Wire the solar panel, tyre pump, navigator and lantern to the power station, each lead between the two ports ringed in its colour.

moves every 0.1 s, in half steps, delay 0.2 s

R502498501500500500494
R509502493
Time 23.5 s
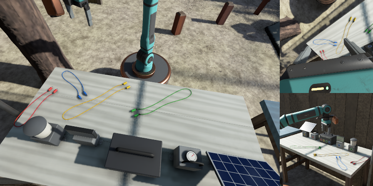C556 R431595415500600500586500449110

R522508481497502501486
R539520463495506502500
R554532447494508504488
R567546435492510505500
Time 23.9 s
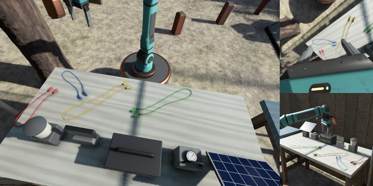C556 R434597411500600499586500448094

R575558425489514507488
R579566420486516508500
R579572419486516510489
R579576420486518510500
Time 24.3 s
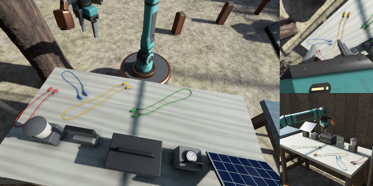C556 R444605401496600495582500443070

R578576422486518510489
R575578423486518510500
R576578422485518512490
R575580423487520512500
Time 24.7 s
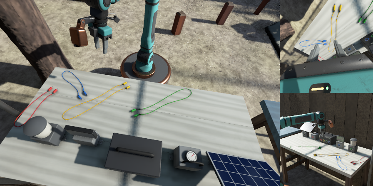C556 R458619386489599488575500434048

R576580422487520512491
R575580423487518512500
R576578422487518512500
R577576424487518512500
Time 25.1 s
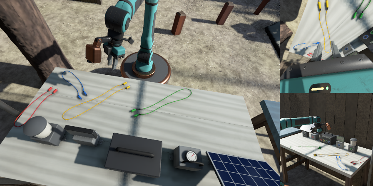C556 R471633372480596482567501426029

R577576424489518513500
R578574422489518513500
R578572422491518514500
R579568420491516512500
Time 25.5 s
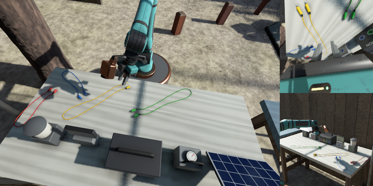C556 R484647358469593479558501418029

R579564419491514512500
R579556420492514510500
R575546423493512508500
R565532435495508507500
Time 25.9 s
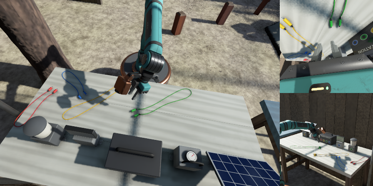C556 R500661341459588478548500412029

R551520449
R533508468499502502500
R516502485
hold
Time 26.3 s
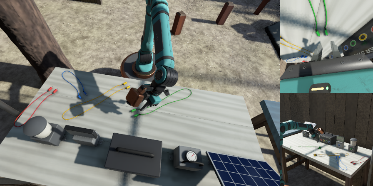C556 R509666332455587478545500411029

hold
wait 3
R498496506
R498494506
hold
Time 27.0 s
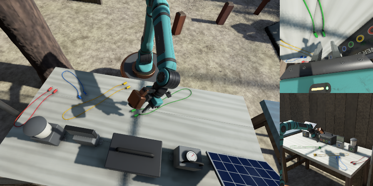C556 R511666330455587478545500411029

hold
hold
R495502502497500503500
R493506502495500509500
R491512501492500516500
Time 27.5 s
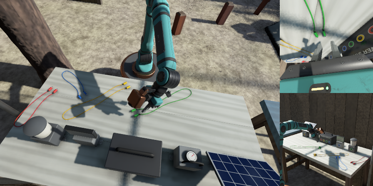C556 R510666331455587478545500411029

R489518500490502522500
R489522502486502525500
R489524502486502527500
R489522502486500527500
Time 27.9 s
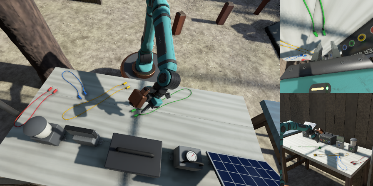C556 R509668330448582475544500410029

R489522502486500525500
R489520502490500520500
R490516503493500514500
R493508502497500509500
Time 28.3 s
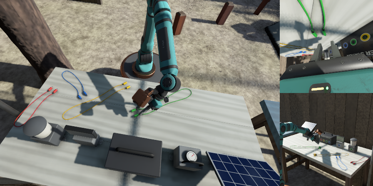C556 R507673330435569468544500410029

hold
hold
hold
R498502499506502502497
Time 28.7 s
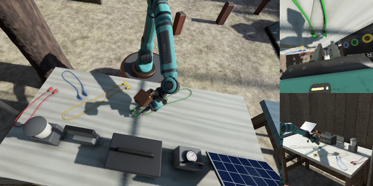C556 R506675330431564467544500410029

R498506495514502507496
R498510493524500511500
R498512493530500516497
R498510493534500517500
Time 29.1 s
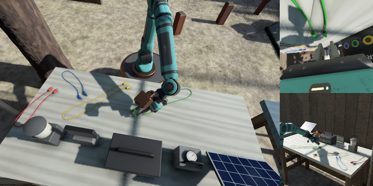C556 R505676330429564470543506410025

R498510493534502517497
R500510494534500517500
R500512496534500517500
R499514497534500517500
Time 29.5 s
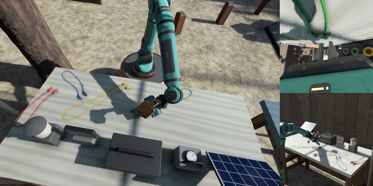C556 R505679328423562484541528413019

R499518497530502516500
R500516500520502510500
R499514502
R499510504504500501500
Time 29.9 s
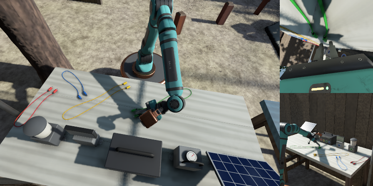C556 R505682327417556496537549421019

R499508504
R498504506
R497504507
R496504511
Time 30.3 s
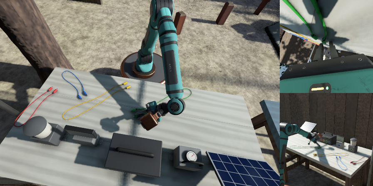C556 R505684327416555497536552423020

R496504511
R496502511497500497500
R497502509493500495500
R497502509484500492500
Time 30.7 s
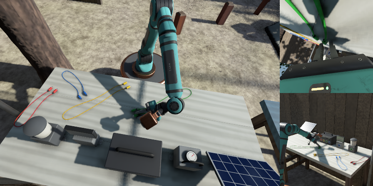C556 R504684329416554497536552423020

R497502509473500486500
R497502509464500482500
R497500509461500479500
R497500509461500479497
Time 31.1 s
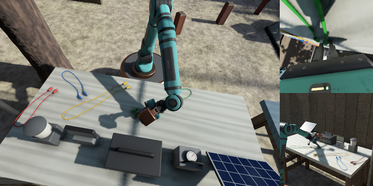C556 R504684330419558492539542418019

R497500509461500479509
R497500509460500481500
R497502507462500482497
R498502506473498488496
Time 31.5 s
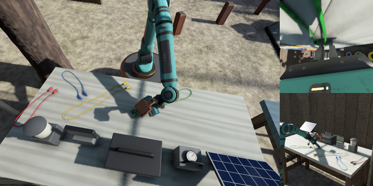C556 R503685331427564475542513410018

R499504504
R499508502
R499510502
R499510502502500501496
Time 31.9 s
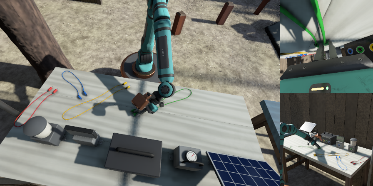C556 R503685332431564467543499410017

R499510502502500501509
hold
hold
hold
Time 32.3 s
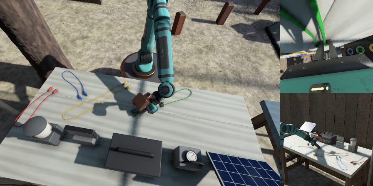C556 R503686332430563467543500410017

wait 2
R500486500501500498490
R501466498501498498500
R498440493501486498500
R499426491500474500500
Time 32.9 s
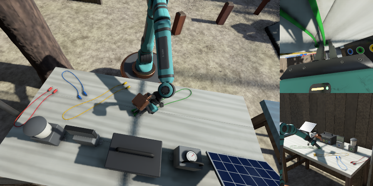C556 R503685331431564467543500410016

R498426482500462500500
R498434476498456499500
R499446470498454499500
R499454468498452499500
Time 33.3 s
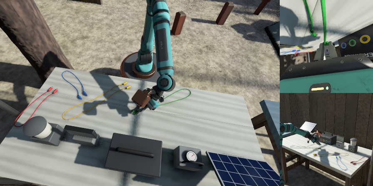C556 R503673328439564454560500420017

R498464465500452500492
R497470463500452500492
R496478460498452499492
R496486458498452499500
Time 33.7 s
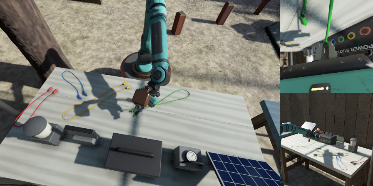C556 R503666322454565439580501441016

R496490458498454499500
R497494456498454499500
R496496458498460499500
R495496462498466499500
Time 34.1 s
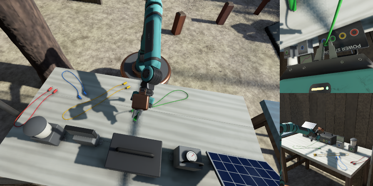C556 R502665315471565429593500463016

R495498466500474500500
R494498470499482502500
R497498480
hold
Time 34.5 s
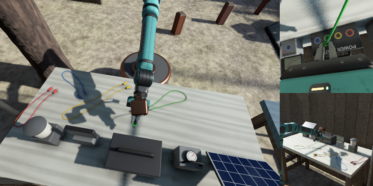C556 R501665308486565425598500482016

R500496500
hold
hold
R499508502
R499518502
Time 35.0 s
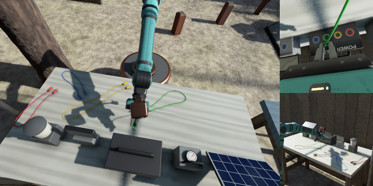C556 R501665306487564424599501484016

R499532497
R498538493
R497538484
R495534479
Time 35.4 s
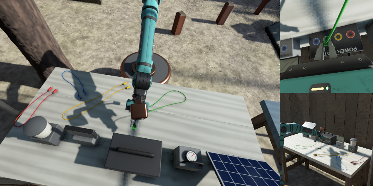C556 R501669305487564424599501484016

R496522477
R496512477
R497504480
R496500482
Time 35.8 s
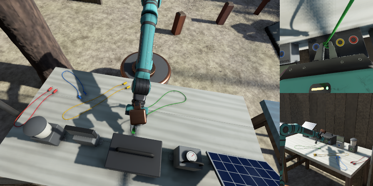C556 R500675302487564424599501484016

R497496486
R498496489
R498496489
R498496489
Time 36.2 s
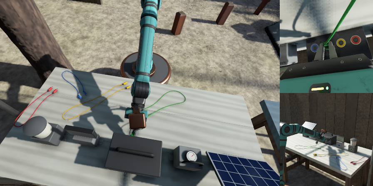C556 R500676298487564424599501484016

R497498486
R497498486
R496498482498500499500
R496498482
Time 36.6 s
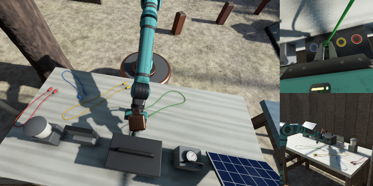C556 R500675296488565425599501484016

R496498482
hold
hold
hold
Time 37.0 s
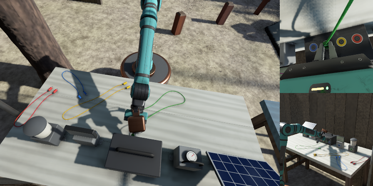C556 R500675295488566426599500484016

hold
R495498485
R494498481
R495498479
hold
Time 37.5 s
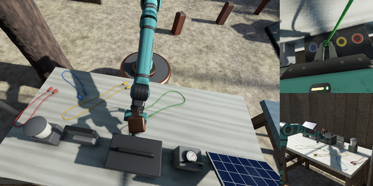C556 R500675295488566425599500484016

R497498486
R499498497
R499498502
R499498504
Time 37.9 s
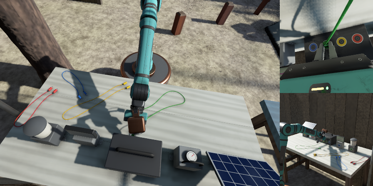C556 R500675295488566426599500484016

hold
hold
R499498504500500500514
hold
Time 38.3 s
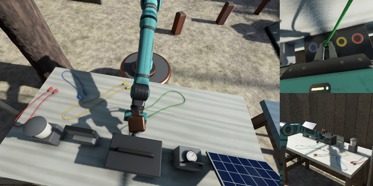C556 R500675295488564424599500484016

hold
hold
hold
hold
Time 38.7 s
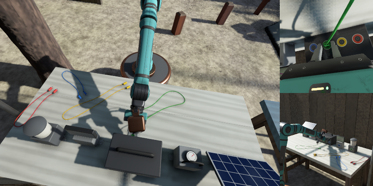C556 R499676295488564424599500484030

R503482516
R504468529
R506454547498508499500
R506454558500516500500
R506458564500526500500
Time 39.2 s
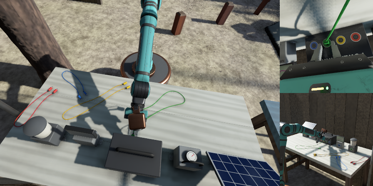C556 R500672299487564424599500483030

R505464566500534500500
R504472570500540500500
R504478570497544501500
R501486571497546501500
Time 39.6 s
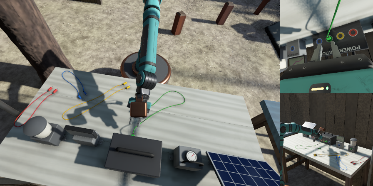C556 R501665310474564428594500465030

R502492569497548501500
R500500568500548500500
R503506567500548500500
R503514567500548500500
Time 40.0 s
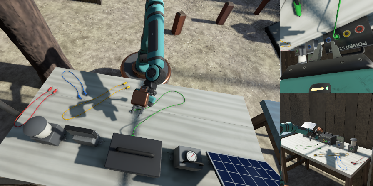C556 R502664322454563438580500440030

R503520565499548502500
R503530561502546501500
R499538555502542501500
R495542541502534501500
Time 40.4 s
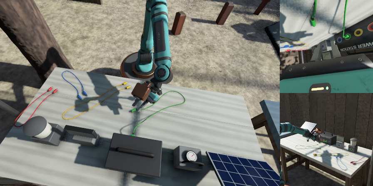C556 R502667332440563451563499422030

R491542524500524500500
R491532512
hold
hold
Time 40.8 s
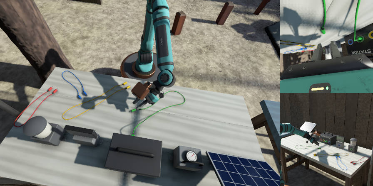C556 R502674338431563463547499412030

hold
hold
R496510500500502500500
R493522497
R491536497
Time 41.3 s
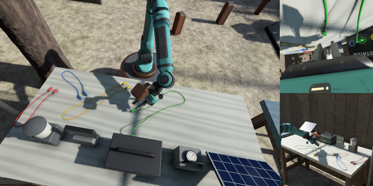C556 R501676339431563464546500411030

R494540500500502500500
R496536500
R499530502
R499520502
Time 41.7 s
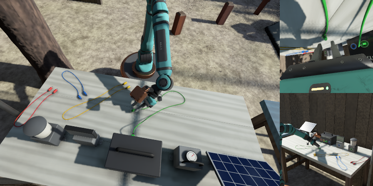C556 R500682338430563465545500411030

R499514504
hold
R499502502
hold
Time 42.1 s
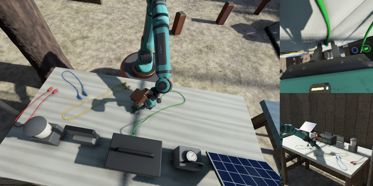C556 R500686338430563465545500410030

R499500502501500498470
hold
hold
R500500500500500500500
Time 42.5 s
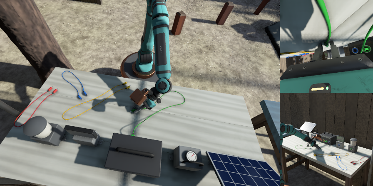C556 R500686338430563465545500410012

hold
hold
hold
R493482502
R485464501
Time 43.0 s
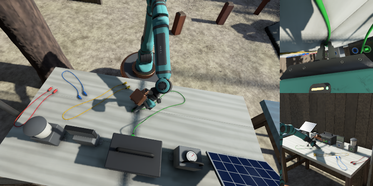C556 R500686338430563465544500410012

R461444501501496498500
R439434499501490498500
R410436496501482496500
R391444494501476496500
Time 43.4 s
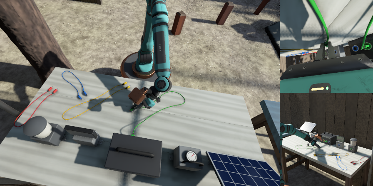C556 R496680338431564465546501411012

R379452493501472496500
R375460492501470496500
R373468491501466496500
R372472489501464496500
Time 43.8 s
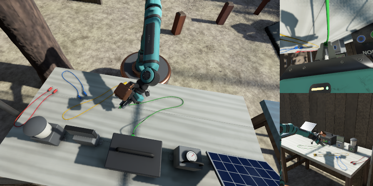C556 R477671336439566457558500419012

R376478490501464498500
R380482490501466498500
R388486490500468500500
R395486489497468501500
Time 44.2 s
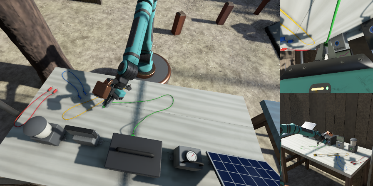C556 R457667334450568447572500431012

R403488492497470501500
R407490491497472503500
R410492490497472503500
R411494488497472503500
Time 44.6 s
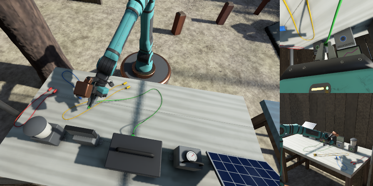C556 R438666333461568438584500446012

R407494485495472502500
R402496483495470502500
R399496479493468502500
R398498475493468502500
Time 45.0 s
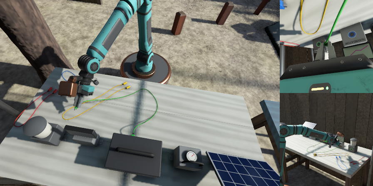C556 R420665330473566430593500463012

R409500470493472502500
R431500468495480502500
R455498471
hold
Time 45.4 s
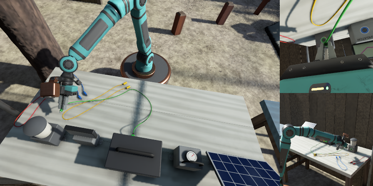C556 R402665325486564424598500481012

R494496493499498502500
hold
hold
hold
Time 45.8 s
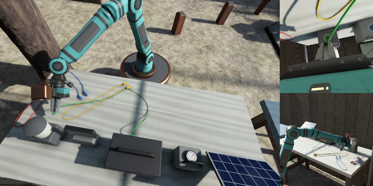C556 R398665322487563423599500484012

hold
hold
R504498500
R506498500
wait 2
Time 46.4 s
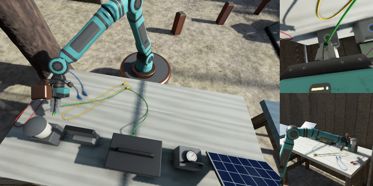C556 R398665322488563423599500484012

R502496501
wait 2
R502506501
R503516499
R504528495
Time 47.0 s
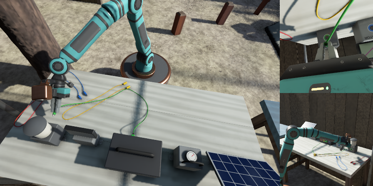C556 R398666322488563423599500484012

R503536491
R502540484
R502538477
R499526474
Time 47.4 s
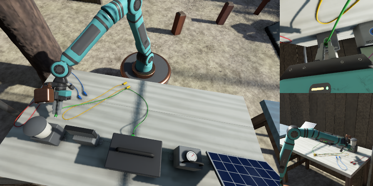C556 R399671321488563423599500484012

R498514476
R497504480
R498500482
R499496485
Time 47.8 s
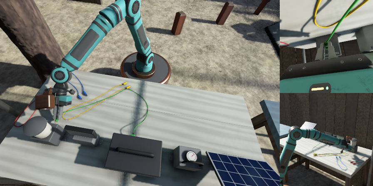C556 R398676316488563423599500484012

R499496485
R500496487
R500498487
R500498487
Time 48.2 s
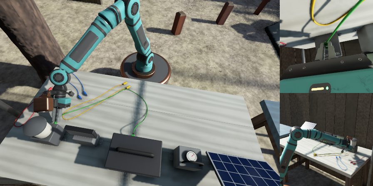C556 R398676313488563423599500484012

R498498482
R499498480498500499500
R498498478
hold
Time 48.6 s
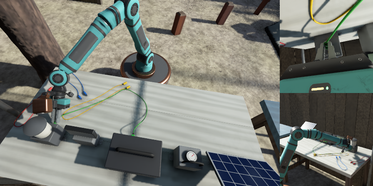C556 R397676312488564424599500485012

hold
hold
hold
R500498483
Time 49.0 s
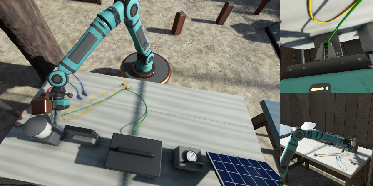C556 R397676311489564424599500485012

R499498480
R499498478
R499498480
R500498487
R501498498
R501498503
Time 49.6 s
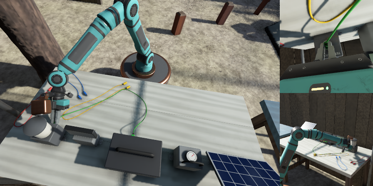C556 R397676311489564424599499485012

R502498505
hold
hold
R505496504500500500518
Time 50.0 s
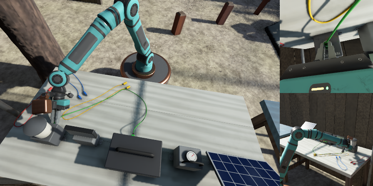C556 R397676311488563423599500484012

hold
R503496503
hold
hold
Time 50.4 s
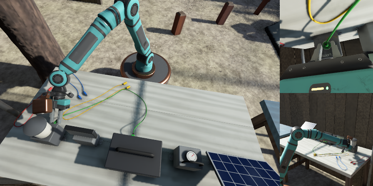C556 R398676312488562423599500484030

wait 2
R504482512
R507468528500498500500
R513452552500490500500
R518446571502482501500
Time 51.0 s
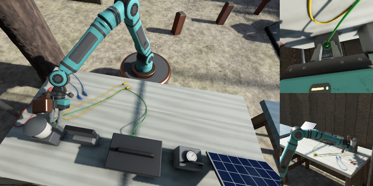C556 R398676312488563423599500484030

R524450584502470501500
R529460588502460501500
R530474586500454500500
R531484584501452498500
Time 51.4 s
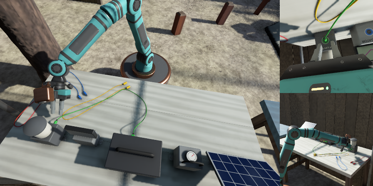C556 R400667323495563423600500494030

R531492582501452498500
R531498578503452499500
R532504576502452501500
R532510576502452501500
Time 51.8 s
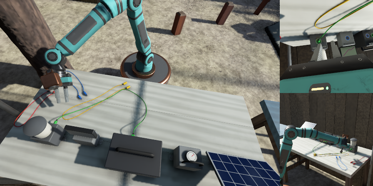C556 R406664338517563424598500522030

R533516576502452501500
R533520576503452499500
R531530571503454499500
R528538562503460499500
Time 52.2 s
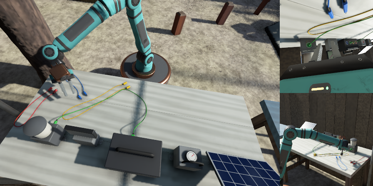C556 R411665351537564432588501548030

R524544543500468500500
R523542524500478500500
R516528508
hold
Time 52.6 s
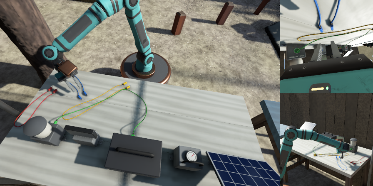C556 R416672362552564444573501568030

R504502501
hold
hold
hold
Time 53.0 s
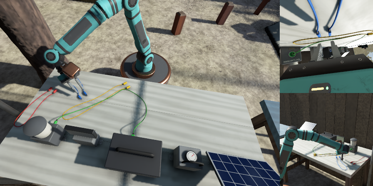C556 R417675363555564446570501572030

R506500500507500494497
R511504500513500488496
R515510501520502482500
R515512501523502479497
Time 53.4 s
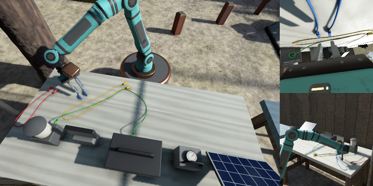C556 R418676363556564448570498572026

R513512500526502476500
R511512500527502474497
R509512499527502474500
R508512501527502474497
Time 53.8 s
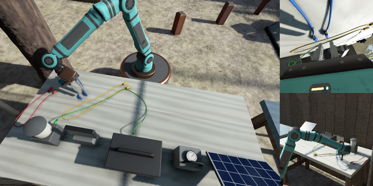C556 R420679363565562457568475569020

R506516500525502473500
R506518500524502477500
R504518500516502485500
R504514500
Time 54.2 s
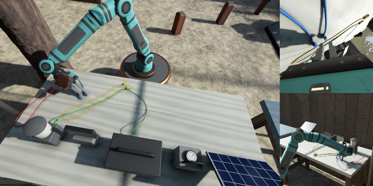C556 R421682363575557466564454562017

R504510501
R504510501
R504510501
R507510505499500502497
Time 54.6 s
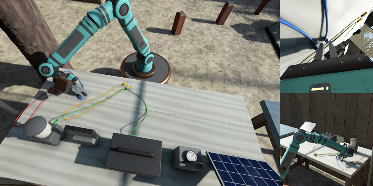C556 R421683363576555467562450560017

R509510505499500502500
R509510505
R509510505
R509510505497500507500
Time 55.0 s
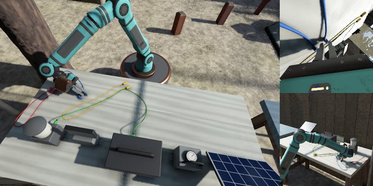C556 R422683363577554467562449560015

R509510505488500515500
R507508505480500525500
R507508505474500531500
R507508505472500534500
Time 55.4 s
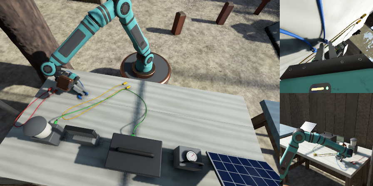C556 R423684365575556465563453562015

R507510505470500534500
R505510504470500534500
R505510504470500534500
R506510502473502533500
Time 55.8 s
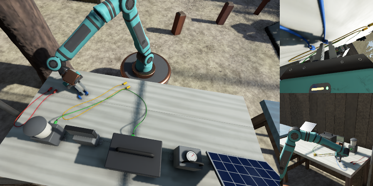C556 R424684365563562453570481568016

R504512501483500523500
R504516501
R502518501
R502522501
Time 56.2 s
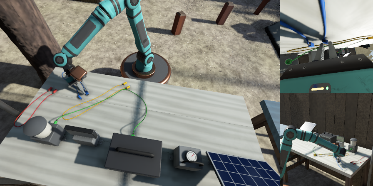C556 R424684366554564445572499569015

hold
hold
R503522499
hold
hold
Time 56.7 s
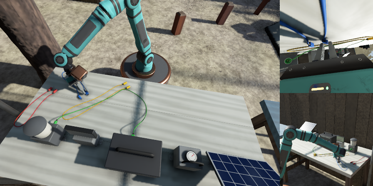C556 R424684366554563444572500570015

R503510499503502503514
R503500499
R503498499
hold
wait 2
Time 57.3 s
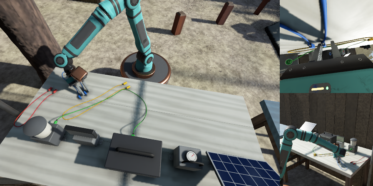C556 R424685365553564444572500569029

hold
hold
hold
R502486501
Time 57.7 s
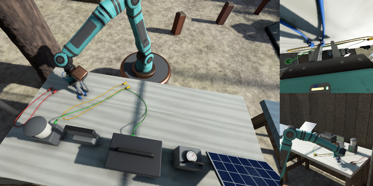C556 R424684366553564445572500569029

R502474501
R497456501
R494450500
R490460498
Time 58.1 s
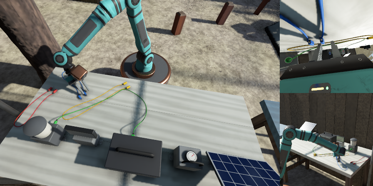C556 R424681366553564445572500569029

R488478498
R492490499
hold
hold
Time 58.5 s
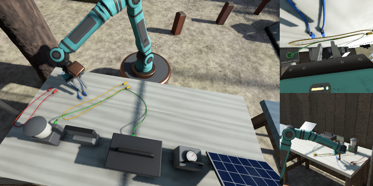C556 R422676365553564445572500569029

R502498501
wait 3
R504500501496500505497
R506506502489500511496
R507508505482500519500
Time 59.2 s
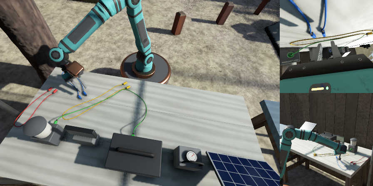C556 R422676365553564444572500569029

R506510507476500525497
R506510507474500529500
R504510506472500528497
R505512504472502528500
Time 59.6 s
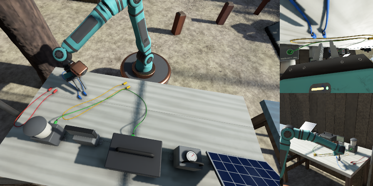C556 R422678366545563437571517568022

R505512504472502528500
R505514504475502527500
R505516504478500526500
R503516503485500518500
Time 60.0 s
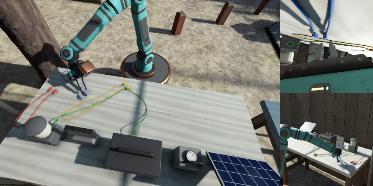C556 R423680367536559428567537564019

R504514501
R502510501
R503508499
R501504498
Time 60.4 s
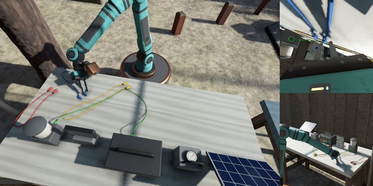C556 R423683367529555422562551559019

R497504497
R494504493
R494504493
R496502494503500499500
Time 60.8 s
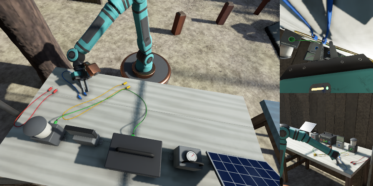C556 R423684367529555422562552559020

R496502494506500496500
R498502495513500488500
R498502495520500480500
R497502497528500472500
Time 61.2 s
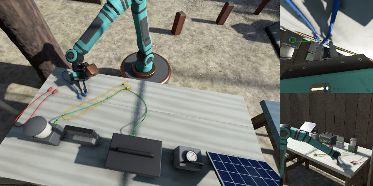C556 R421684365529555422562551559020

R497500497531500469500
R495500496531500469497
R498500495531500469496
R498502495529500468491
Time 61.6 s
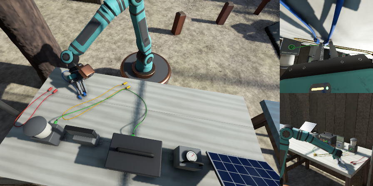C556 R420685364538561430569532565020

R499502497528500470497
R499504497518500479500
R501508498
R503510499503500499496
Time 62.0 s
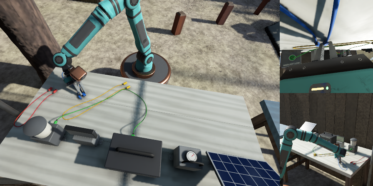C556 R420685364551564443573503569018

R504510501500500500509
R504508501
hold
R504504501501498503497
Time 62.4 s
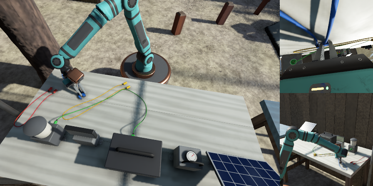C556 R419686363553564444573500568017

R504504501501498503496
R504504501502500501509
hold
hold
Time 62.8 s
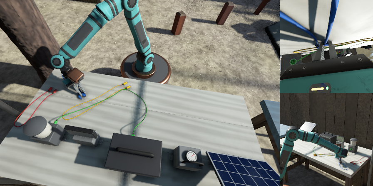C556 R419686363553564444572500569016

hold
R507488498501500503490
R513470494
R530446483499504502500
R548430473500508500500
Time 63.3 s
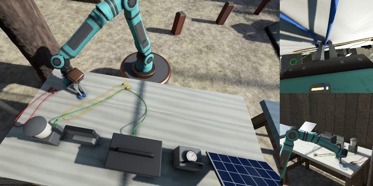C556 R420686363553564444573500569017

R571430458500518500500
R587438445500524500500
R598450438497532501500
R602458433497534501500
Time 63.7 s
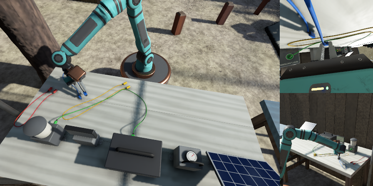C556 R428675358549565441577499564016

R602466433497538501500
R602472431498538499500
R602478431498540499500
R603480429498542499500
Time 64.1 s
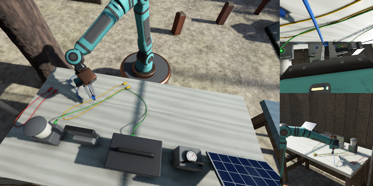C556 R446668346535565432589500546016

R601484429499542502500
R599486428499542502500
R598492426499542502500
R596494427498540499500
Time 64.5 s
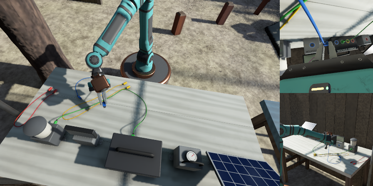C556 R461665334520565426597500525016

R588496430498536499500
R575496436498532499500
R561496444497526501500
R549498448497522501500
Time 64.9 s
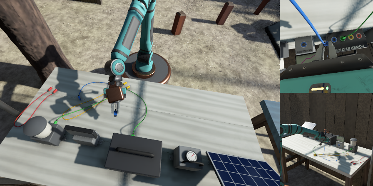C556 R480665320499565424600500499016

R536498454498516499500
R524498460498510499500
R512498473
R505498487500502500500
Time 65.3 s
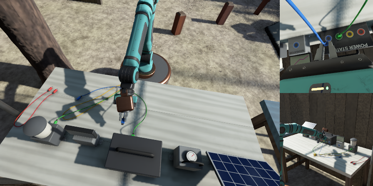C556 R488665310489564424599500486016

hold
hold
hold
hold
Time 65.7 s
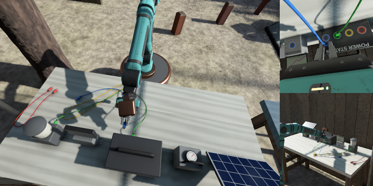C556 R489665307488564424599500485016

hold
R499496504
R496496505
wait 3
R499506502
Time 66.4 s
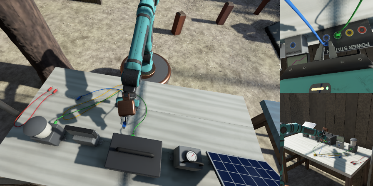C556 R489665308488564424599500484016

R500518500
R499532497
R496538492
R496538483
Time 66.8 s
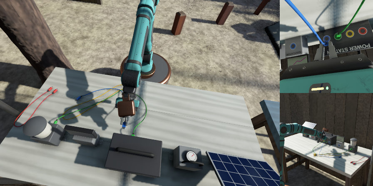C556 R489668307488564425599500484016

R496534477
R496524475
R496512477
R497502480
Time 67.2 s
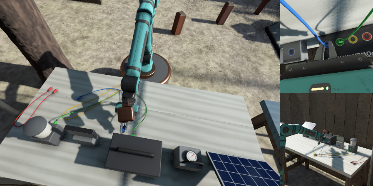C556 R488675304488565425599500485016

R497498484
R499496487
R498496489
R496496488
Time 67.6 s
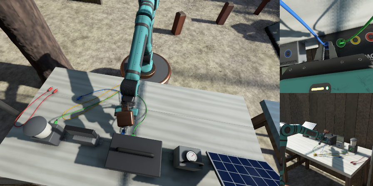C556 R487676300488565425599500485016

R496496488
R496498488
R497498486
R497498484
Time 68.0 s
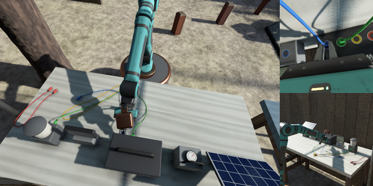C556 R487675298488565425599500485016

R496498482
hold
R497498484
hold
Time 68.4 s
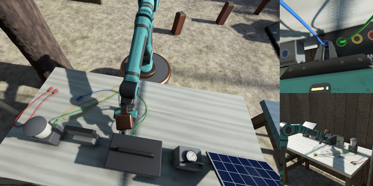C556 R487675297488566426599500485016

hold
hold
R497498484
R496498482
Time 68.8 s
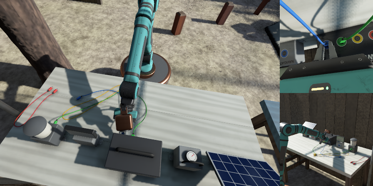C556 R487675297488566426599500485016

R497498480
R496498482
R497498490
R500498500
R500498504
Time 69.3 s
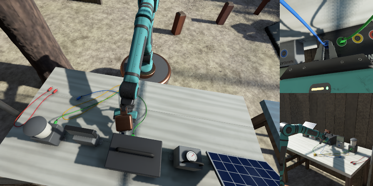C556 R487675297488566426599500484016

R500498506
hold
R500496506
hold
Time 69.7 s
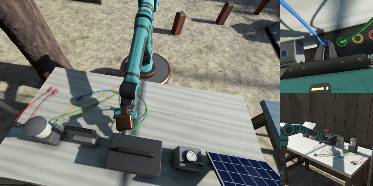C556 R487675297488564424599500485016

hold
R500496506500500500514
hold
hold
R501498503
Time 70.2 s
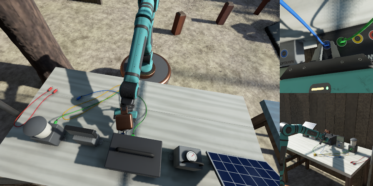C556 R487675297488564424599500485030

hold
hold
hold
R501482515
R499468532
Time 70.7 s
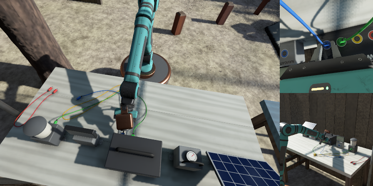C556 R487675297488564424599500485030

R487452557500504500500
R470450574500510500500
R446454589500518500500
R424462595500526500500
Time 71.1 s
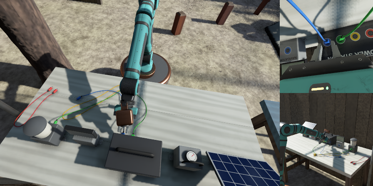C556 R487671302488564424599500484030

R405474595500532500500
R396482591500536500500
R390490589500538500500
R387496586502538501500
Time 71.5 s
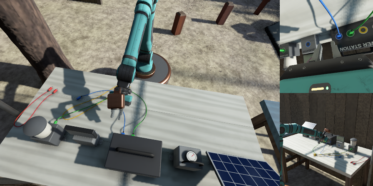C556 R473664319476564427595500468030

R385500585502540501500
R384504583502540501500
R386508583500540500500
R385510581499540502500
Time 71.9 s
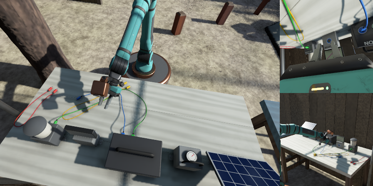C556 R455664333462564434587500450030

R385518581499538502500
R387522580501538503500
R396528574502534501500
R408534564502530501500
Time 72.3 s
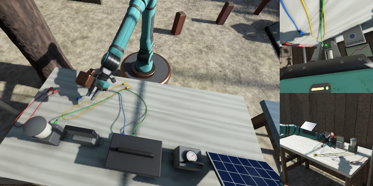C556 R433667349446564445571499429030

R428540544502522501500
R450538526502514501500
R475526510500508500500
hold
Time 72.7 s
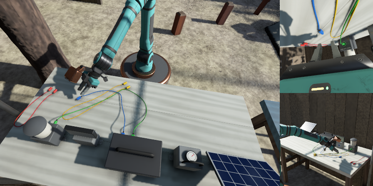C556 R418673359438565456558500419030

hold
R499498502
hold
R500498500501500503497
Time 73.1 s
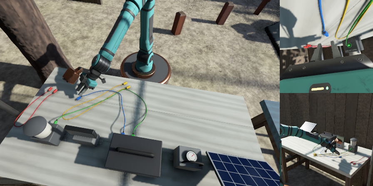C556 R415676360437565457556500417030

R500502496506496507496
R500506494514492509500
R499510491520488514497
R499510491525484520500
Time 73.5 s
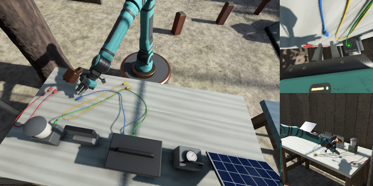C556 R415676359436564457556501417026

R500512489528482523497
R502512490529482526500
R501512492529482526497
R502512494527482525500
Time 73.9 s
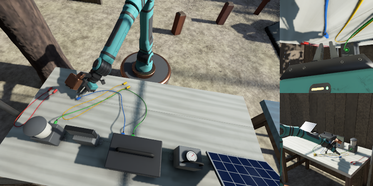C556 R415678357433563461563522426020

R501516496524484526500
R501518496521484523500
R501518498515490516500
R500516500
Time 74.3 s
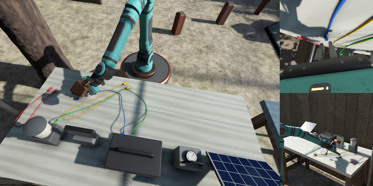C556 R415681356428559464565541437017

R501512503
R501508503
R499504504
R496504505
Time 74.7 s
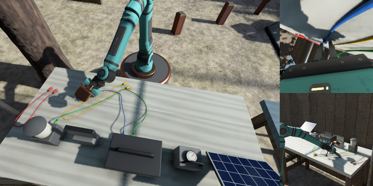C556 R415684355425556464565550443017

R493502506
R493502508
R493502508499500497500
R493502508496500494500
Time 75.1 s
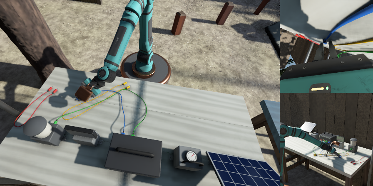C556 R415684356425555464565550443017

R493502508490500488500
R493502508482500479500
R493502508476500472500
R493502506473500469500
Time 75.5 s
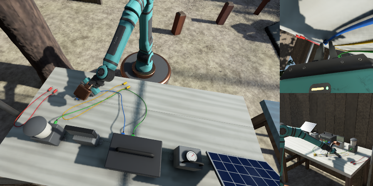C556 R414684357427557462566547442017

R495502507473500469497
R496500505473500469496
R496498505474500471509
R498498506476500472500
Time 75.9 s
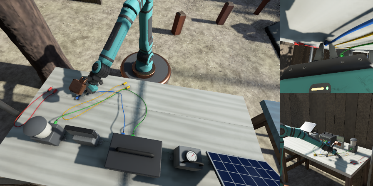C556 R413685358437562453573525436016

R499498504481500478497
R499500502
R500504500
R502508501
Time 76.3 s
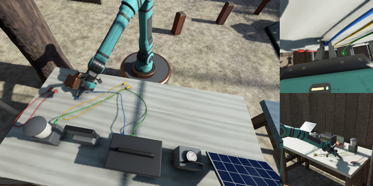C556 R412685358449565443575501434013

R501506503
R501508503500500500496
R501508503500500500509
hold
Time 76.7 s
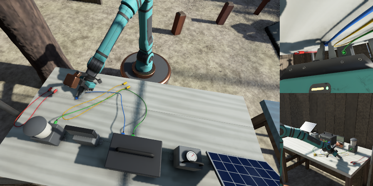C556 R412686358449564442575500434013

hold
hold
hold
hold
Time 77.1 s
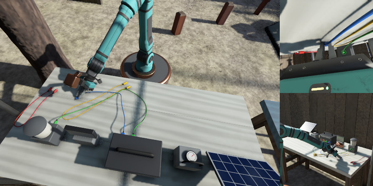C556 R412686358449564442575500434013

R502490501503502499490
R505472498503500499500
R515446488500496500500
R527428478500490500500
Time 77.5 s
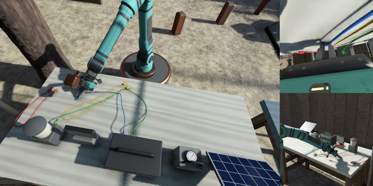C556 R412686358449564442575500434012

R543422458500484500500
R560426443500476500500
R571438430498470499500
R575452423498466499500
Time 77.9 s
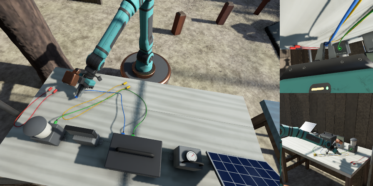C556 R416676355452565441578500437012

R579464419498464499500
R579474414500462500500
R580480412500462500500
R576486411498462499500
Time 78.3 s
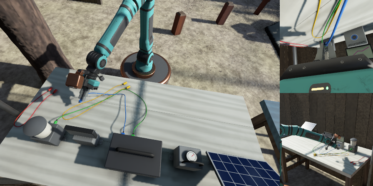C556 R430666340466565432590500456012

R567492412498466499500
R554498418498470499500
R537498430498478499500
R520500446498486499500
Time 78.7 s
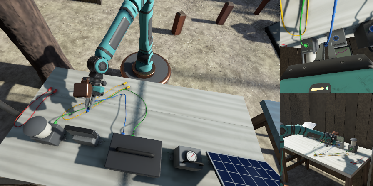C556 R442664324482564426597500476012

R507498469
hold
hold
hold
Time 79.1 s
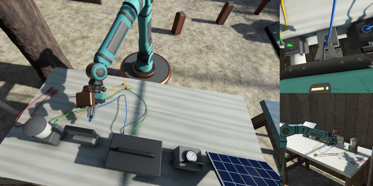C556 R446665315488564424599500484012

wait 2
R502498501
R502502501
R502512501
R500524500
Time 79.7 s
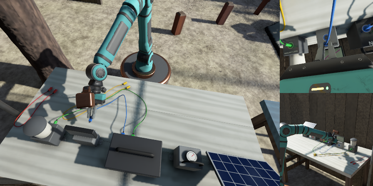C556 R446665314488564424599500484012

R500536496
R498540489
R496540482
R497530480
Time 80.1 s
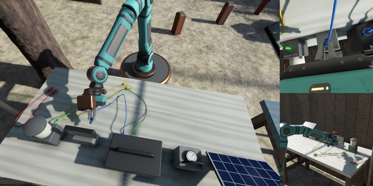C556 R446671313488564424599500484012

R498518478
R497508480
R497502480
R497496484
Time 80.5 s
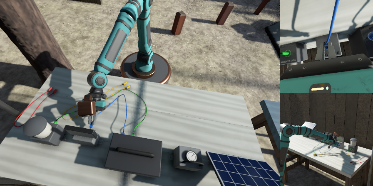C556 R445675309488564424599500484012

R499496487
R498496489
R498498489
R498498489
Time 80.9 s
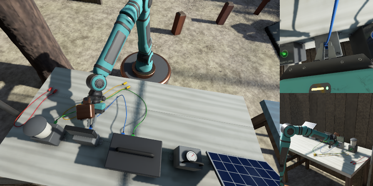C556 R445675307488564424599500484012

R497498486500500500500
R497498484
R497498480
R497498480
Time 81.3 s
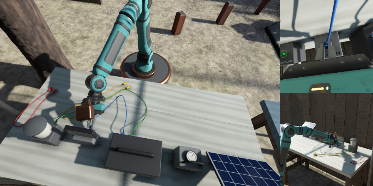C556 R445675306489565425599500485012

hold
hold
R496500482
hold
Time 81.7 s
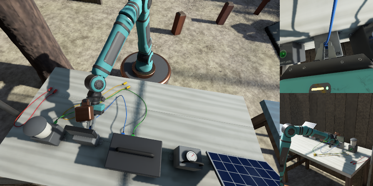C556 R444675305489566426599500485012

hold
R498500482
R496498482
R497498480
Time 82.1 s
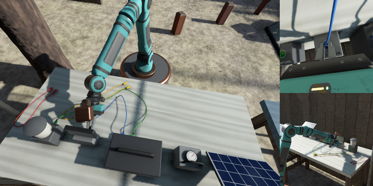C556 R444675305489566425599500485012

hold
R498500489
R501500498
R501498503
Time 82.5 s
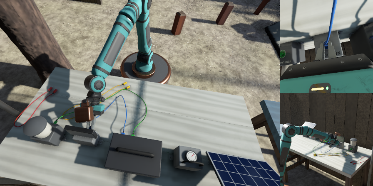C556 R444675305489566426599500485012

R500498504
R502498505
hold
R500498504
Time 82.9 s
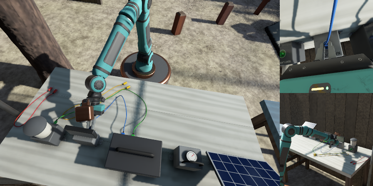C556 R444675305488564424599500485012

hold
hold
R500498504500500500517
hold
hold
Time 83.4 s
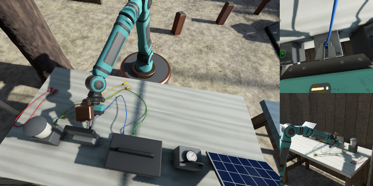C556 R444675305488564424599500485012

hold
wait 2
R501496503
hold
R503496503
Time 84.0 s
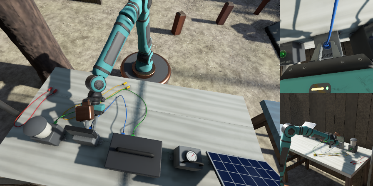C556 R444675305488564424599500485029

hold
R502496501
hold
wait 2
R503484516
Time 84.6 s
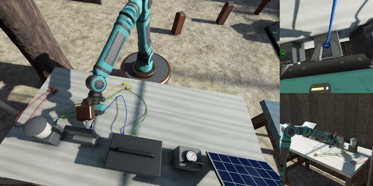C556 R445675305488564424599500485029

R506470530
R513458550500492500500
R518458560502484501500
R525464565502472501500
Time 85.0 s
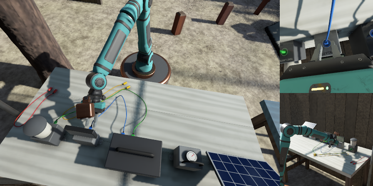C556 R446671309489564424599500486029

R528470562502462501500
R530476558501456498500
R531482554501454498500
R532486552501454498500
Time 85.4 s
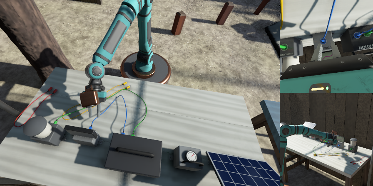C556 R450666320504565424600501506029

R531490550502452501500
R531492550502452501500
R529494547503452499500
R531494548503454499500
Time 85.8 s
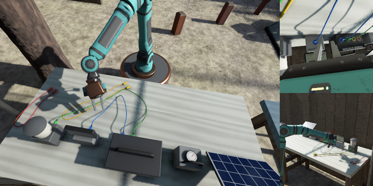C556 R455664328522565428595501530029

R529496547503454499500
R529498547502452501500
R530498545502452501500
R530500545502452501500
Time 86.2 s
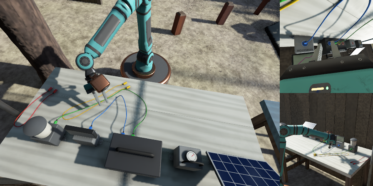C556 R460664336541566437583500555029

R530500545503454499500
R530500545502454501500
R528500545502452501500
R530502545502452501500
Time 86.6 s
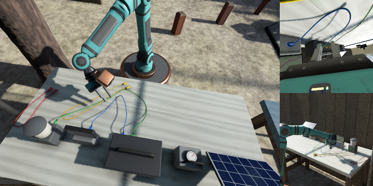C556 R466664345559566454562501579029

R528504545502452501500
R531504543502452501500
R529504543504452501500
R528504545504454501500
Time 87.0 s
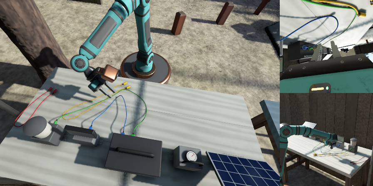C556 R471664353569567472536501593029

R528506545502454501500
R529506547502454501500
R530506545502452501500
R530508545501452503500
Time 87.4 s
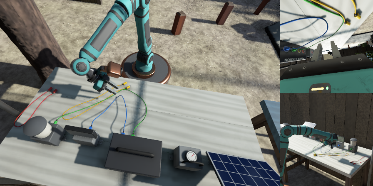C556 R476665360573568493509500600029

R528508547501452503500
R529510547502454501500
R529512547502454501500
R529516547500454500500
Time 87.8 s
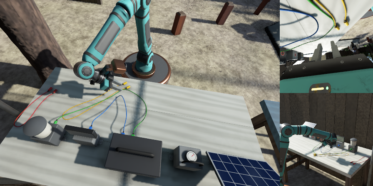C556 R481667368571569514480500598029

R529518547499454502500
R528520545499456502500
R526522539499462502500
R520526533500470500500
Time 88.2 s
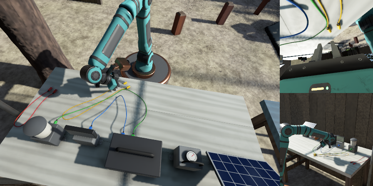C556 R486670375565569531457500590029

R516526525502480501500
R510518514
hold
hold
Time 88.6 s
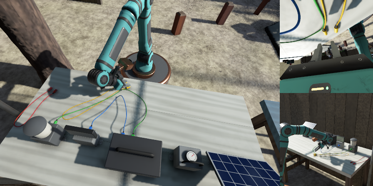C556 R489675381558569542442500581029

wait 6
R500512504498500499494
R502524505498500499490
R504536506
R502538505500502500500
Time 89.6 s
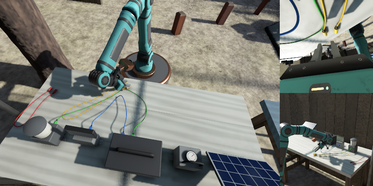C556 R490677381558569542441500581019

R500538504
R501532503
R501522503
R500514500
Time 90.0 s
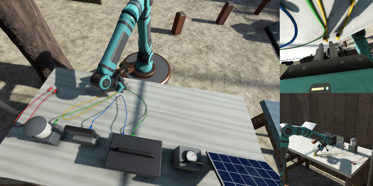C556 R490684382559569542442500581019

R499506502
hold
R499502502500500500481
hold
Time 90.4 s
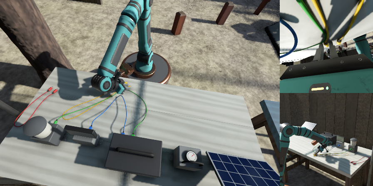C556 R490686382559569542442500581019

hold
hold
hold
hold
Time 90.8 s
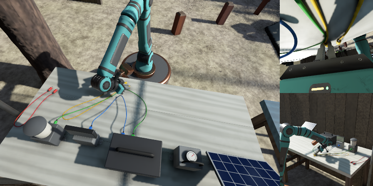C556 R490686382559569542442500581011

R503484497
R505466491499502502500
R511446481499510502500
R516438468500520500500
R521444455500532500500
R522452446498540499500
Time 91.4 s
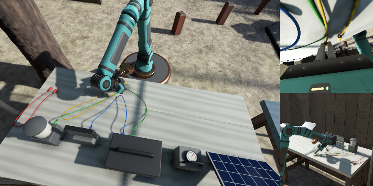C556 R491680379560570540445499583011

R523462444498544499500
R522468446498546499500
R521474448498548499500
R521478448498548499500
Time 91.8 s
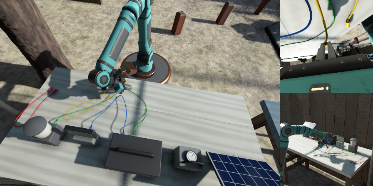C556 R494673371566570527462499593011

R521482450498548499500
R521484450498548499500
R521486450498548499500
R518486451498548499500
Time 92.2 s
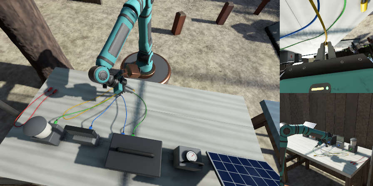C556 R498670361571570507490499600011

R518488451498546499500
R517488453498546499500
R517490453498548499500
R517490455500548500500
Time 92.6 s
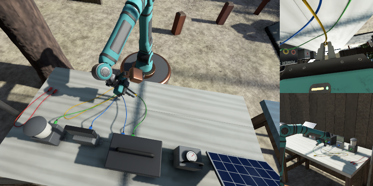C556 R502667351570570485522500598011

R517492455499548502500
R515494454497548501500
R515494454497548501500
R515494454497546501500
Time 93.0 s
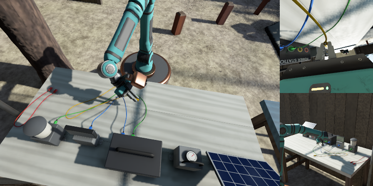C556 R505666343563570466549499587011

R515494454498546499500
R515496454500546500500
R514496456500548500500
R514494456499548502500
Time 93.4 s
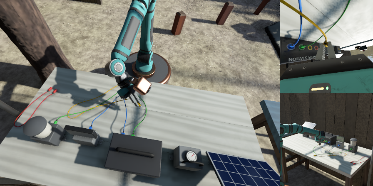C556 R507665334551569449571499570011

R514494456497548501500
R512496455497546501500
R513498454497546501500
R513498454499546502500
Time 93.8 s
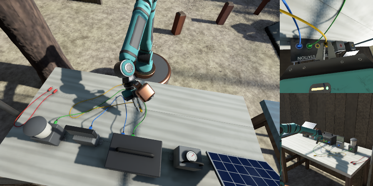C556 R509665327536570438587499550011

R513498454499548502500
R513498454499546502500
R513498454497544501500
R510498455498542499500
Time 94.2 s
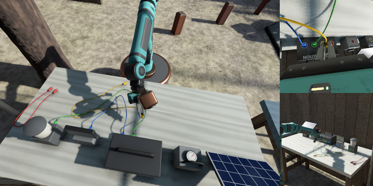C556 R512665318514570430598500520011

R508498456498538499500
R506496460498534499500
R503498463497526501500
R502498467499518502500
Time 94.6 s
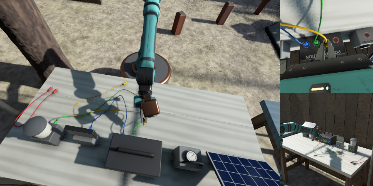C556 R514666310499570429600500498011

R500496477500510500500
hold
hold
R499496502
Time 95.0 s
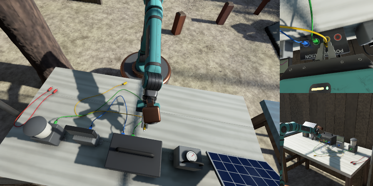C556 R514666303489570429599500485011

hold
R499500502
R499506502
R497516501
R497528497
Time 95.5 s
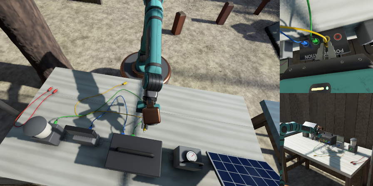C556 R514666303489570429599500485011

R496536492
R497538486
R497534480
R496524475
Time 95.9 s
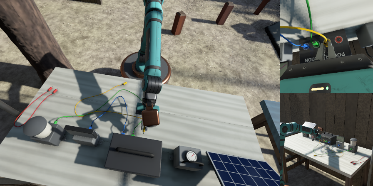C556 R514671302489570429599500485011

R496514477
R494504481
R496500483
R497496484
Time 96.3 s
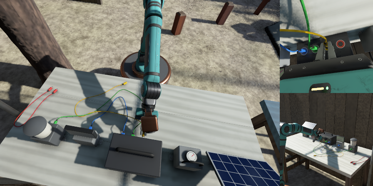C556 R513676298489570429599500485011

R499496487
R498496489
R498496489
R496496488
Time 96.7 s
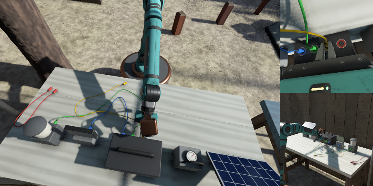C556 R513676294489570429599500485011

R497498484
R498498482
R498498482
R498498482496500500500
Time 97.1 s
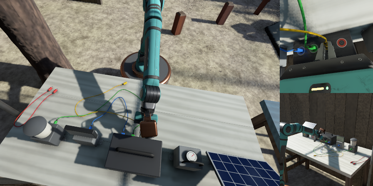C556 R512676293489570430599500484011

hold
hold
hold
R497498484
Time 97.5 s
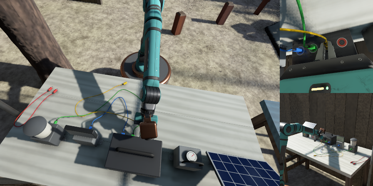C556 R512676292488571430599500484011

R497498480
R498498478
hold
R499498487
R500498496
R500498500
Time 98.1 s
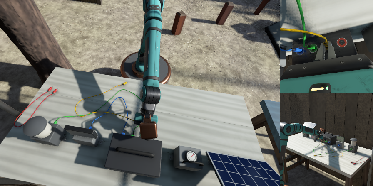C556 R512676292489571430599500484011

R501498503
R501498503
hold
hold
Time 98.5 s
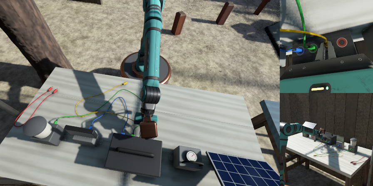C556 R512676292489570429599500484011

R501498503500500500519
hold
hold
hold
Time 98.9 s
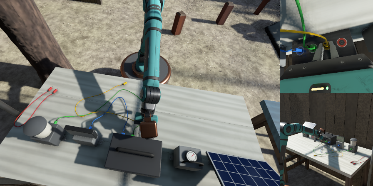C556 R512676292488569429599500484030

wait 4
R497496503
hold
hold
hold
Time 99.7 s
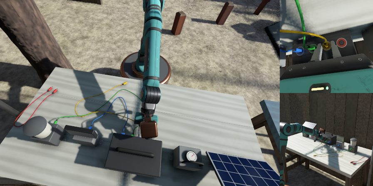C556 R512676292488569429599500484030

R501482515
R503468531500498500500
R502456552500494500500
R497454565500488500500
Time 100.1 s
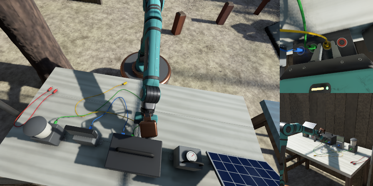C556 R512675293488569429599500484030

R491462569500478500500
R488470568501468498500
R485478563501462498500
R485482563502458501500
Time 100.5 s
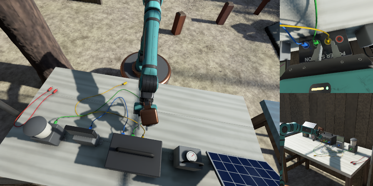C556 R511668306497570428600500496030

R485484565502456501500
R482486566502454501500
R483486564501452498500
R481490563500452500500
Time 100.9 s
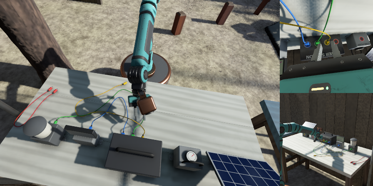C556 R509665317515571431598500522030

R481492561500452500500
R480492561500452500500
R480494561500452500500
R478496560502452501500
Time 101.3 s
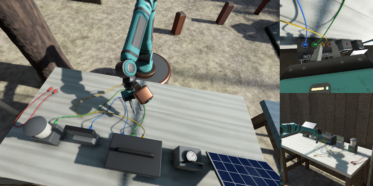C556 R505664328535570438587501549030

R478498558502452501500
R478500558502452501500
R478500558502454501500
R478500560504454501500
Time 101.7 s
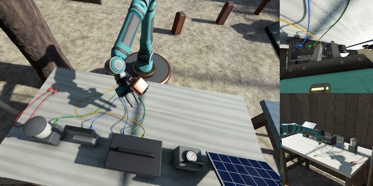C556 R502664338551570450569501572030

R478502560504452501500
R477504557504452501500
R477504557502452501500
R476504559502452501500
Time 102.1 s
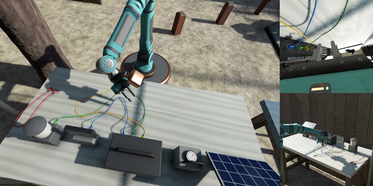C556 R498664348562571467546501589030

R476504559501452503500
R476506559503452503500
R476506559503452503500
R475508561504452501500
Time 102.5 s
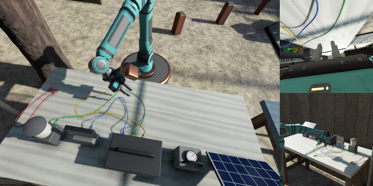C556 R494665357568571484522501597030

R475510561502452501500
R475510561501452503500
R473512562501452503500
R473512562503452503500
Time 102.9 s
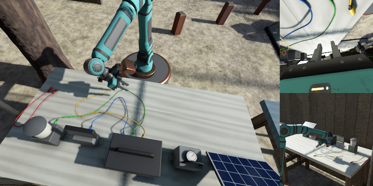C556 R489666368569572506490501599030

R473516562503452503500
R474520563503452503500
R477524562501454503500
R481526557501458503500
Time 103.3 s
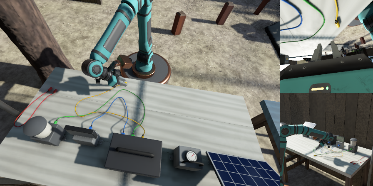C556 R485669379564572526462501592030

R487528546501468503500
R496528535500478504500
R499522521501488503500
hold
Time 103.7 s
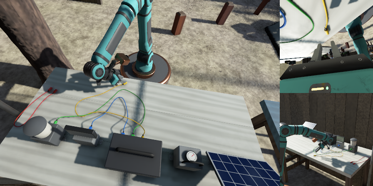C556 R482674387557573538444501583030

hold
hold
hold
hold
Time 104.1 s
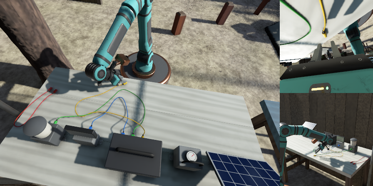C556 R482676389555573540441500581030

hold
R502498501
hold
hold
R502498501
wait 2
R505510504
R506524507
R506536507
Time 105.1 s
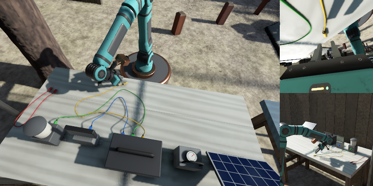C556 R483676389555573540441500581030

R504538506
R503536503
R501530503
R502522501
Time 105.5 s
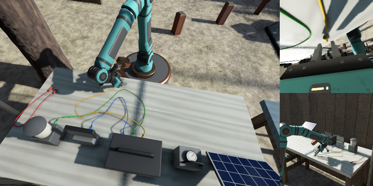C556 R484682389555573540441500581030

R502516501
hold
R499502502
R499502502499500502470
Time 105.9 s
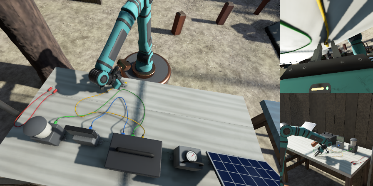C556 R484686389555573540441500581030

hold
hold
R501502503500500500500
hold
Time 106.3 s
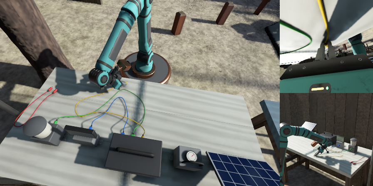C556 R484686389555573540441500581011

hold
R506486500
R515468493
R537452480500504500500
R558446464500508500500
R581448449500518500500
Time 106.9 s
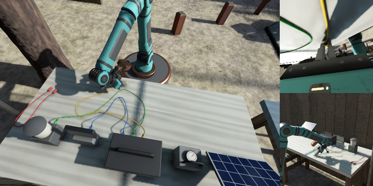C556 R485684388555573540441500581011

R597452440498530499500
R605460435498538499500
R607466431499544497500
R607472431499544497500
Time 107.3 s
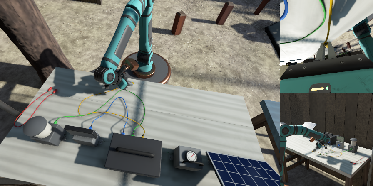C556 R497676380558573535449499586011

R604476432499546497500
R599478434498546499500
R596482436498548499500
R593484439496548499500
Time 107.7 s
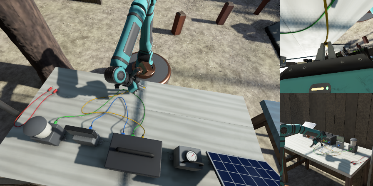C556 R518671367566573517476499597011

R591486440496548499500
R586486440496546499500
R586486442498546499500
R584488441499546497500
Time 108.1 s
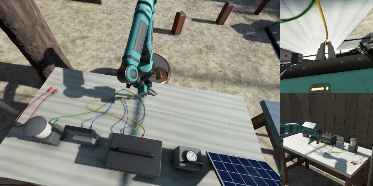C556 R533669357568574500501499600011

R583490443498546499500
R580492445498546499500
R578492444498546499500
R578492446498548499500
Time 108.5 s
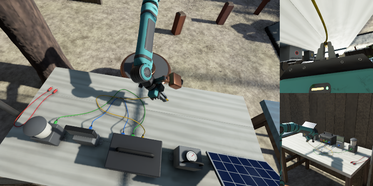C556 R549667345564574479531499595011

R578492446498548499500
R578492446496546499500
R576492445496546499500
R576494445498546499500
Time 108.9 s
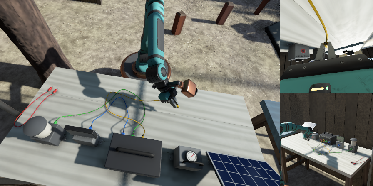C556 R564666335556574462557499582011

R576494445498546499500
R576494445497546501500
R574494444497546501500
R576494445498546499500
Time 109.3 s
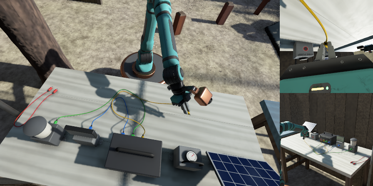C556 R577666324543574448577499564011

R576494445498544499500
R576494445498544499500
R574494444498544499500
R575496442498544499500
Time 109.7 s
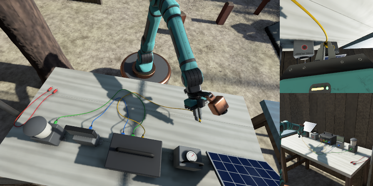C556 R589665315529574439590500543011

R577498441498544499500
R579498438498546499500
R577496437498546499500
R570498438497542501500
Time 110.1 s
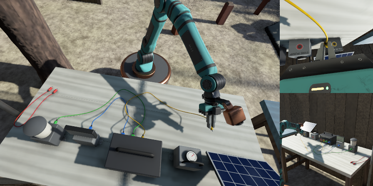C556 R604665304510574433599500515011

R560498441497538501500
R545498448498526499500
R529498455498516499500
R514496473
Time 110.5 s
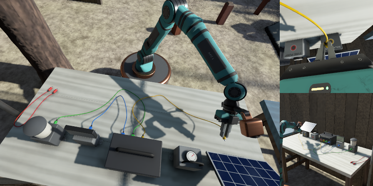C556 R616666292492573432599500489011

hold
R502496501
R500496504500500500500
hold
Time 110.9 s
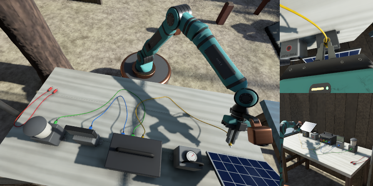C556 R619666287490573432599500485011

R499498502
R497506501
R498516499
R497530497
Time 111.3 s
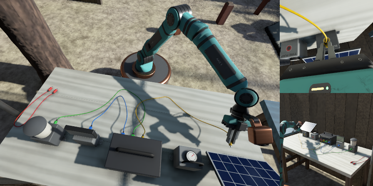C556 R619666287489573433599500485011

R496536492
R497538486
R495532479
R496524477
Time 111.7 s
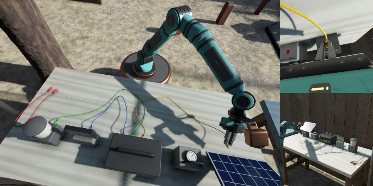C556 R619672286489573432599500485011

R494512476
R495502479
R496496483
R497496486
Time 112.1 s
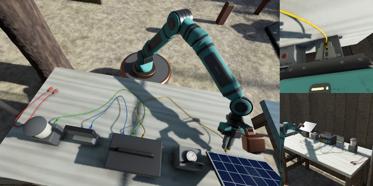C556 R618676282489573433599500485011

R498498489
R498496489
R498496489
R497494486
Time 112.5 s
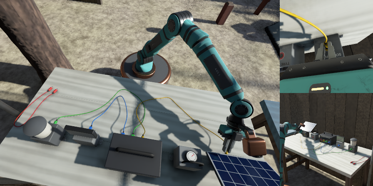C556 R618676279489573433599500485011

R496496482
R497498480
R499498480
hold
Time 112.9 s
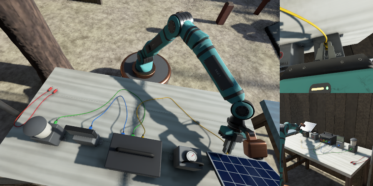C556 R617676278489574434599500484011

hold
hold
hold
hold
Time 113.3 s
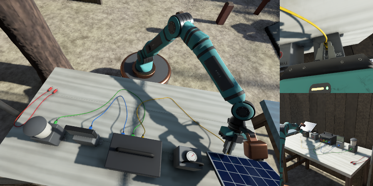C556 R617676277489574434599501484011

R497498484
R497498480
R497498480
hold
R499498491
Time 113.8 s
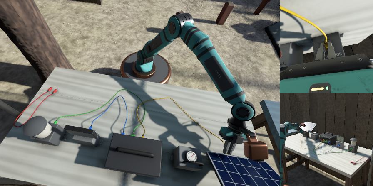C556 R617676276489575434599501484011

R502498501
R502498505
R502498507
hold
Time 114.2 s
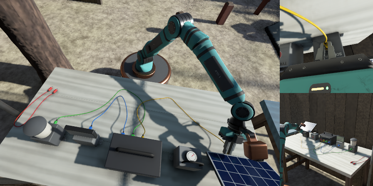C556 R617676276489574433599500485011

hold
R500498506500500500519
hold
hold
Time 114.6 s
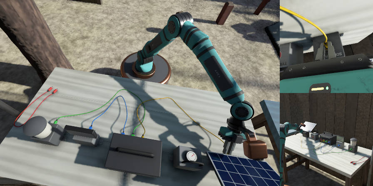C556 R617676276490573432599500485020

hold
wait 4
R499494504
hold
hold
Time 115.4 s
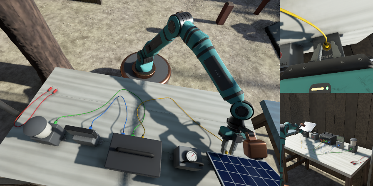C556 R617676277490573433599500485030

hold
R499482515
R494466528
R476452547
R452450559500502500500
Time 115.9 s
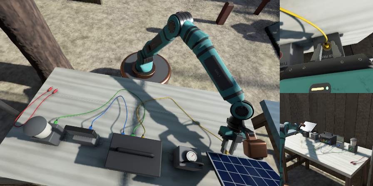C556 R617676277490573433599500485030

R421456564502512501500
R399462565503524499500
R384472559504536500500
R377480557504542500500
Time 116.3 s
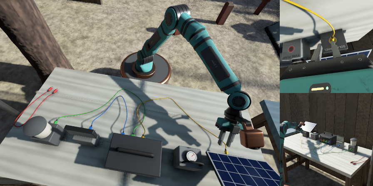C556 R608667288487573433598500481030

R372486553504546500500
R370488550504546500500
R371488548504548500500
R374490545504548500500
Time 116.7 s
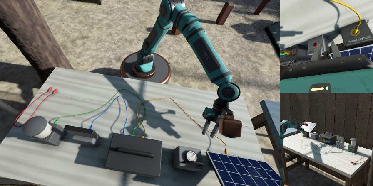C556 R589664297474575439592500461030

R377492544503548499500
R378494542503548497500
R380494543503548497500
R382494542503548497500
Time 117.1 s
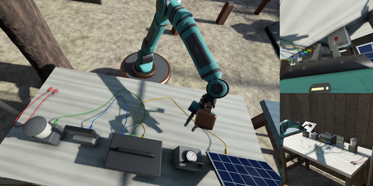C556 R565663305458577452575499434030

R383496540503546499500
R385496538503546499500
R386498537503548497500
R388498537503548497500
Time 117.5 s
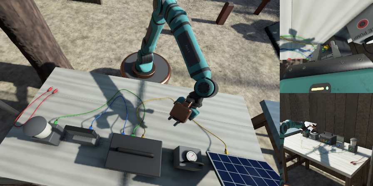C556 R547663312449578464556499417030

R388498537503548497500
R388498537503548497500
R391498536501548496500
R391498534501546496500
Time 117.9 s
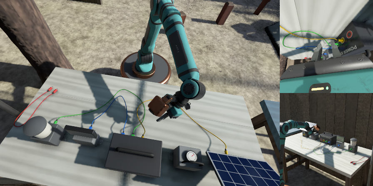C556 R527663318443580481531499405030

R393498535501546498500
R392498537501546498500
R393500535501548496500
R393500535500548496500
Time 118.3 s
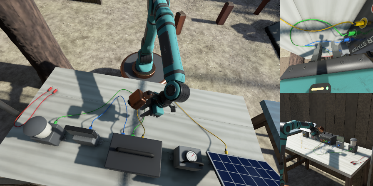C556 R508663324442582498503500400030

R393500535500546496500
R395500536499546497500
R395500536499546497500
R398502534499546497500
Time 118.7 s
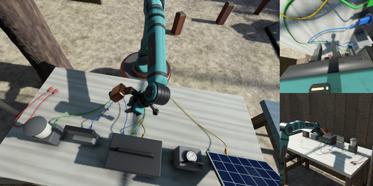C556 R486663331447583516471500404030

R396500534499546497500
R396500534499546497500
R395502536499546497500
R395502536497546497500
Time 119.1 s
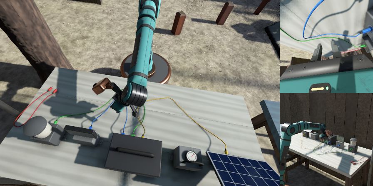C556 R468664337455585529445500416030

R395502536497546497500
R396502534497546497500
R393502535499544497500
R393504535496544499500
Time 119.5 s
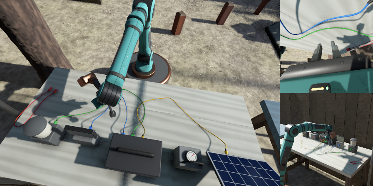C556 R449665343467586539424500435030

R391506534496546499500
R391504534496546499500
R391504536496546499500
R389506535498544499500
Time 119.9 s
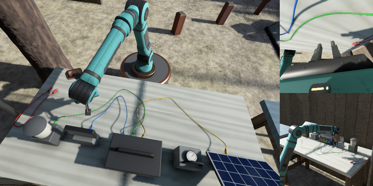C556 R430666348480588544409500459030

R388506537496546500500
R387510535496546500500
R386510537496546500500
R385512538497544501500
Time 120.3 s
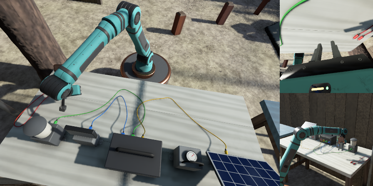C556 R411668354494589546401500487030

R384512538497544501500
R385516538496544500500
R394518538496542500500
R410520535497538501500
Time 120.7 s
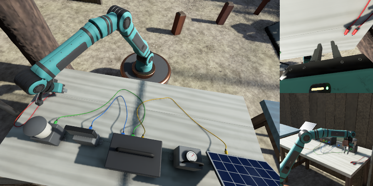C556 R390670361507590544401500515030

R433522531499528502500
R457524524499518502500
R479516516
hold
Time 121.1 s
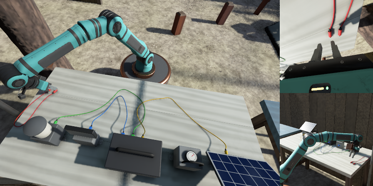C556 R374674367515590540407500536030

R501498503
hold
hold
hold
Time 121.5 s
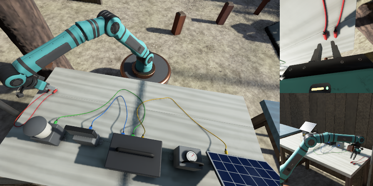C556 R373676368516591539407500538030

hold
R505498498
hold
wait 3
R503510503500502500500
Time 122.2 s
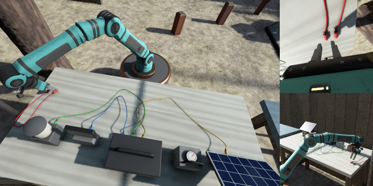C556 R373676368516591539407500538030

R503522503500504500500
R501534503500506500500
R502538501
R502536501
R504530501
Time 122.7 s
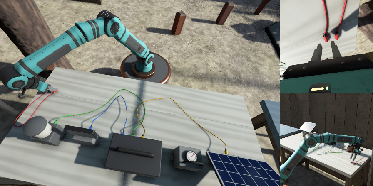C556 R373680368517590539408500539030

R502520501
R502514501
hold
hold
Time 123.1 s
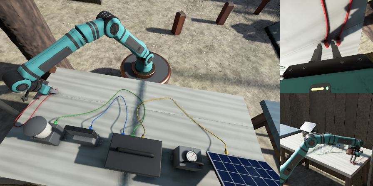C556 R373686368517590539408500540030

R502500501500500500470
hold
hold
hold
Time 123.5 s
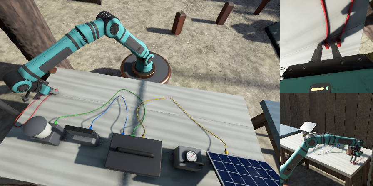C556 R373687368517591539408500540020

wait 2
R509482499
R515462499
R532442499497488501500
R549434499497476501500
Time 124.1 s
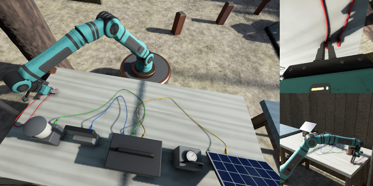C556 R373686368517590539408500540012

R567436497499464502500
R577444493502458501500
R582452492502454501500
R583458490500454500500
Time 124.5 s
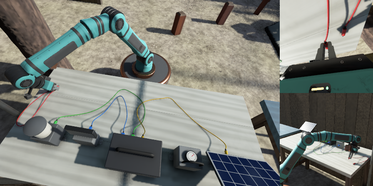C556 R384674367509591541403500523012

R583464490500454500500
R581468488500454500500
R580472487500452500500
R578474486498452499500
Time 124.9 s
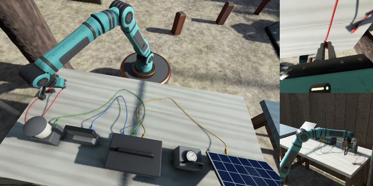C556 R398668365497591542400500494012

R576476486498454499500
R576478486500454500500
R574482485500454500500
R572482484500454500500
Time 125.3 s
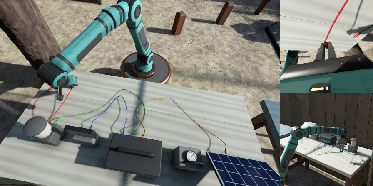C556 R411664362485591540406500465012

R570482483500454500500
R570484483500454500500
R571484482498454499500
R571486482498452499500
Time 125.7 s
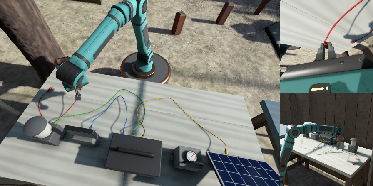C556 R424662359475590534420500440012

R568486478498452499500
R568488478500454500500
R568488478500454500500
R568488478498454499500
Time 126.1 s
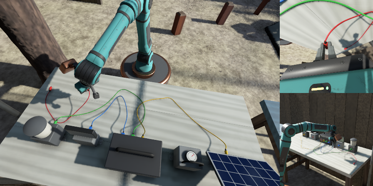C556 R436660355466591525441500419012

R568488478498454499500
R566490478498454499500
R567490476500454500500
R567490474498452499500
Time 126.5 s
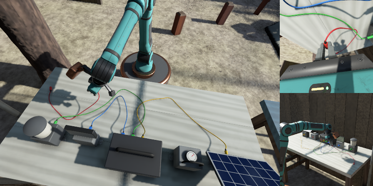C556 R448658351460591515466500406012

R567490474498452499500
R567492474498454499500
R565492473500454500500
R565492473500454500500
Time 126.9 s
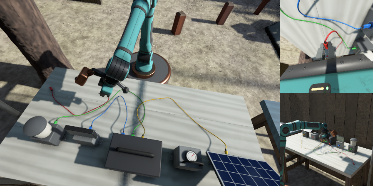C556 R460657346458591502495500400012

R566492471498452499500
R568494472498454499500
R569494470498454499500
R568494468498454499500
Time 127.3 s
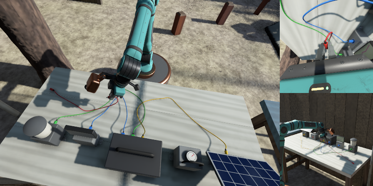C556 R472656340458590490523500403012

R568492466498452499500
R568492466499452497500
R570494466501454498500
R569496464500454500500
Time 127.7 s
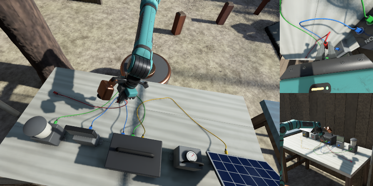C556 R484655334463590479550500414012

R570496462498454499500
R570496460498452499500
R570494460499452497500
R574496457501452498500
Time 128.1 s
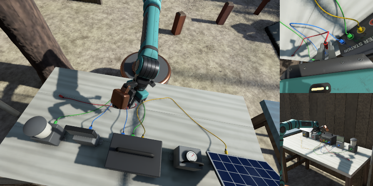C556 R495655328469590470570501429012

R574496455499454497500
R574498451498454499500
R575496447498454499500
R575498442500454500500
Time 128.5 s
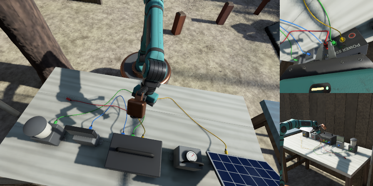C556 R510655318481591462589500455012

R571498441499458497500
R565500439499466497500
R551500444499478497500
R535498453
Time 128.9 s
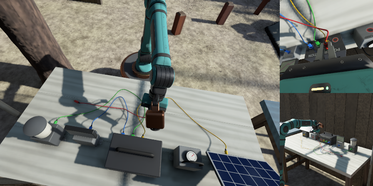C556 R523655307491591459598500480012

R517496470
hold
hold
hold
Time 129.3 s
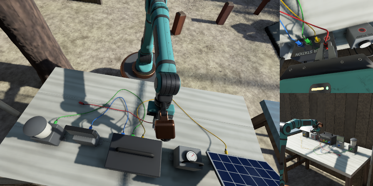C556 R527655301494591458599500484012

hold
R499498502
R497498503
R497498503
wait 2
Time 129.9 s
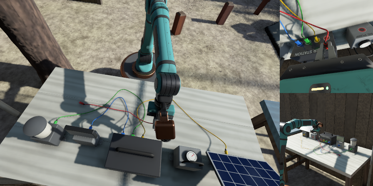C556 R527656301494591458599500484012

hold
R499508504
R499518502
R499532502
R499540502
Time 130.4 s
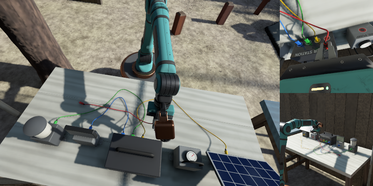C556 R527657301494591458599500484012

R498546499
R498548499
R497548497
R498546495
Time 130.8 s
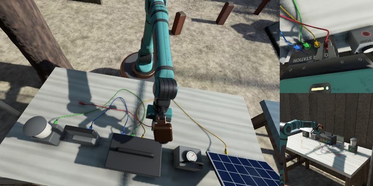C556 R527664300494591458599500484012

R497544490
R499540487
R497532484
R496520483499500502500
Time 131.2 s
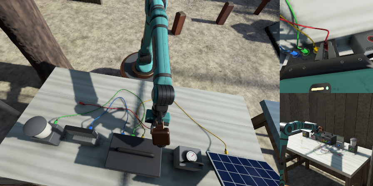C556 R526673299494591458599500484012

R496508483
R497500484
R497496486
R496496488
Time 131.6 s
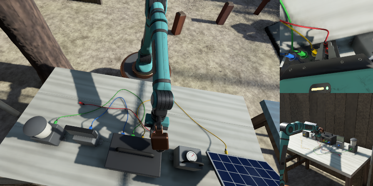C556 R526677295493591458599500484012

R498496489
R498496489
R499496487
R496496483
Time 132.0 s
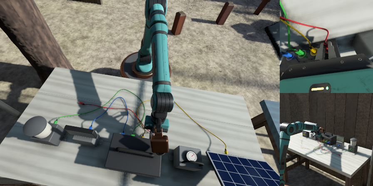C556 R525677293493591459599501484012

R496498482
R495498479
hold
hold
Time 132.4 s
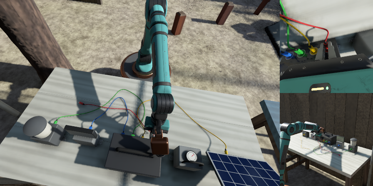C556 R525677292493592460599501484012

hold
hold
hold
hold
R497500486
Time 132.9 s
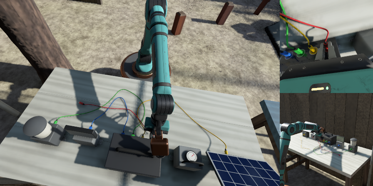C556 R525677291493592461599501484012

R496500483
hold
R496500492
R498500499
R499498504
R500498506
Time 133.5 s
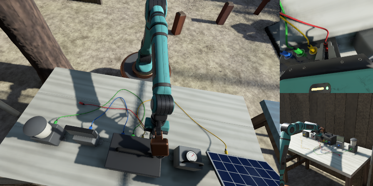C556 R525677291493591460599500484012

hold
hold
R500498506500500500518
hold
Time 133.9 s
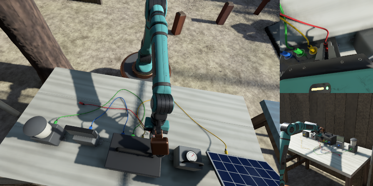C556 R525677291493590458599500484012

hold
R499496504
hold
hold
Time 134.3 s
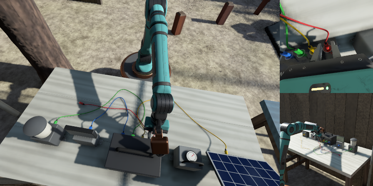C556 R525677292493590458599500484030

hold
R499496502
hold
R499494502
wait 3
R501484515
R497468531
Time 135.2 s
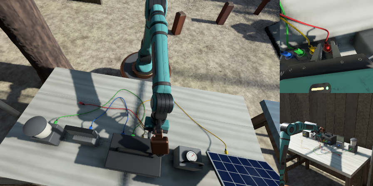C556 R525677292493591458599500484030

R482452553498506499500
R462446567496514500500
R437454573493526502500
R416462571490536503500
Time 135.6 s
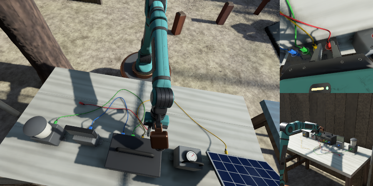C556 R524671297492590458598500483030

R405474565490542505500
R401482559488546504500
R401488553489546507500
R403490549489546507500
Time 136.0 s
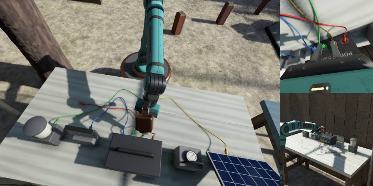C556 R507665311480587455591500459030

R405492548490546509500
R406494546490546509500
R407496544490546509500
R406498542491546512500
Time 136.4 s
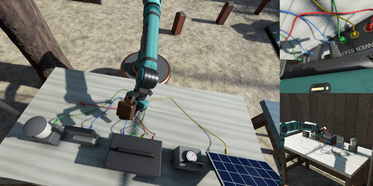C556 R492664318466584457578500438030

R406500542491546512500
R408500541493546512500
R408502541493546512500
R408502541495546513500
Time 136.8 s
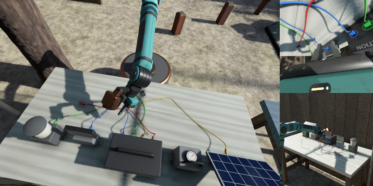C556 R474665326448578465555500417030

R408506541495546513500
R406506540497548514500
R406508540497548514500
R404510541497546514500
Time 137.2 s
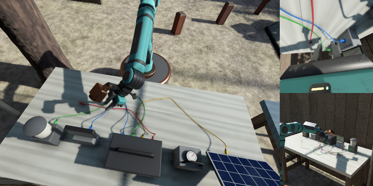C556 R460665332437574477533500406030

R401514542499546515500
R401518542500546513500
R407524542501544513500
R417530540502538511500
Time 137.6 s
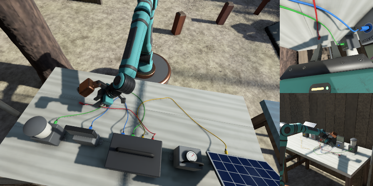C556 R443668339427568495506499400030

R436532529503528510500
R452530521502520507500
R474520512
hold
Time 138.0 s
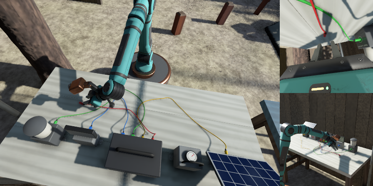C556 R429673345424564512484500401030

hold
R499498502
hold
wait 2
R488502504500506500500
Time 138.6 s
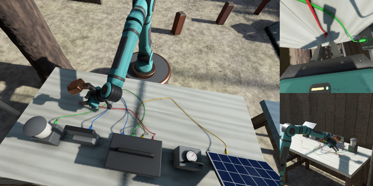C556 R427675346423563515481500402030

R476508506500514500500
R466516506500524500500
R466522506500530500500
R472528507500528500500
R481532506500524500500
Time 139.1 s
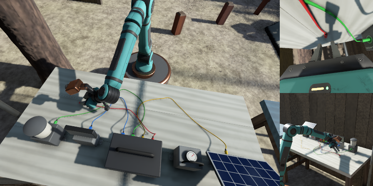C556 R423678347425563522472500404030

R490532505
R497528503
R499522502
R499514502
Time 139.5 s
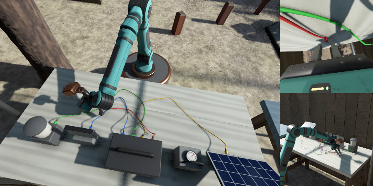C556 R420683347429563531460500408030

R499506502
hold
R499500502500500500470
hold
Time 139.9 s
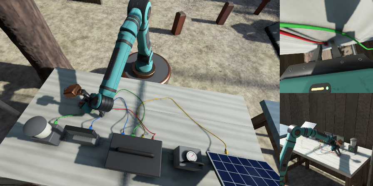C556 R420686347429563531460500408030

hold
hold
hold
hold
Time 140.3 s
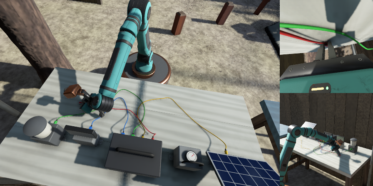C556 R420686347428562531460500408012

R508484501
R518466498
R544448491498496499500
R568442485498492499500
R596446476500482500500
R611452471500474500500
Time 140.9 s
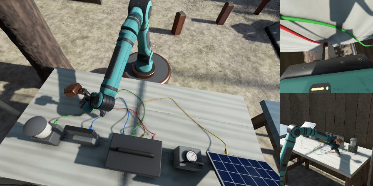C556 R423682347429563531460500408012

R623460467500466500500
R626466466500462500500
R628472466501460498500
R627476464499458497500
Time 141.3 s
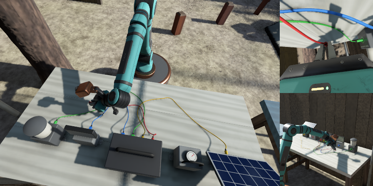C556 R441673341425562521473500404012

R627478464499456497500
R627482464498454499500
R627484464498454499500
R624486465498452499500
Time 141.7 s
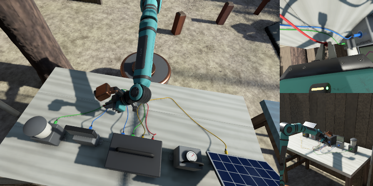C556 R464669335422563501498500400012

R622486464501452498500
R618488465501452498500
R618490465499452497500
R615492466499452497500
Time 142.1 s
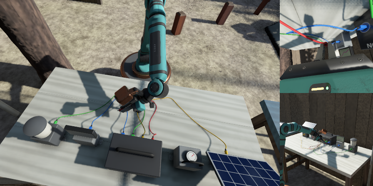C556 R486667328425562479527500404012

R615492466498452499500
R616492464498454499500
R616494464498454499500
R614494463501452498500
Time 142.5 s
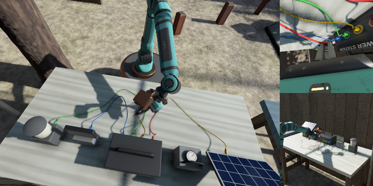C556 R509665321435563456556501417012

R614494463501452498500
R614494463499452497500
R616496462499452497500
R619498461499452497500
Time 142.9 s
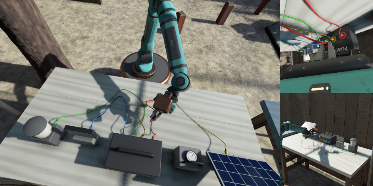C556 R527665315448563442575501434012

R619498457500452500500
R617498454498452499500
R612500452499456497500
R598500453499460497500
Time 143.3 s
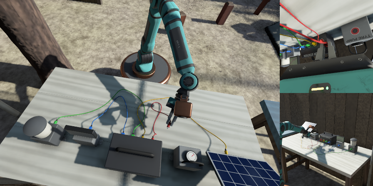C556 R551665306469563429592501461012

R574500455499470497500
R549498461498482499500
R524500475
R509496488500496500500
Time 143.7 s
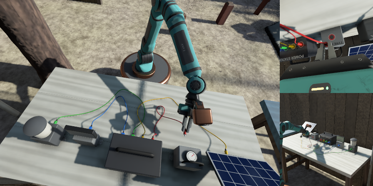C556 R567665299485563424598500481012

hold
R497496501
hold
hold
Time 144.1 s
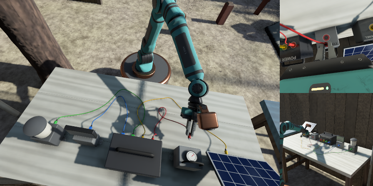C556 R570665295488563423599500485012

hold
R499506502
R499518502
R499532497
R496538492
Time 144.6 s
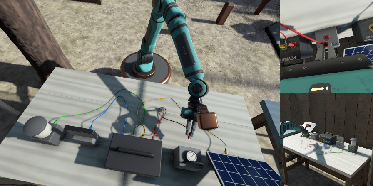C556 R570666295488563423599500485012

R495538485
R495534479
R496522477
R496514477
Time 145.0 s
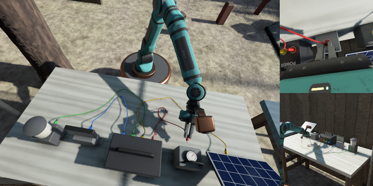C556 R569672294488563423599500485012

R496502482
R497498484
R497496486
R499496487
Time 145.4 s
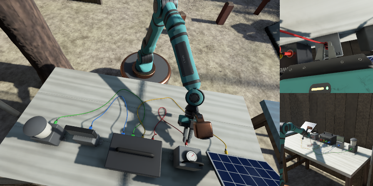C556 R568676289488563423599500485012

R498496489
R498496489
R497496486498500499500
R496498482
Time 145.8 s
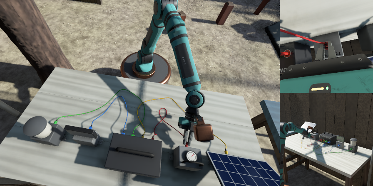C556 R568676287488563424599500485012

R497498480
R497498480
R497498480
hold
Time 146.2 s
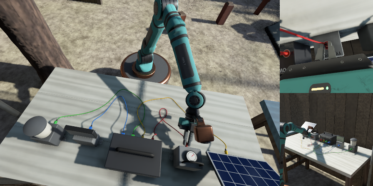C556 R568676286488564424599500484012

hold
hold
hold
R496498483
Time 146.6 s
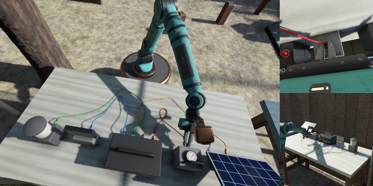C556 R568676285488564424599500484012

R496498482
R495498479
hold
R498498489
R499498497
R499498502
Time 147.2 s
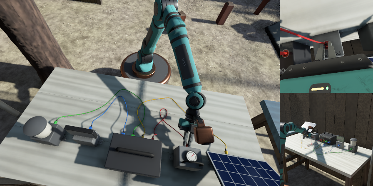C556 R568676285488564424599500485012

R500498504
hold
hold
R499498504500500500518
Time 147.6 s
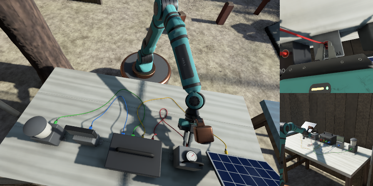C556 R568676285488563423599500485012

hold
hold
hold
hold
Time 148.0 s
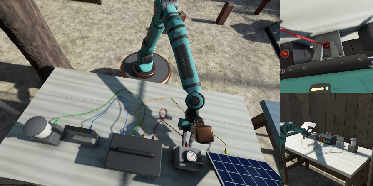C556 R568676285488563423599500485030

hold
R503484516
R503472531
R508454554
R510442570500500500532
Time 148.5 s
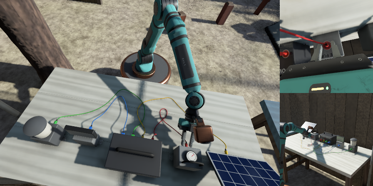C556 R568676286488563423599500485030

R513430586
R513424592500500500540
R511426591500500500529
R512432583500500500512
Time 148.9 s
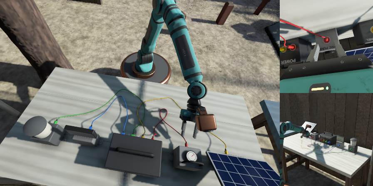C556 R570667296488563423599500485060

R510446570
R506458551
R503476531
R501488515
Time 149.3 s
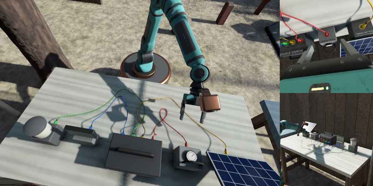C556 R572655311488562423599500485090

hold
hold
hold
hold
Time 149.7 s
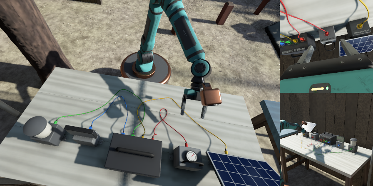C556 R572652315488563423599500485090

hold
hold
hold
hold
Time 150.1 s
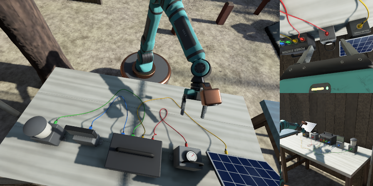C556 R572652315488563423599500485090

hold
hold
hold
hold
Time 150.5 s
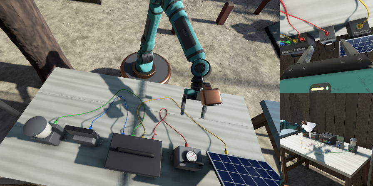C556 R572652315488563423599500485090

done
